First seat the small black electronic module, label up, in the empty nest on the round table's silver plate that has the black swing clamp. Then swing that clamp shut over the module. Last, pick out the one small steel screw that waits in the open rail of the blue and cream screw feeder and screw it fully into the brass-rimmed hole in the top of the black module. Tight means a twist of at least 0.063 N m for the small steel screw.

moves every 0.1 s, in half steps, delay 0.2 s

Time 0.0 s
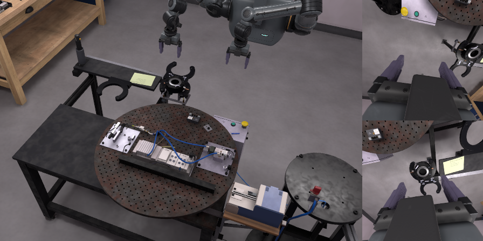C546 R499790654500600500406500535094e493704726 L590791634500600500406500535094e658691616

hold
B501497504
B503491513
B506482525
B510473537
B513466548
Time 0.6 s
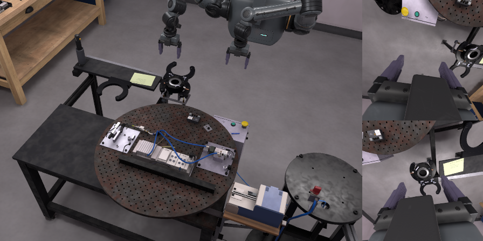C546 R498790651500600500405500532094e491704724 L590791633500600500406500533094e658691617

B516460558
B519454565
B520451570
B521449574
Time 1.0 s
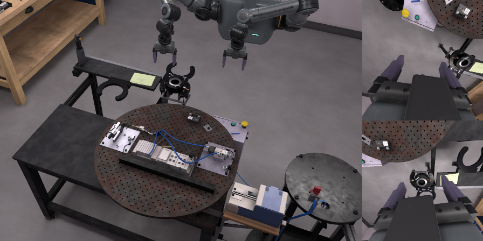C546 R491790631500600500401500517094e474704704 L585791628500600500402500517094e655691622

B521449574
B521449573
B520452569
B518456564
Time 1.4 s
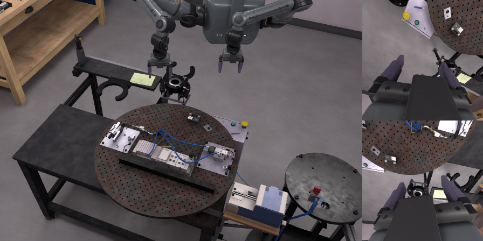C546 R487790600500600500400500494094e454704668 L578791618500600500400500495094e649691629

B515461556
B513467546
B510475536
B506484524
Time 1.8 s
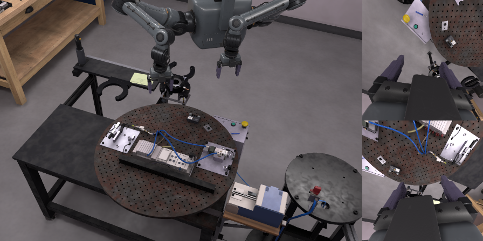C546 R489790574500600500403500476094e444704633 L575791609500600500403500476094e642691633

B502493511
hold
hold
hold
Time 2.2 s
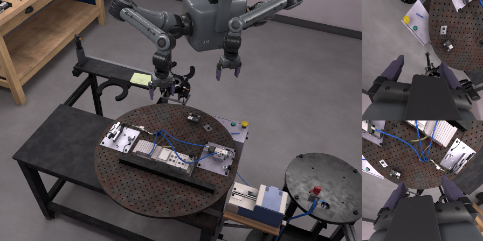C546 R491790566500600500405500470094e442704619 L575791607500600500405500470094e639691634

hold
hold
R500496500 L500496500
R500484500e500484500 L500486500e500486500
R500472500e500470500 L500472500e500470500
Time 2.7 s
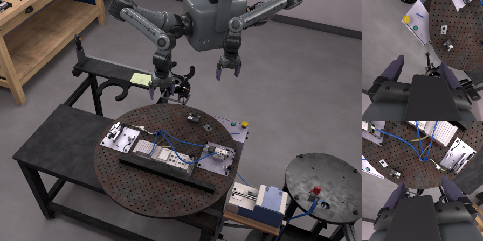C546 R491790567500600500405500470094e442704619 L575791607500600500405500470094e640691635

R501460498e500460500 L501460498e500460500
R500452500e502458501 L500452500e501456503
R500450500e501456503 L500448500e501454505
R500456500e502458501 L500456500e501458503
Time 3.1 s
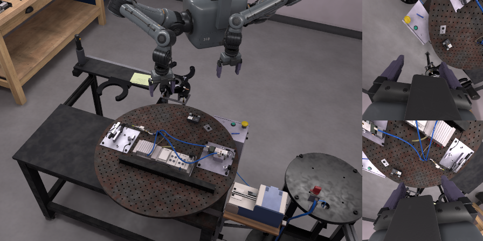C546 R491784566500600500405500470094e442698620 L575785607500600500405500470094e640685635

R500460500e500460500 L500460500e500462500
R500464500e500462500 L500464500e499464497
R500464500e500462500 L500464500e499462497
R499462502e500462500 L500464500e498460499
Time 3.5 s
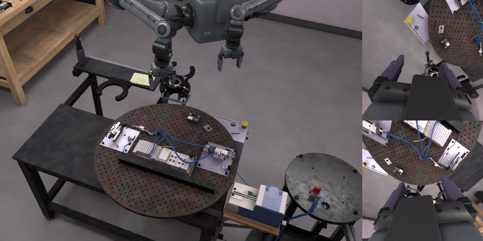C546 R491774566500600500405500470094e442689620 L575774607500600500405500470094e640675636

R500458500e500460500 L500460500e500460500
R500462500e500460500 L500460500e500462500
R500464500e500462500 L500462500e498462499
R500462500e500462500 L500462500e498460499
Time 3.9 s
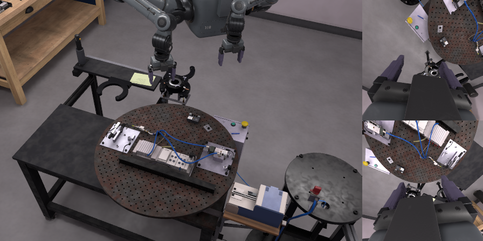C546 R491765566500600500405500470094e442680620 L575766607500600500405500470094e640667635

R500462500e500462500 L500462500e498460499
R500470500e499464497 L500470500e499464495
R500482500e498474496 L500482500e500476493
hold
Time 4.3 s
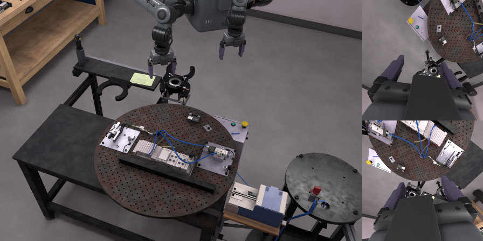C546 R491756566500600500405500470094e442671620 L575757607500600500405500470094e640658635

hold
hold
hold
hold
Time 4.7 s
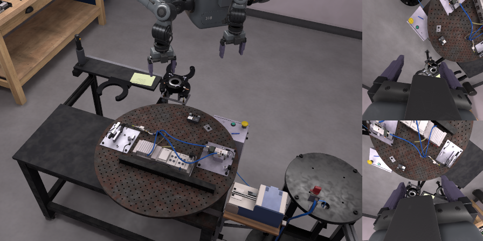C546 R491754567500600500405500470094e441668619 L575755607500600500405500470094e640655634

hold
R497500501
R493504500
R487510499499498497500
R482514499499496495500
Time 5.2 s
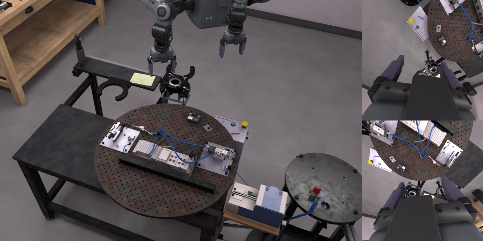C546 R491754566500600500405500470094e441668619 L575755607500600500405500470094e640655634

R477518500499496495500e482518515
R474526501498494496500e481520516
R473532502499492495500e474530517
R474538505500490493500e469540516
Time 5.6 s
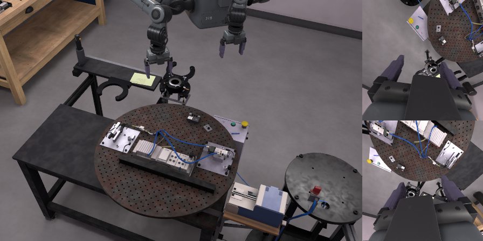C546 R487757566503600499405503468094e438672622 L575755607500600500405500470094e640655634

R475544506498488492500e469548516
R478554510498486492500e471550517
R486562512499482490500e473558514
R496568514499480490500e473568509
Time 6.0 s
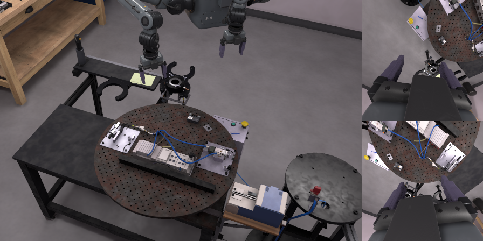C546 R481766567509600499409508460094e431681625 L575755607500600500405500470094e640655634

R507574516499476490500e480570502
R519578519500472488500e485572498
R531582521498468487500e489580495
R546582525497464489500e493584489
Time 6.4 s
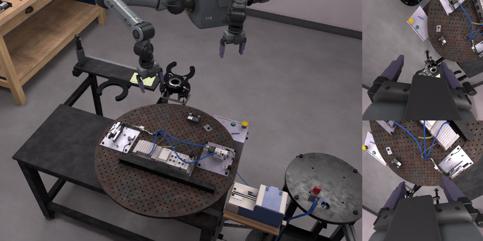C546 R480781570517599500417514446094e426695627 L575755607500600500405500470094e640655634

R559580526497458489500
R570580528496454488500e511578474
R577576530495452490500e520572467
R584568532492448490500e529568459
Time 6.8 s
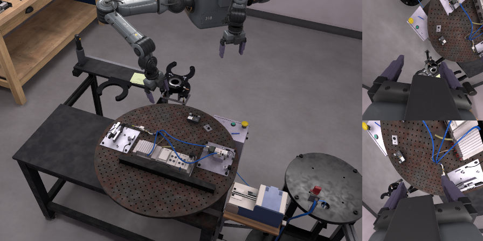C546 R490799575525597505437520425094e425713625 L575755607500600500405500470094e640655634

R585560533491444492500e534558455
R586556536490442494500e542554450
R583550534489442495500e547544446
R577544535488440497500e552538445
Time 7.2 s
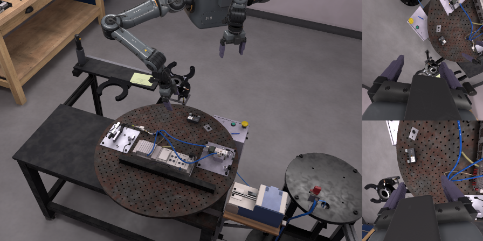C546 R508815583529595511474519405094e431729616 L575755607500600500405500470094e640655634

R566538533487440499500e554528446
R559534531486440501500e556516445
R547530526485440502500e555508447
R537526520485442505500e556502450
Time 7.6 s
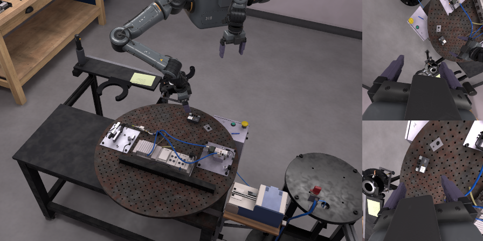C546 R525825590525596515520510403094e442737604 L575755607500600500405500470094e640655634

R527524517485446505500e553496455
R519520511484450507500e551490458
R510518506486452508500e548490463
R506514501488456509500e543488468
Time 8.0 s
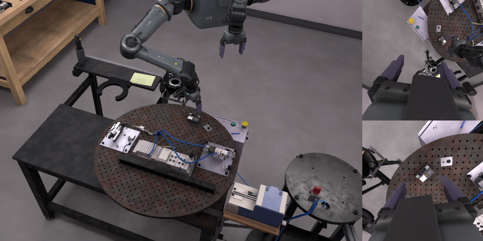C546 R534832595516598513560501420094e455738592 L575755607500600500405500470094e640655634

R501512498488462509500e540488473
R498508496489468507500e535484477
R494506494491472506500e530482481
R495506492491478506500e523488486
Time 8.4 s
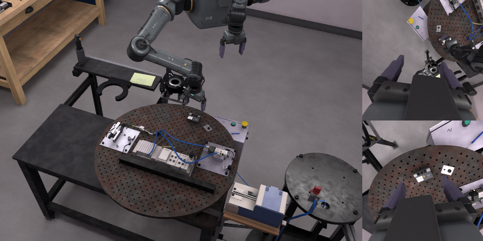C546 R535835595506600506584498445094e464735585 L575755607500600500405500470094e640655634

R497504493494484506500e518494490
R497502498496490502500
R498500499497494501500
hold
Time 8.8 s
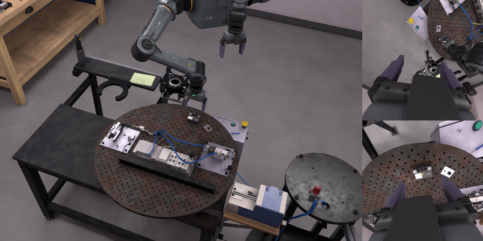C546 R534836594501600501592500461094e470733582 L575755607500600500405500470094e640655634

L500500500
hold
hold
R500520500502502501500
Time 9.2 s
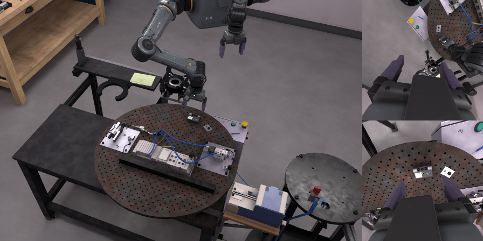C546 R534836594500600500593500464094e470733582 L575755607500600500405500470094e640655634

R501540498
R500546500e513520501
R500546500
R501544498
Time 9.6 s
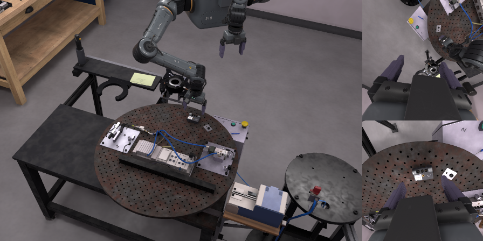C546 R534842594500600501593500463094e471735582 L575755607500600500405500470094e640655634

R500542500
R499538502
R500532500
R500518500
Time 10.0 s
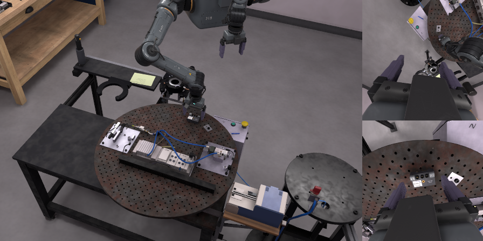C546 R534852594500600501593501463094e474740582 L575755607500600500405500470094e640655634

R500506500
hold
hold
R500498500500502500460
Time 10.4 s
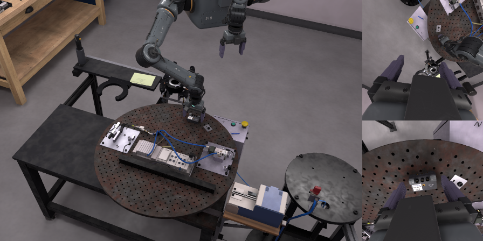C546 R534855594500600501593500463094e474743583 L575755607500600500405500470094e640655634

R500500500500502500460
R501500498500500500460
hold
R500500500500500500460
R500500500500500500460
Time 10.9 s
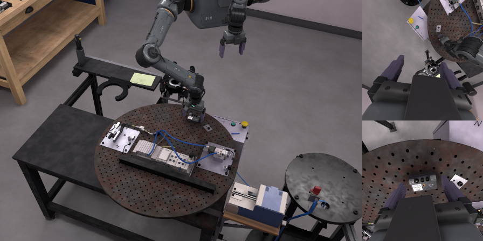C546 R534855594500600501593500462088e474743583 L575755607500600500405500470094e640655634

R500500500500500500490
R500500500500500500490
R500500500500500500490
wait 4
R500476500
R498452499
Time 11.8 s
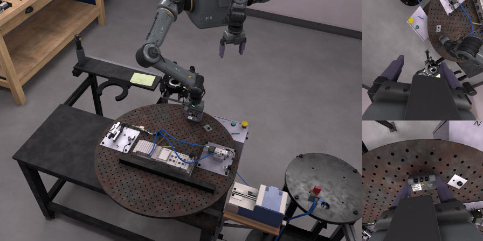C546 R534855593500600500593500462065e474743583 L575755607500600500405500470094e640655634

R490440494500504500500
R481436493500512500500e471458499
R467430485500520500500
R453424476502528501500
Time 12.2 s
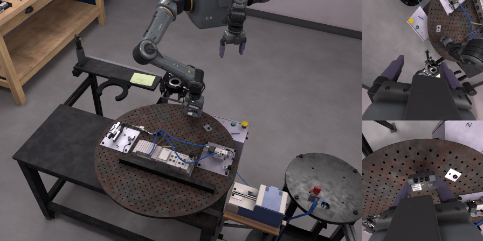C546 R533845593500600500592500460065e471738583 L575755607500600500405500470094e640655634

R443422475502534501500
R439424473500534500500
R434434470500534500500
R428446468499536502500
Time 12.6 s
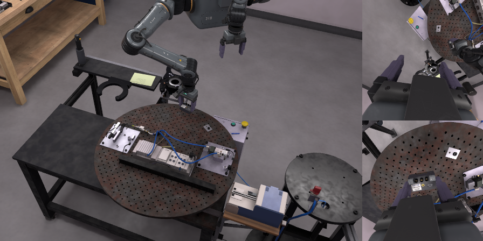C546 R522828588500600500580500440065e458727587 L575755607500600500405500470094e640655634

R421462464501536503500
R414476460502534501500
R408488458500534500500
R407496457500534500500
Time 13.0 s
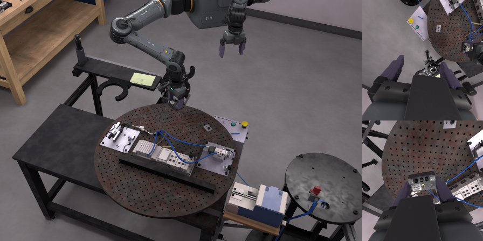C546 R505817581500600501561501421065e443720598 L575755607500600500405500470094e640655634

R408500458500532500500
R408500458499532502500
R408500458499534502500
R407500457500534500500
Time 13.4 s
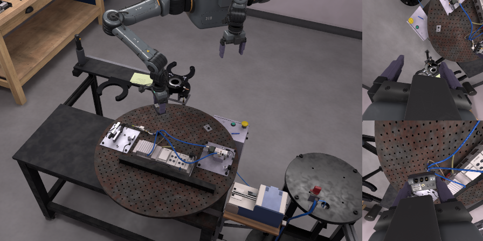C546 R485816572500600501539501408065e433717610 L575755607500600500405500470094e640655634

R407502457500534500500
R408504458499534502500
R414516460499534502500
R420532463500534500500
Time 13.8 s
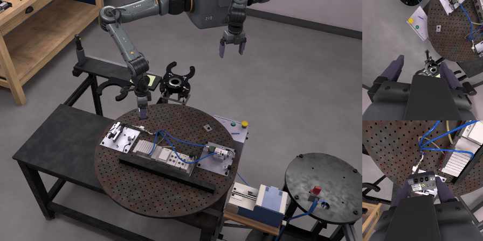C546 R464817562500600501513501401065e429717617 L575755607500600500405500470094e640655635

R428552468498534499500e509504482
R438566472497534501500
R447572475499532502500
R456572480499530502500
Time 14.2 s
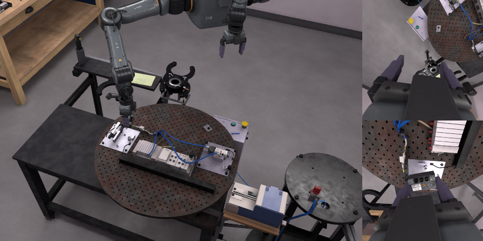C546 R446826555501600501487501401065e429717616 L575755607500600500405500470094e640655634

R467558485499524502500
R477540491500516500500
R490520494
R497506498
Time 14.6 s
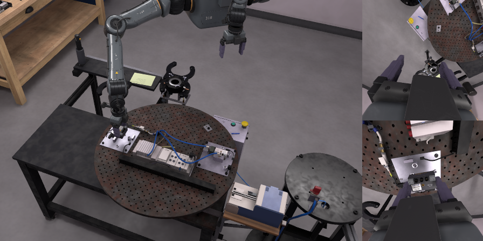C546 R437840551500600501467501406065e435723608 L575755607500600500405500470094e639655634

hold
hold
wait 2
R500518500
R499536502
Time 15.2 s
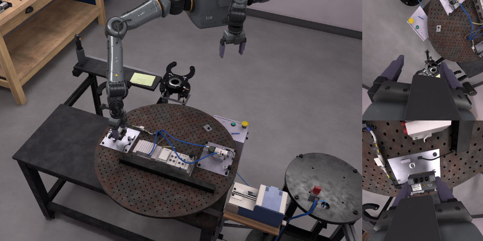C546 R437841550500600501465501406065e436724607 L575755607500600500405500470094e640655634

R499540502
R499534502
R500528500
R500524500
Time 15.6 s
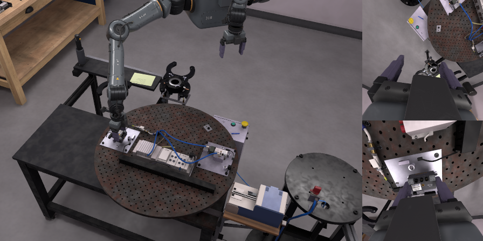C546 R436848550501600501465501406065e438727605 L575755607500600500405500470094e640655634

R500518500
R500512500
hold
hold
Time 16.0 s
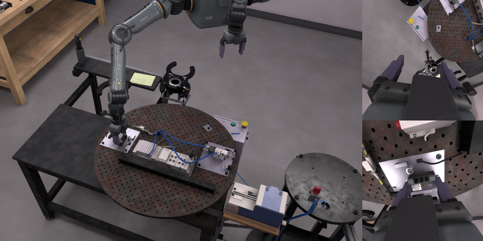C546 R436853550501600501465501406065e440731603 L575755607500600500405500470094e640655634

R500502500500500500512
hold
hold
hold
hold
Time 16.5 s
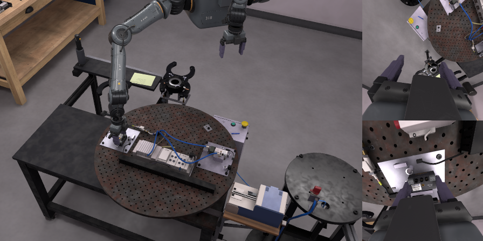C546 R436854550500600500465500406066e440731603 L575755607500600500405500470094e640655634

hold
hold
hold
R500476500e492480502
R500454500500498500500
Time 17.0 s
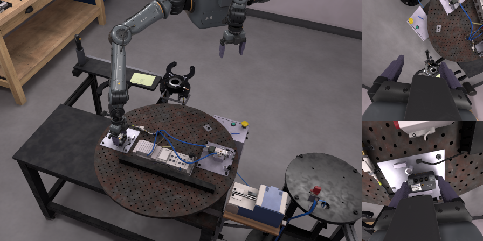C546 R436854550500600500465500406077e440731603 L575755607500600500405500470094e640655634

R493458500500490500500
R492476502502482501500
R493488500500472500500
R491494499500466500500
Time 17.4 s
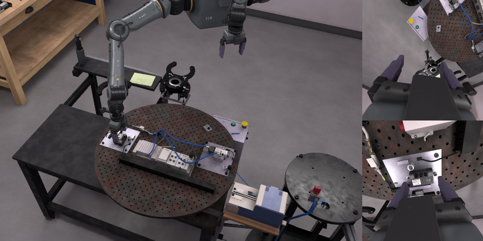C546 R436847550500600500468500405077e437726605 L575755607500600500405500470094e640655634

R489498503500464500500
R491498499500462500500
R488498500500462500500
R490500501500464500500
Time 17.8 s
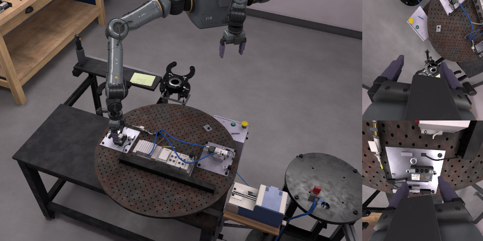C546 R434845550500600500492500400077e437725606 L575755607500600500405500470094e640655634

R490500501500464500500
R489500498500464500500
R489500498500464500500
R490500501500462500500
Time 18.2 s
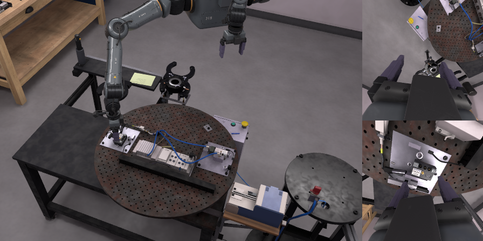C546 R432845551500600500521500402077e437725606 L575755607500600500405500470094e640655634

R488500500500462500500
R488500500500464500500
R490500501502464501500
R490500501500464500500
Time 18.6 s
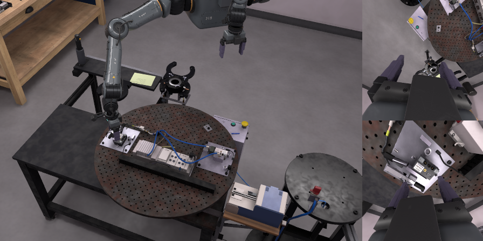C546 R429845550500600500549500413077e437725606 L575755607500600500405500470094e640655634

R488500500500464500500
R487500502500464500500
R491500499500464500500
R488500500500464500500
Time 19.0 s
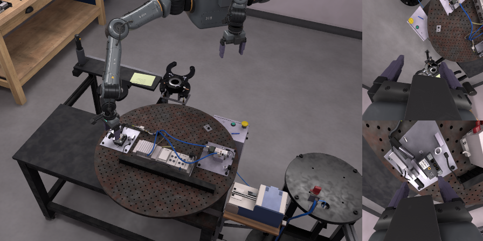C546 R427845551500600500571500430077e437724605 L575755607500600500405500470094e640655634

R490502501500464500500
R493502500500466500500
R494506499500476500500
R494512499500484500500
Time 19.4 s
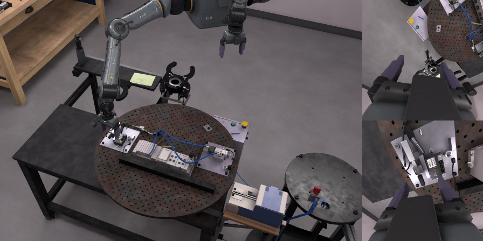C546 R424845551500600500588500452077e437724605 L575755607500600500405500470094e640655634

R497522501
R499528502
R500518500
R500506500
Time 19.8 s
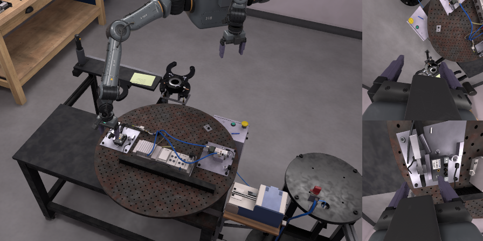C546 R423848551500600500594500465077e439726604 L575755607500600500405500470094e640655634

hold
hold
R500500500500500500460
R500500500500500500460
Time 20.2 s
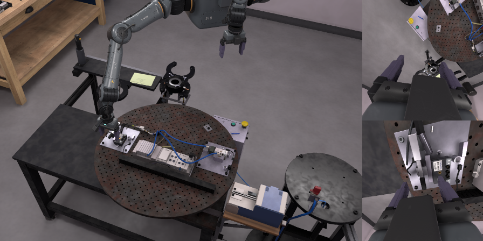C546 R423850551500600500594500465077e440728603 L575755607500600500405500470094e640655634

R500500500500500500460
R500500500500500500460
R500500500500500500460
R500500500500500500460
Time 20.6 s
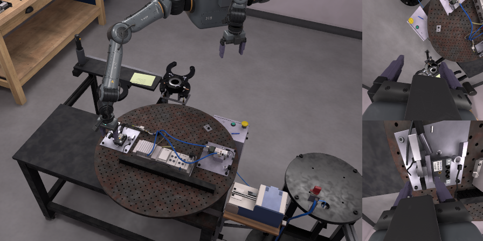C546 R423850551500600500594500465053e440728603 L575755607500600500405500470094e640655634

R500500500500500500467
hold
hold
hold
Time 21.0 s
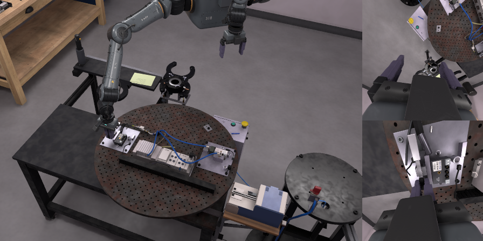C546 R424850551500600500594500465012e440728603 L575755607500600500405500470094e640655634

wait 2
R495500501500508500500
R492500502500516500500
R491500504500524500500
R490500505500530500500
R489500507500532500500
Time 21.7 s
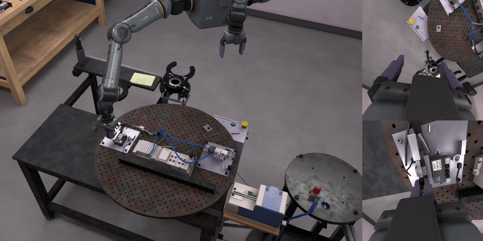C546 R423850551500600500591500459012e440728603 L575755607500600500405500470094e640655634

R489500507502534501500
R489500507502536501500
R489500507502538501500
R489500510500538500500
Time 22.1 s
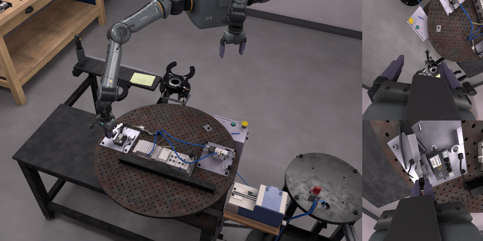C546 R421850552500600500579500438012e439728604 L575755607500600500405500470094e640655634

R489500510500538500500
R491500511502538501500
R491500511502538501500
R492500509500538500500
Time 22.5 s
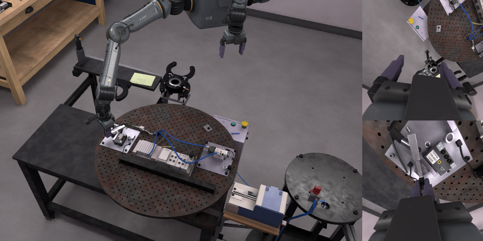C546 R420850554500600500557500418012e437729606 L575755607500600500405500470094e640655634

R494500510500538500500
R494500510502536501500
R494500510502536501500
R495500511500538500500
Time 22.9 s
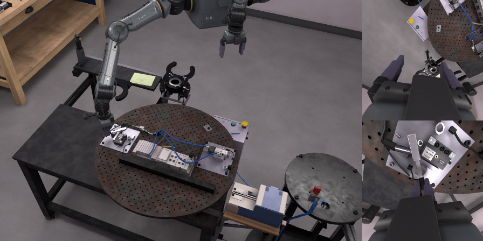C546 R419850556500600500531500405012e436729608 L575755607500600500405500470094e640655634

R495500511500538500500
R497500512500538500500
R498500511500538500500
R498500511500534500500
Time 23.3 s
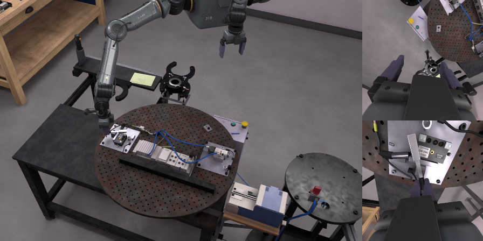C546 R418850558501600500504500400012e434729610 L575755607500600500405500470094e640655634

R499500509500532500500
R499500509502530501500
R498500508502526501500
R499500506500520500500
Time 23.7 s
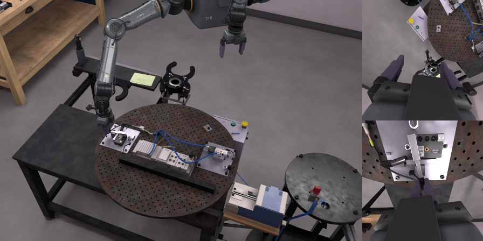C546 R418850560501600500478500403012e433728612 L575755607500600500405500470094e640655634

R498500503500514500500
R498500503502508501500
R498500503502506501500
hold
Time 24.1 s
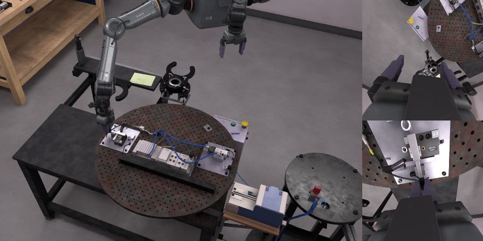C546 R419850561501600500465500406012e432728614 L575755607500600500405500470094e640655634

hold
R497500501502506501510
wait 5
R499500502
hold
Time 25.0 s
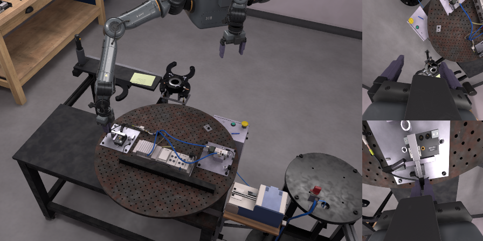C546 R418850561500600500464500407016e432728614 L575755607500600500405500470094e640655634

hold
hold
hold
R500474500
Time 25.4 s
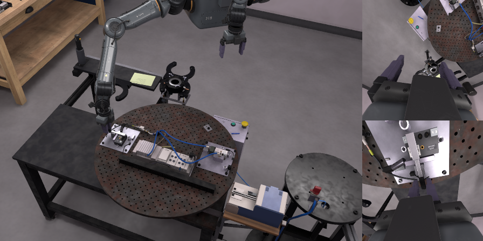C546 R418850562500600500462500407022e432728613 L575755607500600500405500470094e640655634

R498450499500502500500
R492452498500512500500
R493468500500524500500
R493476500500532500500
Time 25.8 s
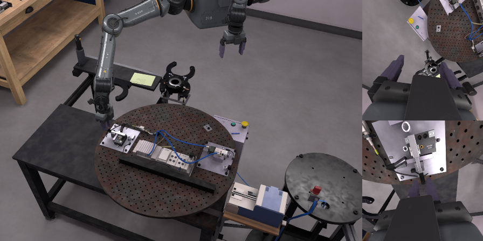C546 R418843561500600500460500408022e430725616 L575755607500600500405500470094e640655634

R488476500500538500500
R489476498500538500500
R489476498500538500500
R488476500500538500500
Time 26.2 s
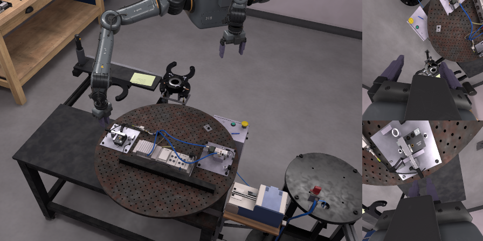C546 R416838561500600500438500421022e428722618 L575755607500600500405500470094e640655634

R488476500500536500500
R489476498500536500500
R488476497500538500500
R487476499500538500500
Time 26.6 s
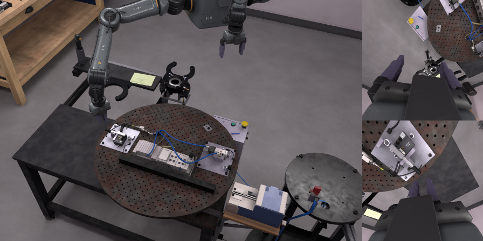C546 R413832561500600500418500442022e427720620 L575755607500600500405500470094e640655634

R488478500500538500500
R487480499500538500500
R486480501500536500500
R484480500500536500500
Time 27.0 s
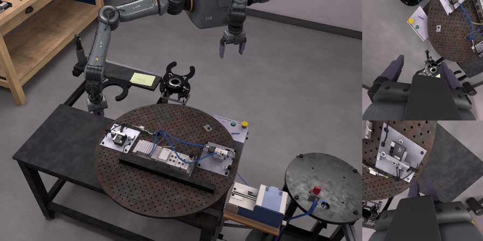C546 R411827561500600500405500469022e426719622 L575755607500600500405500470094e640655634

R485482498500538500500
R485486498500538500500
R487490499500536500500
R487490499500536500500
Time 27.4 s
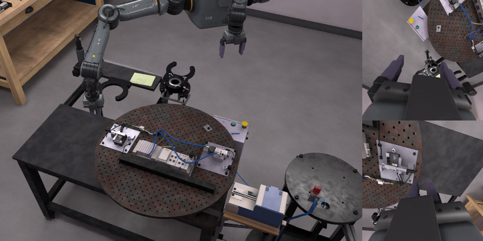C546 R407823561500600500400500497022e426718623 L575755607500600500405500470094e640655634

R485490498500538500500
R484492500500538500500
R484492500500538500500
R484492500500538500500
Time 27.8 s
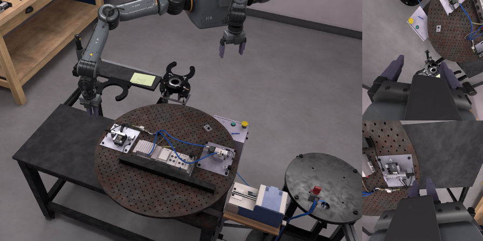C546 R404821560500600500404500526022e426717623 L575755607500600500405500470094e640655634

R482492499500536500500
R482494499500536500500
R482494499500538500500
R484492500500538500500
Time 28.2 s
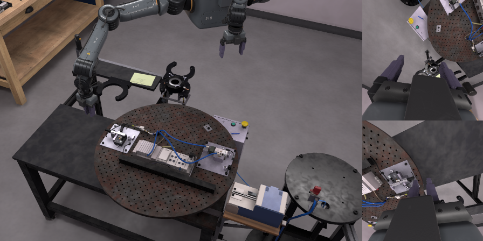C546 R400819560500600500415500553022e426718622 L575755607500600500405500470094e640655634

R482492499500536500500
R482492499500536500500
R485494498500532500500
R488496500499524502500
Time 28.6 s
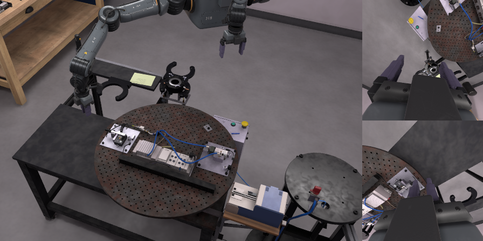C546 R396817560500600500434501575022e427718621 L575755607500600500405500470094e640655634

R493496500499518502500
R496498500500510500500
hold
hold
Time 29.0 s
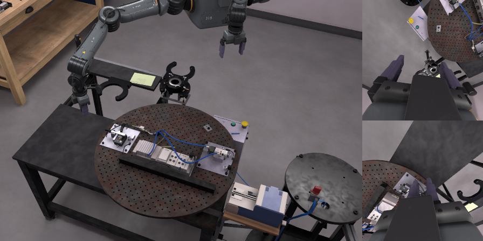C546 R394816560500600499448500585022e427719620 L575755607500600500405500470094e640655634

hold
B501501501
B506508511
B514519528
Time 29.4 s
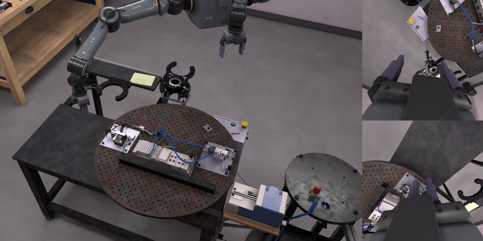C546 R394816560500600499448500586022e427719620 L575755607500600500405500470094e640655634

B523530544
B530536554
B532536556
B528530549
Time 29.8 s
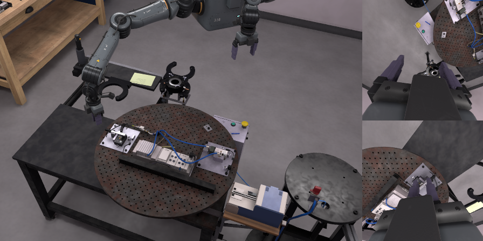C546 R418816540500600499440501580022e442719607 L594755605500600500408500461094e652655638

B520521534
B509510516
B508506512
B517511524
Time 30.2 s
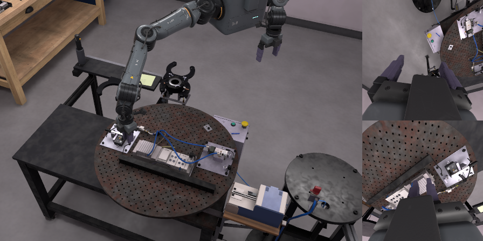C546 R455817516500600500430501571022e471719583 L620755603500600500414500449094e675655645

B530520542
B538527554
B539529556
B534525549
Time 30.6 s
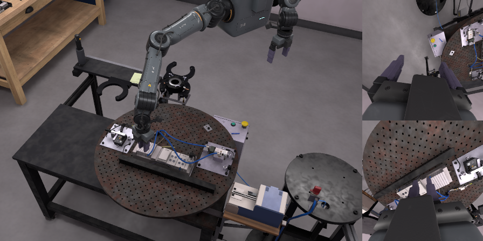C546 R479816500500600499424501565022e487719571 L636755602500600500419500441094e686655648

B524517534
B511508516
B509504512
B519506524
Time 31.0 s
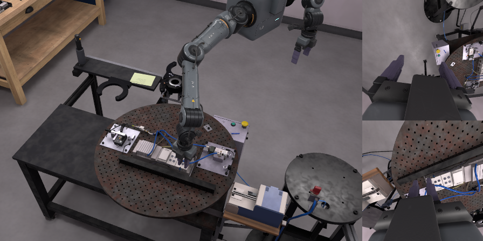C546 R520816481500600500416501554022e521719551 L662755603500600500427500431094e706655656

B533512541
B542517553
B544518556
B539516549
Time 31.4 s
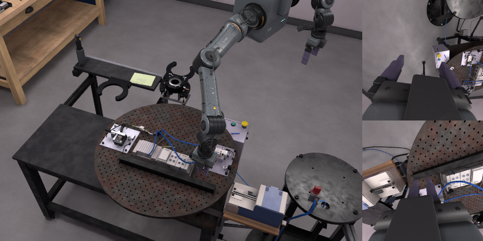C546 R546816469501600499411501546022e538719541 L676755603500600500434500425094e715655659

B529511535
B514505517
hold
hold
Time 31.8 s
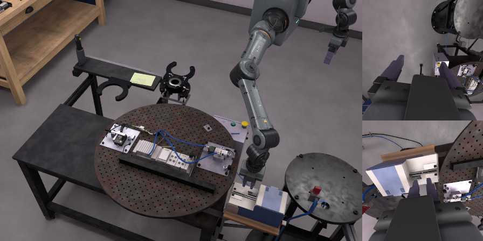C546 R589816456501600500406501534022e575719524 L700755606501600500445500417094e732655668

hold
R504500500
hold
hold
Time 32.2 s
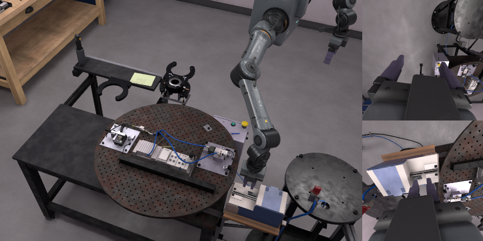C546 R587816456500600500406500534022e576719523 L699755606500600500444500417094e732655668

hold
R498524499
R497550498
R498562499502502501500
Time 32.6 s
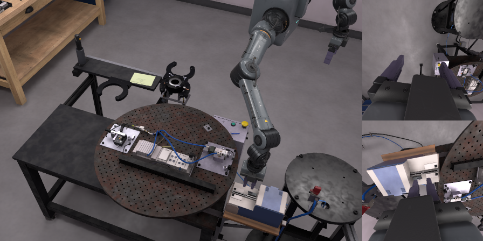C546 R587817456501600499406501534022e576719523 L699755606500600500445500417094e732655668

R498562499
R498552499
R498538499
R500530500
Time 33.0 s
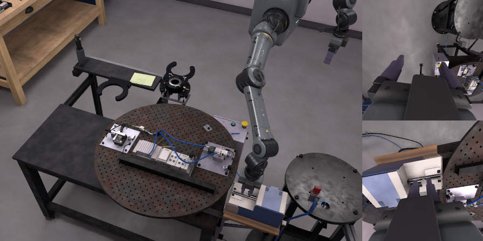C546 R587830455500600501406500535022e582726522 L699755606500600500445500417094e732655668

R500528500
R498520499
R500514500
hold
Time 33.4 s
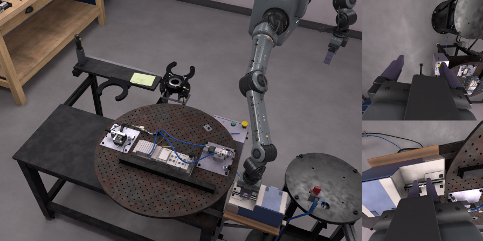C546 R587837455500600500406500535022e586731521 L699755606500600500445500417094e732655668

hold
hold
hold
R500500500500500500478
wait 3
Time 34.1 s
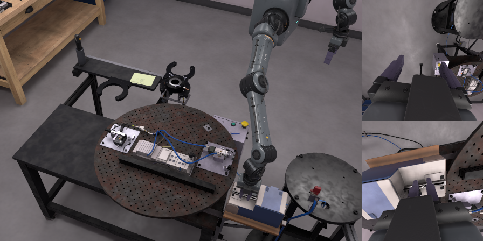C546 R587838455500600500406500535022e587732521 L699755606500600500445500417094e732655668

hold
hold
hold
hold
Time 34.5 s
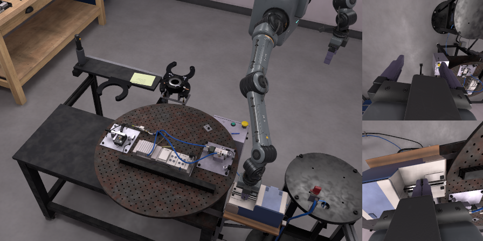C546 R587838455500600500406500535006e587732521 L699755606500600500445500417094e732655668

R501476498
R504454500
R517452506500488500500
R533462511500476500500
R545470515500470500500
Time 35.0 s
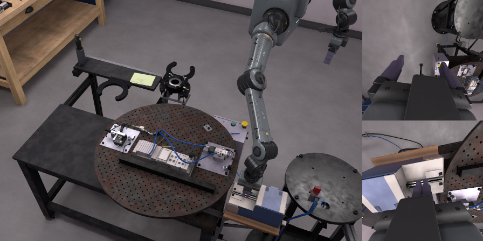C546 R587831455500600500406500534006e584728521 L699755606500600500445500417094e732655668

R551472517500466500500
R552474518501464498500
R555476517501464498500
R561478518502464501500
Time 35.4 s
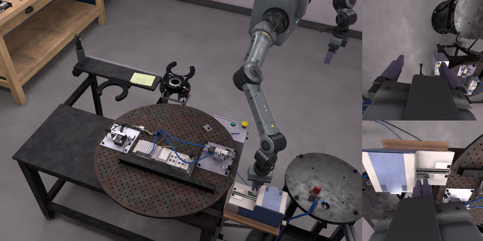C546 R598825459500600499400500510006e579722522 L699755606500600500445500417094e732655668

R569480521502464501500
R574486524500464500500
R576490525500464500500
R574490524500466500500
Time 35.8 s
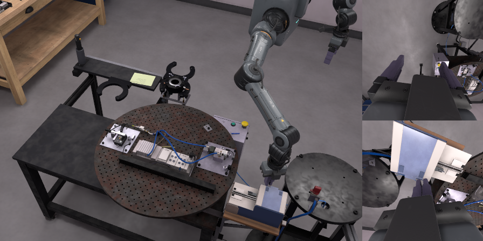C546 R612820463500600500402500482006e580721522 L699755606500600500445500417094e732655668

R568492523500468500500
R554494519501474498500
R539496512501484498500
R519498504500492500500
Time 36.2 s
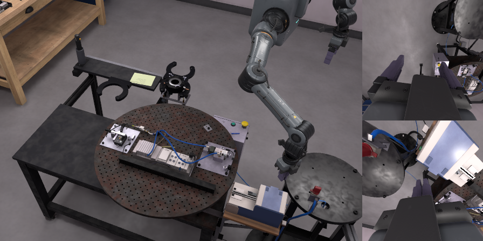C546 R628818468500600500410500457006e583722521 L699755606500600500445500417094e732655668

R506500501
hold
hold
hold
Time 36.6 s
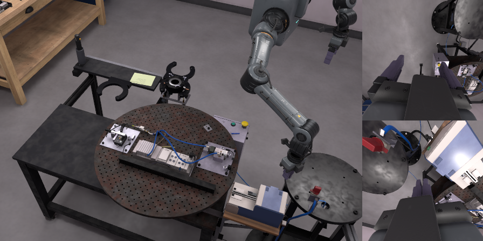C546 R631817469500600500412500452006e586722520 L699755606500600500445500417094e732655668

hold
R497500501
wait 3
B496499496
B487495483
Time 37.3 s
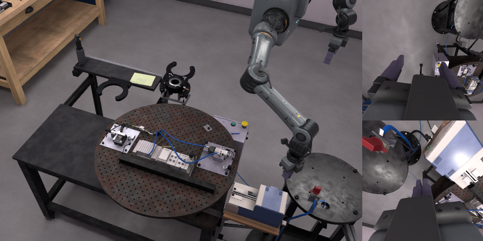C546 R631817469500600500412500453006e585722520 L699755606500600500445500417094e732655668

B474490467
B462488452
B454486441
B450484436
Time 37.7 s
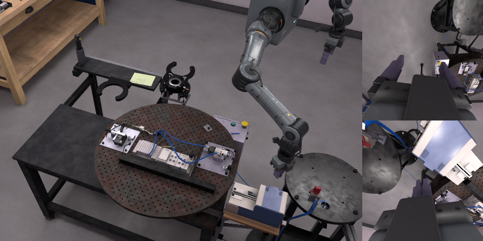C546 R616817471500600500410500457006e573722524 L691755604500600500440500420094e726655665

B450483437
B454484442
B463487452
B474491467
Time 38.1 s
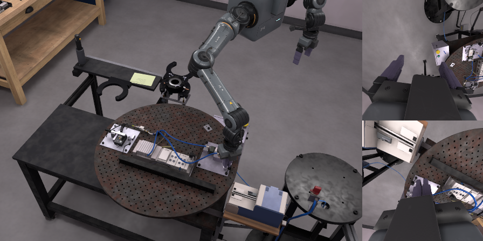C546 R559817486500600500403500475006e527722546 L658755602500600500426500433094e705655655

B488496484
B494496491
B490490482
B478481464
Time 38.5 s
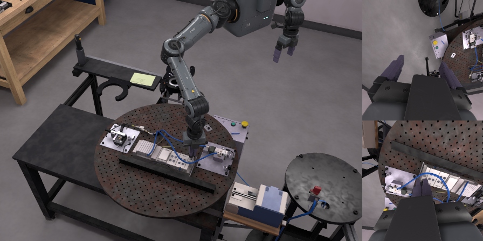C546 R528818499500600500401500486006e503722562 L639755604500600500419500441094e691655651

B468473448
B461468439
B458466436
B459467437
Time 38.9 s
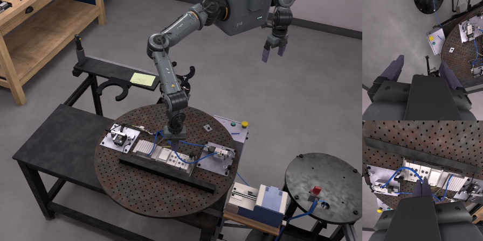C546 R501818509500600500400500496006e481722575 L621755603500600500414500449094e678655644

B464471443
B471477454
B481484470
B492493487
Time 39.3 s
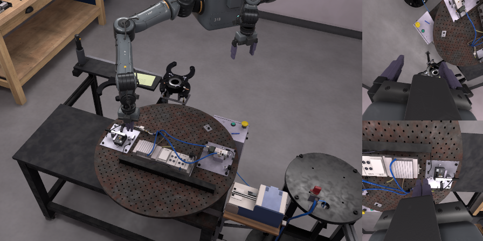C546 R448817538500600500401500515006e443722606 L585755606500600500406500467094e649655636

hold
hold
hold
hold
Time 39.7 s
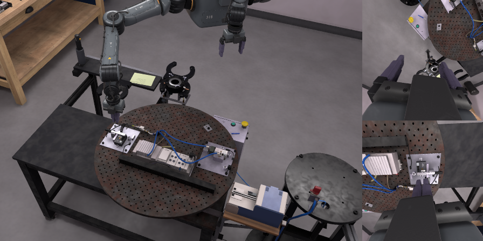C546 R435817548500600499402500520006e433722616 L575755609500600500404500472094e640655635

hold
hold
R499524502
R499552502
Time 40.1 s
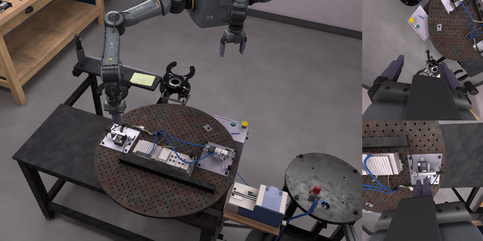C546 R436817548500600500402500520006e433722616 L576755609500600500404500472094e641655635

R501576503
R498586503500502500500
R498578503
R499564502
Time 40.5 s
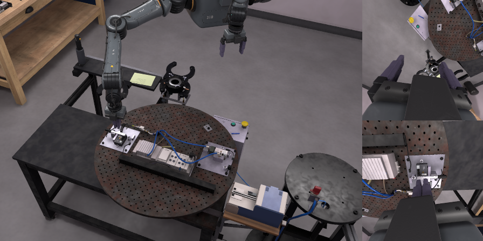C546 R435830548500600500402500521006e435726614 L576755609500600500404500472094e641655635

R497552501
R500544500
R500538500
R500532500
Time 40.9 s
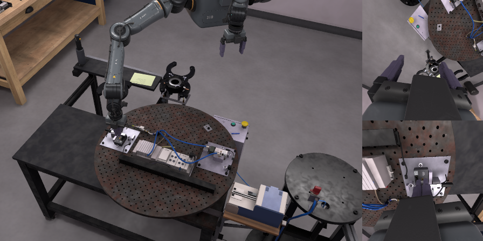C546 R435844549500600500402500521006e440733610 L576755609500600500404500472094e641655635

R500518500
hold
hold
hold
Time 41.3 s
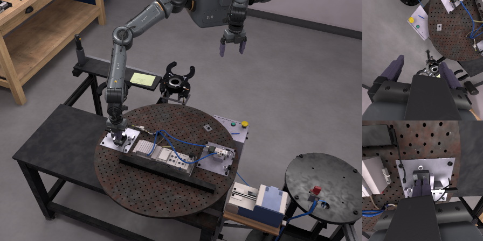C546 R435850548500600500402500521006e442737609 L576755609500600500404500472094e641655635

hold
hold
R501500498
hold
R503500499
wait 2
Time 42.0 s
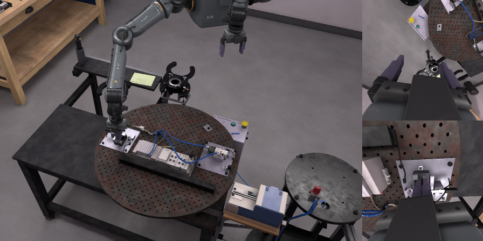C546 R435850548500600500402500521006e443737609 L576755609500600500404500472094e641655635

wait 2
R498504499
hold
R502506501
hold
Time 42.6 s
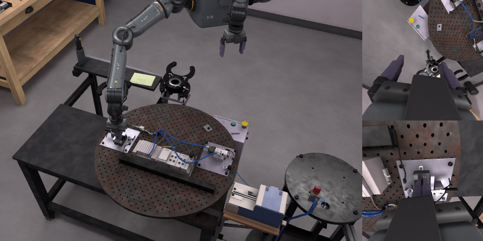C546 R435850548500600500402500521006e443738608 L576755609500600500404500472094e641655635

R500504500500502500500
R497504501500510500500
R497504501499520502500
R497504501499528502500
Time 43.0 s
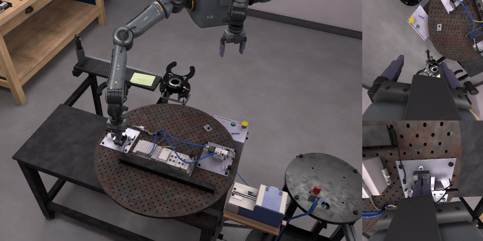C546 R435851548500600500402500522006e443738608 L576755609500600500404500472094e641655635

R496504502500532500500
R496504502500534500500
R496504502502534501500
R497502501500530500500
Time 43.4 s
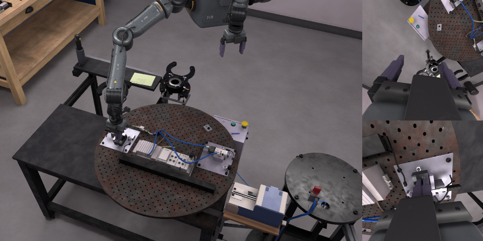C546 R435851548500600499408500540006e443739609 L576755609500600500404500472094e641655635

R497502501500524500500
R499502502500514500500
hold
R500498500
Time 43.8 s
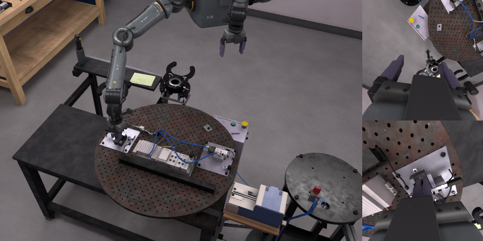C546 R434851549500600500419500559006e443740609 L576755609500600500404500472094e641655635

R500494500
hold
R500494500500500500500
hold
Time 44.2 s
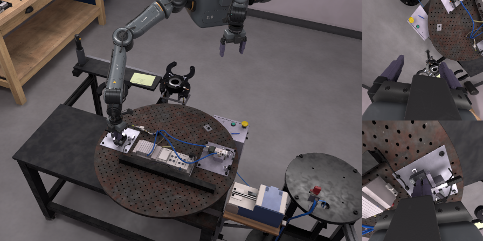C546 R434851549500600500421500561005e443740609 L576755609500600500404500472094e641655635

hold
R500494500500500500510
R500494500500500500506
hold
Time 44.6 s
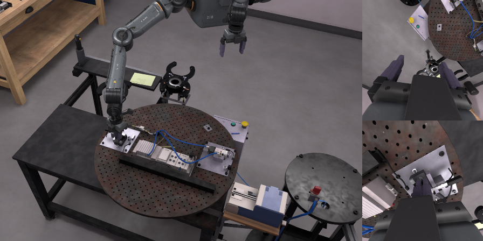C546 R434851549499600499421500561005e442739610 L576755609500600500404500472094e641655635

R500494500501500498500
hold
hold
hold
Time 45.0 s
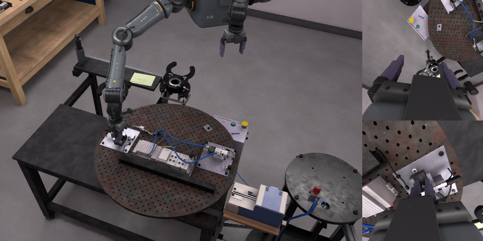C546 R434850549500600499421500561011e442739610 L576755609500600500404500472094e641655635

hold
R500478500e490480501
R498454499
R490438497499502502500
R485434493499504502500
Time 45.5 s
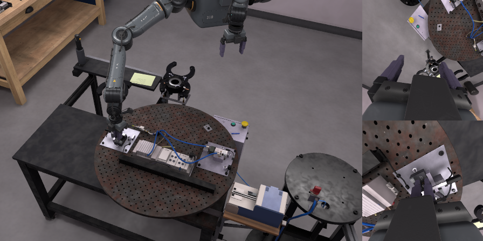C546 R435848549500600499421500561011e441737610 L576755609500600500404500472094e641655635

R477424491496508502500
R472416485495510504500
R464414485497510505500
R464414483495510504500
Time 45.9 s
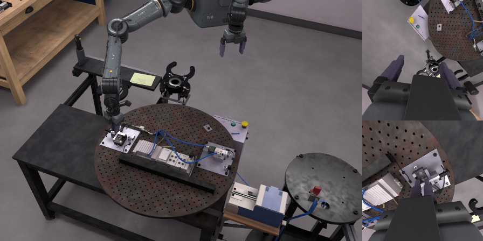C546 R431833547498600497423500563011e436729614 L576755609500600500404500472094e641655635

R454422479494512506500
R443434475493514508500
R434450470493516508500
R432466470493516508500
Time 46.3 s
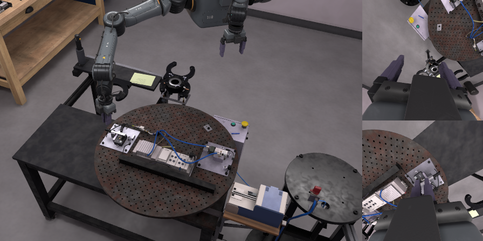C546 R422814544494600494428500570011e433723617 L576755609500600500404500472094e641655635

R445478476494512506500
R461486483497508505500
R480492490
R495498497
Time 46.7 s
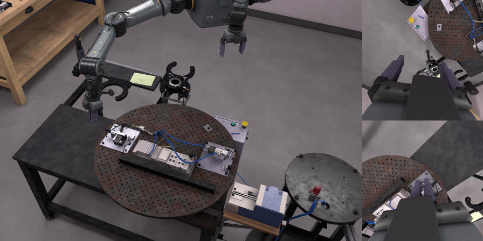C546 R408806538488599490437500577011e435722613 L576755609500600500404500472094e641655635

hold
hold
hold
B500500495
B501500485
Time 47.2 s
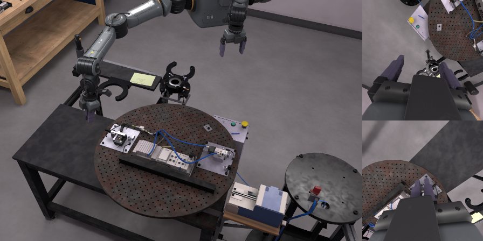C546 R406805536487599490438500578011e436722612 L576755609500600500404500472094e641655635

B501500473
B501500463
B501499454
B501499446
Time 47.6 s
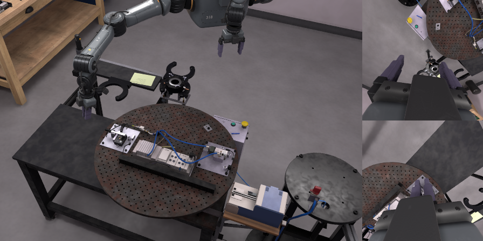C546 R400805543486599490441500581011e433722617 L572755608500600500403500476094e638655631

B501499438
B501499432
B501499428
B501499424
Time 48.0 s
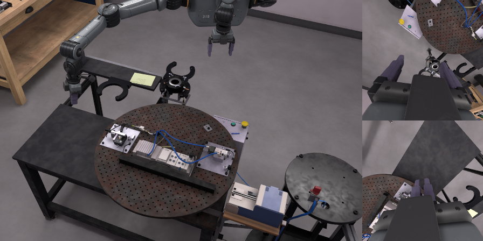C546 R378805571485599493455500590011e423722639 L559755607500600500400500493094e628655619

B502499423
B502499423
B501499425
B501499428
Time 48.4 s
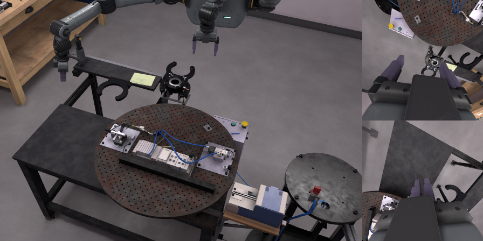C546 R355805616483599496477500597011e415722671 L540755609500600500401500516094e610655605

B501500433
B501500439
B501499446
B501499455
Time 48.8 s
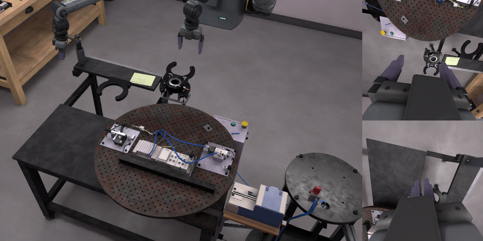C546 R344805663483599500500500600011e415722704 L523755615500600500407500537094e590655595

B501500464
B501500474
B501500485
hold
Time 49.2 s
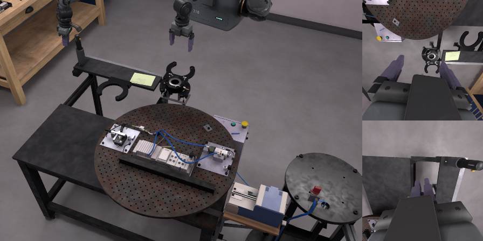C546 R343805694483599502514500599011e419722724 L512755621500600500414500550094e576655592

hold
hold
R499500502
hold
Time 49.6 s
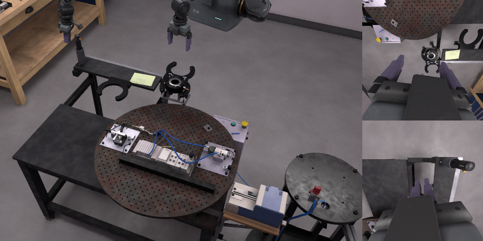C546 R344805700483599503517500599011e420722728 L511755622500600500415500553094e574655591

hold
R501502526500504500540
R504504556500508500540
R507506581500512500540
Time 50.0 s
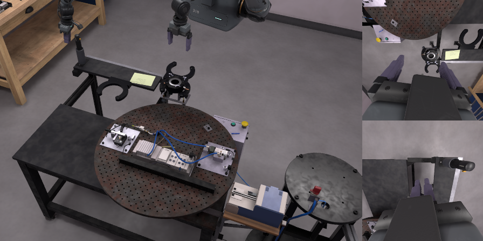C546 R343805700483599503517500599011e420722727 L511755622500600500415500553094e574655591

R506508595500514500540
R505510604500514500540
R506514602499514502527
R505532592500514500500
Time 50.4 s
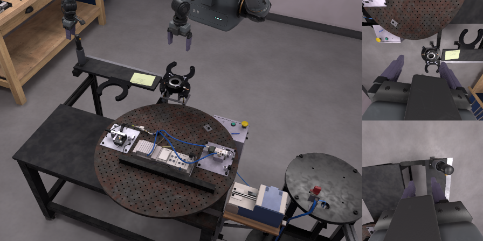C546 R345806719484599505526500596050e422720737 L511755622500600500415500553094e574655591

R505556573500512500500
R504574540
R503580514
R500570500
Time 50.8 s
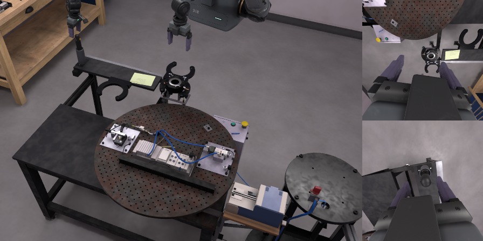C546 R346816737484598506535500594070e425719744 L511755622500600500415500553094e574655591

R498554499
R498544499
R500538500
R500522500
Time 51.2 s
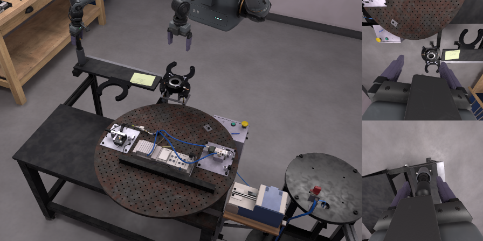C546 R346830738484599506535500594070e424727739 L511755622500600500415500553094e574655591

hold
hold
hold
R500500500500500500460
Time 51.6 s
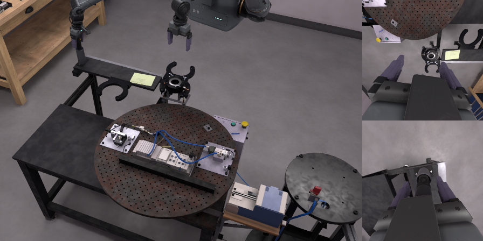C546 R346834738484598506535500594070e423731736 L511755622500600500415500553094e574655591

R500500500500500500460
R500500500500500500460
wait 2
R500500500500500500460
R500500500500500500460
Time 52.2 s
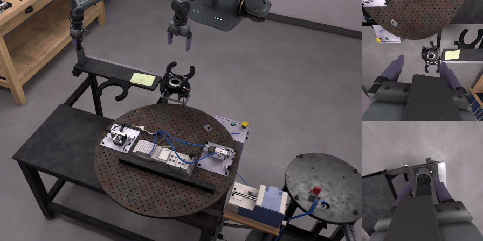C546 R346834738484598506535500594051e423730736 L511755622500600500415500553094e574655591

R500500500500500500467
hold
hold
hold
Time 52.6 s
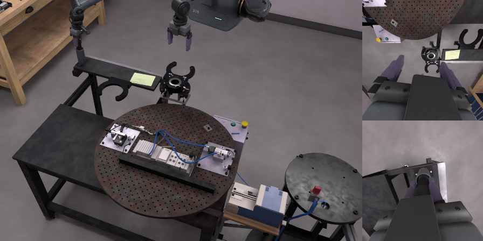C546 R346834738484598506535500594033e423730736 L511755622500600500415500553094e574655591

hold
R501478498
R501454498
R496428502
R499414502
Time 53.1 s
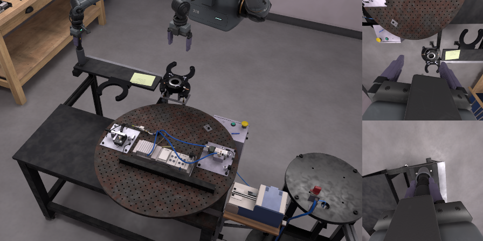C546 R346831737484598506535500594033e424729737 L511755622500600500415500553094e574655591

R500406500
R499406497
R499410486500498500500
R498422468500492500500
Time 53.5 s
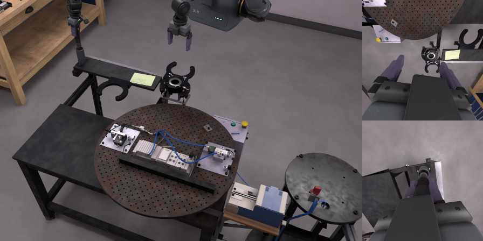C546 R346812738483598506535500594033e425719745 L511755622500600500415500553094e574655591

R499450441498484499500
R500478416498480499500
R500494404500478500500
R498494403500476500500
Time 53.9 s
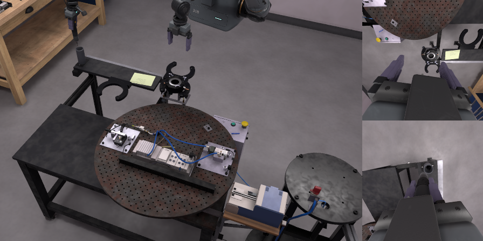C546 R346798728483598504527500596033e426714747 L511755622500600500415500553094e574655591

R498494410500478500500
R499494420500480500500e484510460
R500496439500484500500e487504467
R498496457500490500500
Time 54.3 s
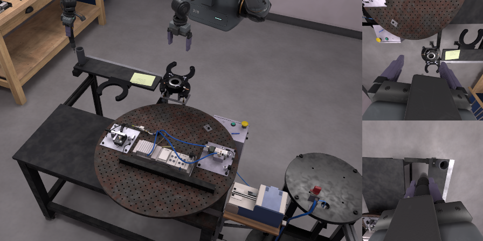C546 R346798708483598502510500599033e423718739 L511755622500600500415500553094e574655591

R501498479500494500500
R500496493
hold
hold
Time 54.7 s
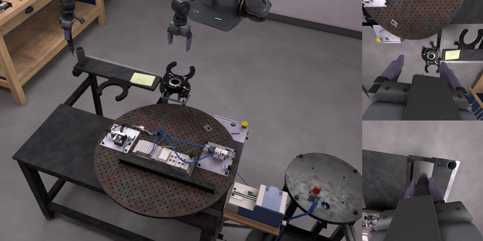C546 R346797700483598501503500600033e421719733 L511755622500600500415500553094e574655591

hold
B499500505
B497501514
B494502524
B492502534
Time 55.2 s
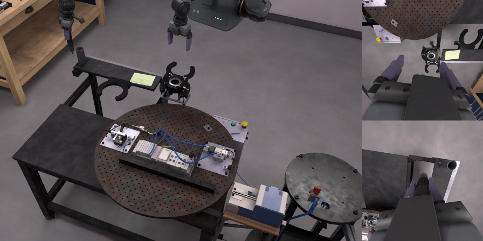C546 R346797699483598501502500600033e421719733 L511755622500600500415500552094e574655591

B489502543
B487503551
B486503558
B485503564
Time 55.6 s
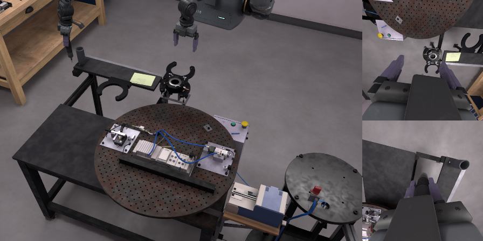C546 R348797680483598499492500600033e419719721 L520755620500600500410500543094e586655596

B483504569
B482504573
B482504576
B481504578
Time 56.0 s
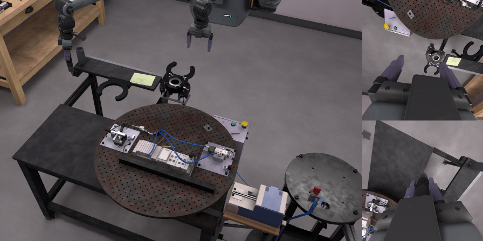C546 R358797644483598495473500596033e419719698 L538755618500600500403500525094e608655608

R500498500 B481504579
B481504577
B482504575
B483503572
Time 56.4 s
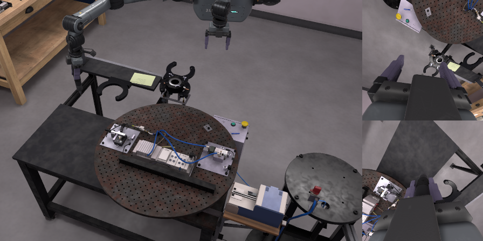C546 R379797603485599492451500587033e426719671 L561755622500600500400500501094e631655628

B484503567
B485503561
B487503554
B489503547
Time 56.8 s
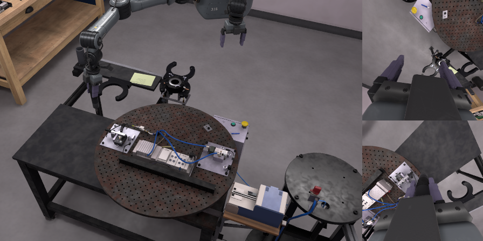C546 R407797571487598489433500574033e438719647 L580755629500600500402500479094e647655651

B491503539
B493502529
B495501519
B497500510
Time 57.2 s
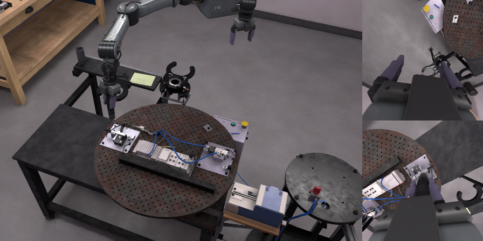C546 R430797554489598487422500563033e449719633 L592755637500600500407500464094e655655669

hold
hold
hold
hold
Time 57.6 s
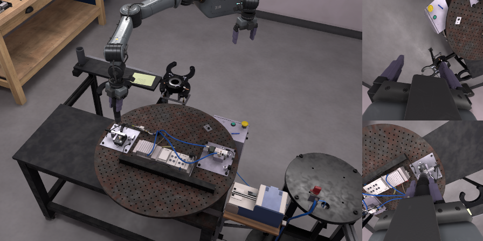C546 R435797550489598486420500560033e451719630 L594755639500600500408500461094e656655673

R500506500500508500500
R498514499500516500500
R498522499500522500500
R497526501500526500500
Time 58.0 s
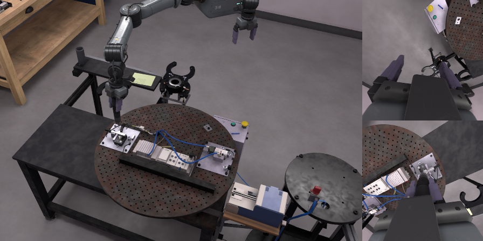C546 R435798550489598486422500562033e451720630 L594755639500600500408500461094e656655673

R497528501500528500500
R498528499500526500500
R500524500500522500500
R499520502499516502500
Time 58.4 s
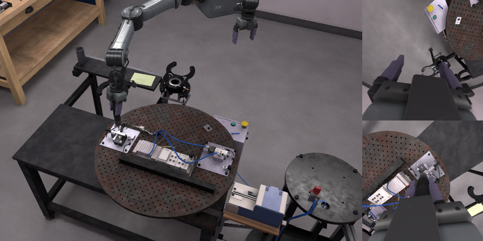C546 R435804550487599489435500576033e454722628 L594755639500600500408500461094e656655673

R498520499
R498524499
R500526500
R500522500
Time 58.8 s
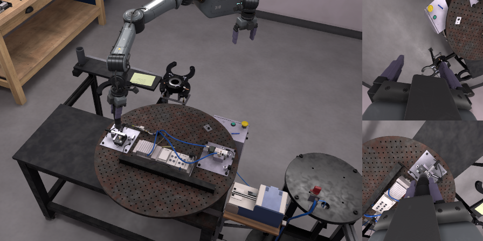C546 R435810550485598490445500583033e455725626 L594755639500600500408500461094e656655673

R500512500
hold
hold
hold
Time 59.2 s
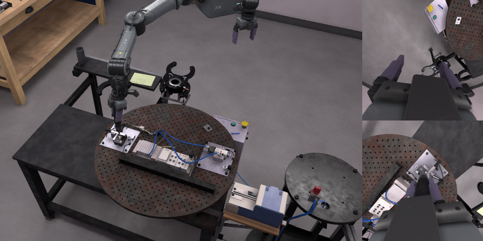C546 R435815550485598490444500583033e456727626 L594755639500600500408500461094e656655673

hold
R498496499
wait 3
R498500499
R499500497
R499502497
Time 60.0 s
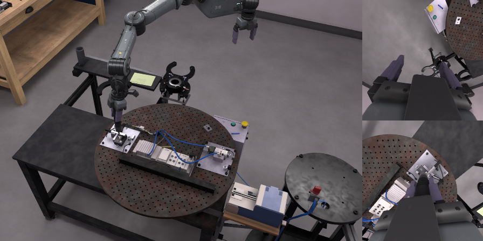C546 R434815550485598490444500583033e456727626 L594755639500600500408500461094e656655673

hold
R500500500
R501498503
hold
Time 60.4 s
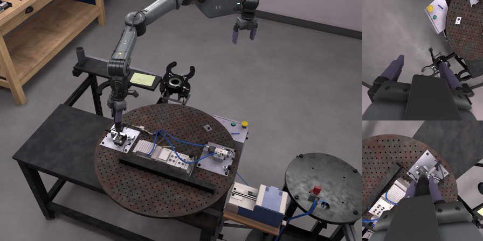C546 R434815549485598490444500583033e457727625 L594755639500600500408500461094e656655673

R498498499
hold
R501500498
hold
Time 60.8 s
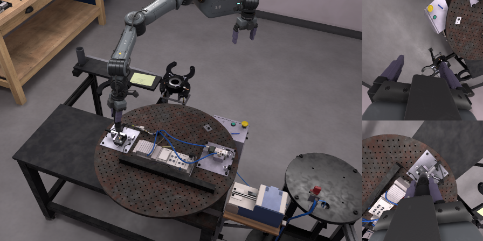C546 R434815550485598490444500583033e457727626 L594755639500600500408500461094e656655673

R499500502
R500500500
hold
hold
R502500501
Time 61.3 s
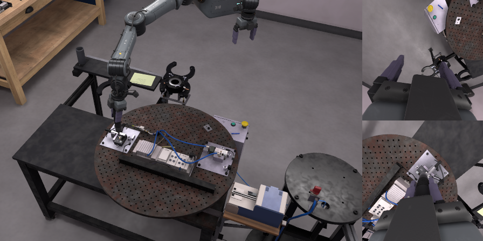C546 R434815550485598490444500583033e457727626 L594755639500600500408500461094e656655673

hold
R500502500
R498502499501500498500
R500502500
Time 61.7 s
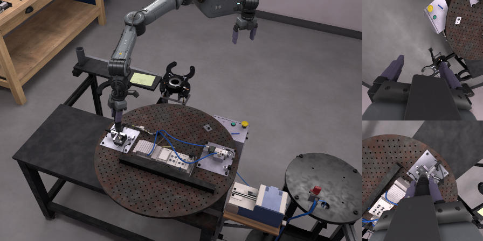C546 R435815550485598490444500583033e456727626 L594755639500600500408500461094e656655673

hold
hold
R502500501
R502498501
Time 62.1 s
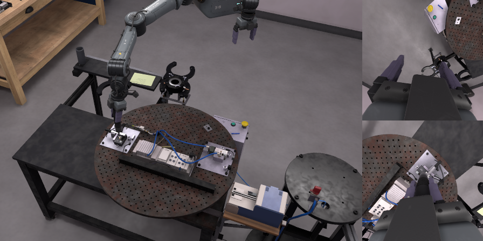C546 R434815550485598490444500583033e457727625 L594755639500600500408500461094e656655673

R502498501
hold
hold
R499498502
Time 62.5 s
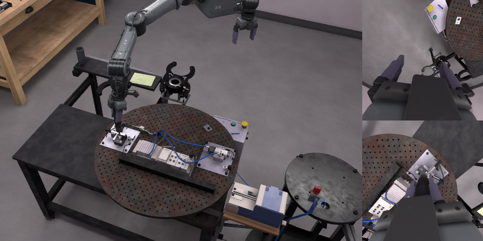C546 R435815550485598490444500583033e457727625 L594755639500600500408500461094e656655673

R498498499
hold
hold
R502498501
hold
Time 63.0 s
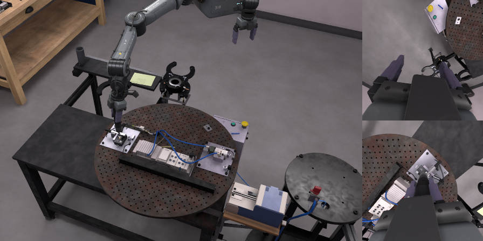C546 R435815550486599490444500583033e457727625 L594755639500600500408500461094e656655673

R497498501
R498498499
R501498498
hold
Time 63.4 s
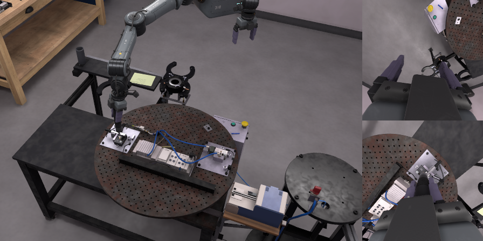C546 R435815550486598490444500583033e457727626 L594755639500600500408500461094e656655673

R500500500
hold
hold
hold
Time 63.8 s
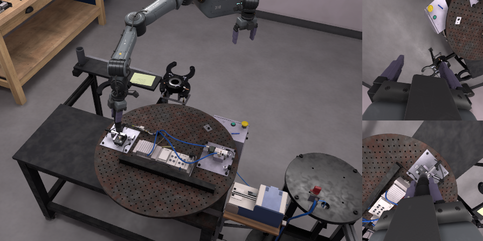C546 R435816550486598490444500583033e457727625 L594755639500600500408500461094e656655673

R500500500
R500504500
R500506500
R500508500
hold
R502510501
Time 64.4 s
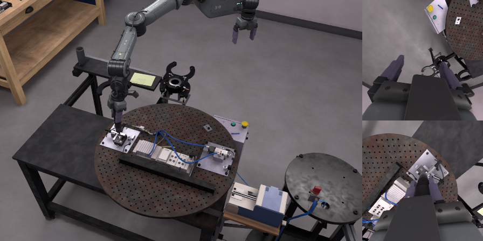C546 R434816550486599491445500583033e457728625 L594755639500600500408500461094e656655673

hold
hold
hold
hold
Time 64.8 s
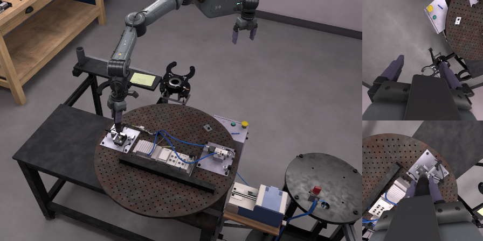C546 R434816550486599491444500583033e457728625 L594755639500600500408500461094e656655673

hold
hold
R502508501
hold
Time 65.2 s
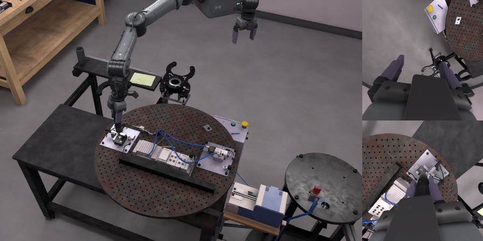C546 R434816550486599491444500583033e457728625 L594755639500600500408500461094e656655673

R502508501
hold
R502508501
R502508501
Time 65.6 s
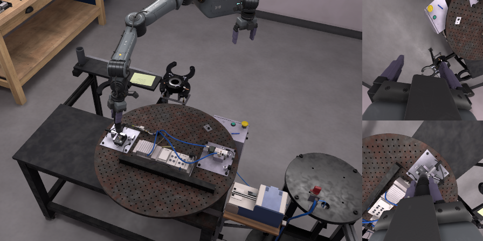C546 R434816550486599491444500583033e457728625 L594755639500600500408500461094e656655673

hold
hold
R502508501
hold
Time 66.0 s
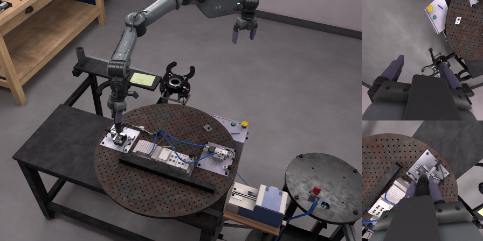C546 R434817550486599490444500583033e457728625 L594755639500600500408500461094e656655673

hold
R502508501
hold
hold
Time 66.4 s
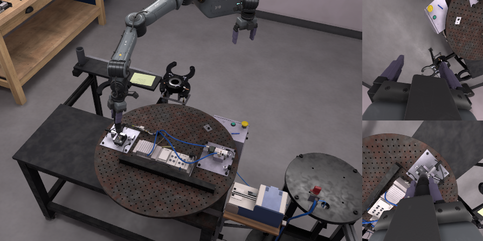C546 R434817550486599491444500583033e457728625 L594755639500600500408500461094e656655673

R502508501
hold
hold
R501508503
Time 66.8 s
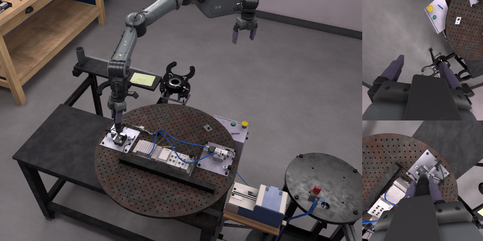C546 R434817550486599491444500583033e458728625 L594755639500600500408500461094e656655673

hold
hold
R502508501
hold
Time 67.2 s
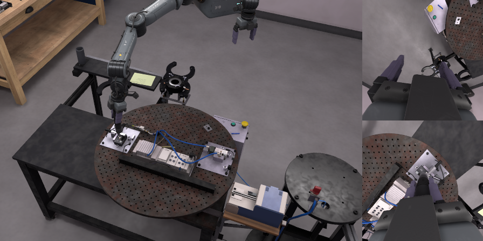C546 R434817550486598490444500583033e457728625 L594755639500600500408500461094e656655673

R502508501
hold
hold
R501508503
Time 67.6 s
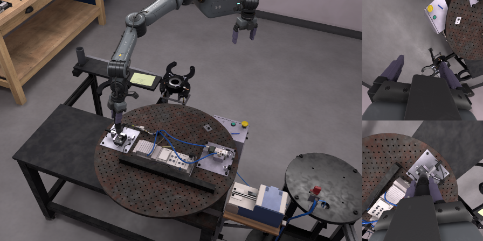C546 R434817550486599491444500583033e458728625 L594755639500600500408500461094e656655673

hold
hold
R502508501
hold
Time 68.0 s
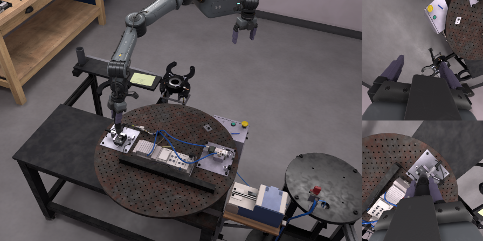C546 R434818550486598490444500583033e457728625 L594755639500600500408500461094e656655673

R502508501
hold
hold
hold
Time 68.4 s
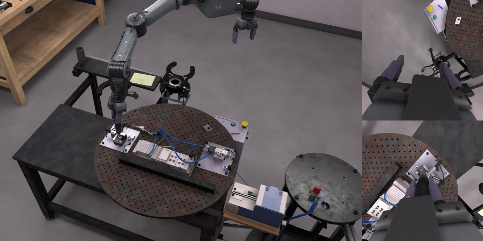C546 R434818550486598491444500583033e458728625 L594755639500600500408500461094e656655673

hold
hold
hold
hold
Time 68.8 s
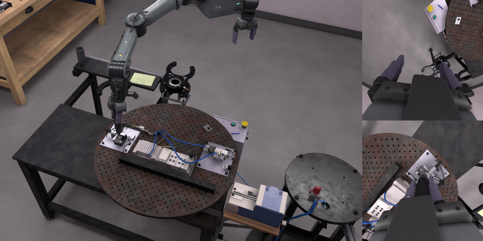C546 R434818550486599490444500583033e458728625 L594755639500600500408500461094e656655673

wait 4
R502486501
R502460501
R500436500500494500500
R497428498500488500500
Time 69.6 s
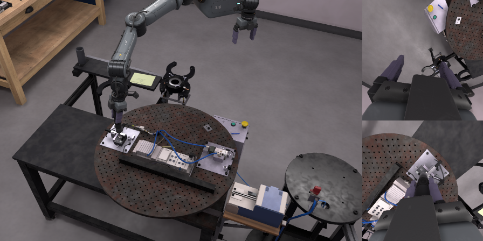C546 R435816550485598491444500583033e457728625 L594755639500600500408500461094e656655673

R501434498500480500500
R503444499500474500500
R501462498500476500500
R500478500500482500500
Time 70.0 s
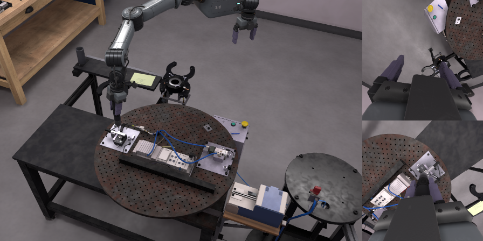C546 R435801550487598489435500576033e454722628 L594755639500600500408500461094e656655673

R501490498500490500500
hold
hold
hold
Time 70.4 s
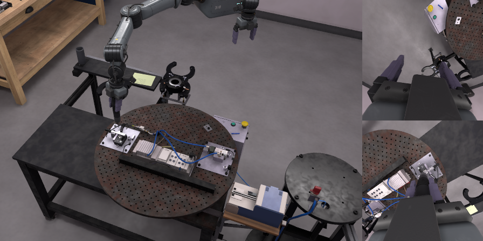C546 R435797550488598487427500568033e452720630 L594755639500600500408500461094e656655673

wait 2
B501500498
B502499491
B504499481
R497496501 B506498472
B509497463
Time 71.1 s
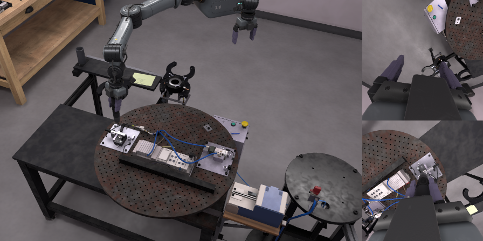C546 R433797551488598487427500569033e451720630 L594755639500600500407500462094e655655672

B511497455
B512496447
B513495440
B515495434
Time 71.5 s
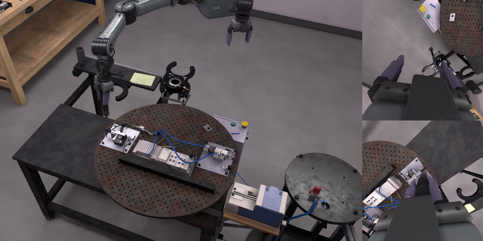C546 R416797563486598489436500576033e443720640 L585755633500600500404500473094e650655659

B516495429
B517495426
B517494423
B518494422
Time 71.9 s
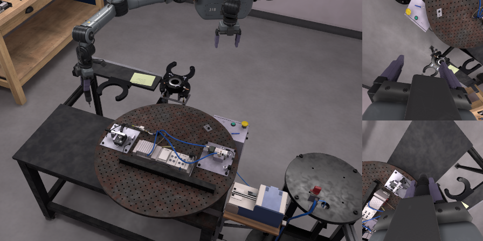C546 R389797590484598492452500588033e430720661 L568755625500600500400500492094e637655637

B518494421
B517494422
B517494424
B517494428
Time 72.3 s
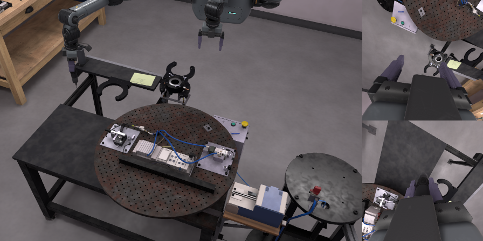C546 R364797629483598496475500597033e422720688 L547755620500600500401500517094e617655615

B516494432
B514495437
B512496444
B511497451
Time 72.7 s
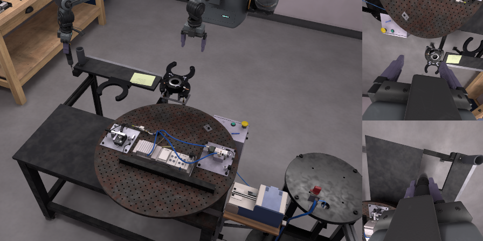C546 R350797670482598500497500600033e419720714 L526755620500600500408500538094e593655600

B509497459
B507498468
B505498477
B503499487
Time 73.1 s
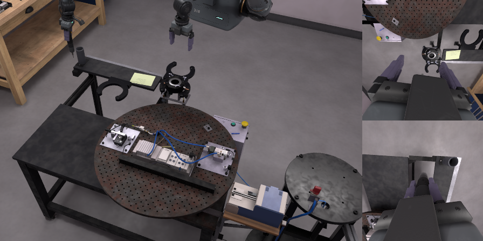C546 R346797700483598502513500599033e421720733 L512755623500600500415500552094e575655592

hold
hold
hold
hold
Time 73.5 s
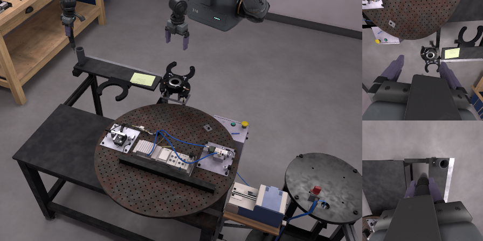C546 R346797709483598503517500598033e422720738 L508755624500600500417500556094e569655591

R499500525500504500500
R498504553500510500500
R497506578500514500500
R499508591500516500500
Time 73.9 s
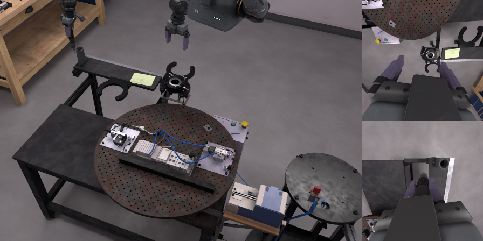C546 R346798711483598504518500598033e423720739 L508755624500600500417500556094e570655591

R499512595500518500500
R499520586500518500500
R498536557
R499554529500504500500
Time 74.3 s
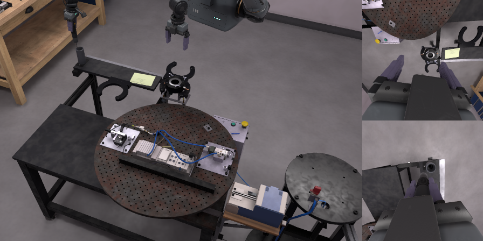C546 R346800730484598505530500595033e425718746 L508755624500600500417500556094e570655591

R499564509
R501564503
R500564500
R500564500
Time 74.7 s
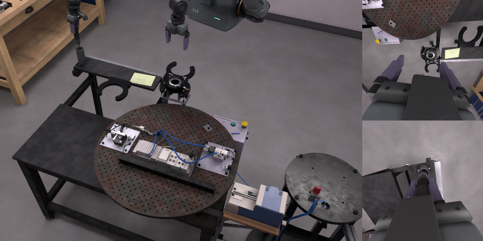C546 R346812738484599506535500594033e425721746 L508755624500600500417500556094e570655591

R500560500
R499552502
R500538500
R500524500
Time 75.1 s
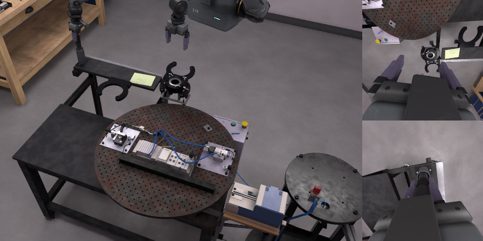C546 R346826738484599506535500594033e424728741 L508755624500600500417500556094e570655591

R499516502
R497512501
R498506499
hold
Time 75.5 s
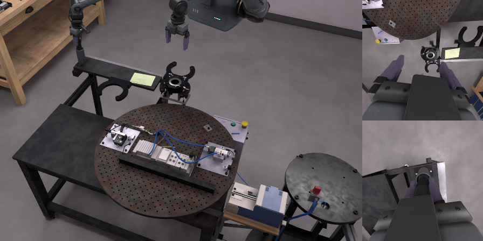C546 R346833738484599506535500594033e424733737 L508755624500600500417500556094e570655591

hold
R500500500500500500529
hold
hold
hold
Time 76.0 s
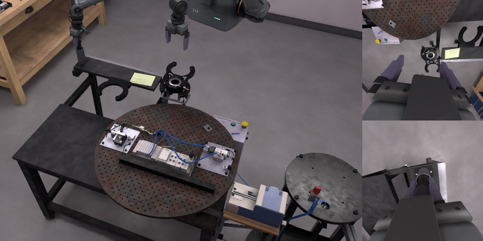C546 R346834738484599506535500594033e424734736 L508755624500600500417500556094e570655591

hold
hold
hold
hold
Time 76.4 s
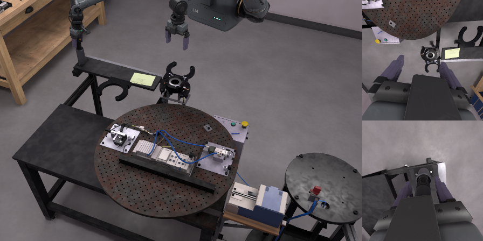C546 R346834738484599506535500594062e424734736 L508755624500600500417500556094e570655591

hold
hold
R500502500
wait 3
R500478500
R500454500
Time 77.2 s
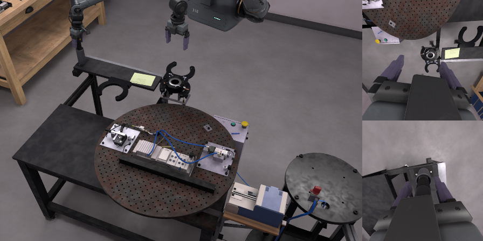C546 R346834738484599506535500594062e424734736 L508755624500600500417500556094e570655591

R499434502
R504424498
R516420493
R531424488500500500500
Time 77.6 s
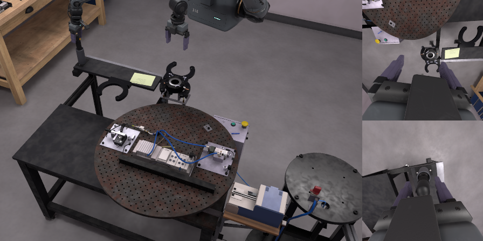C546 R346823738484598506535500594062e425728741 L508755624500600500417500556094e570655591

R547440484
R555456482
R550472483
R535482488
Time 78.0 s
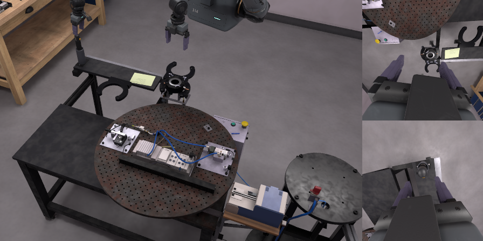C546 R354808735483598506535500594062e429714753 L508755624500600500417500556094e570655591

R519492493
hold
hold
R498500499
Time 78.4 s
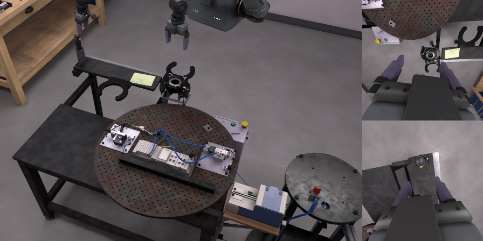C546 R360804733483598506535500594062e432707759 L508755624500600500417500556094e570655591

hold
hold
hold
hold
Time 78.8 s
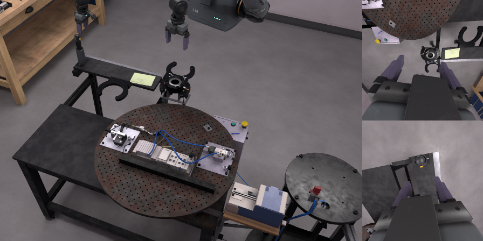C546 R360804733484598506535500594062e432708758 L508755624500600500417500556094e570655591

hold
hold
hold
hold
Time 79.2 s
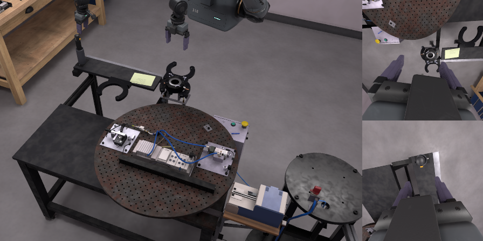C546 R360804733484598506535500594062e432708758 L508755624500600500417500556094e570655591

hold
hold
hold
hold
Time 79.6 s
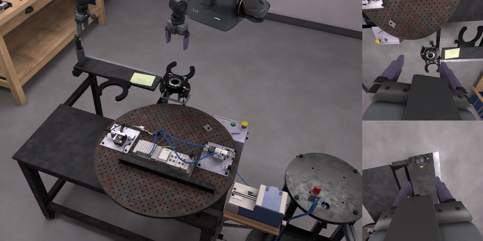C546 R360804733484598506535500594062e432708758 L508755624500600500417500556094e570655591

done
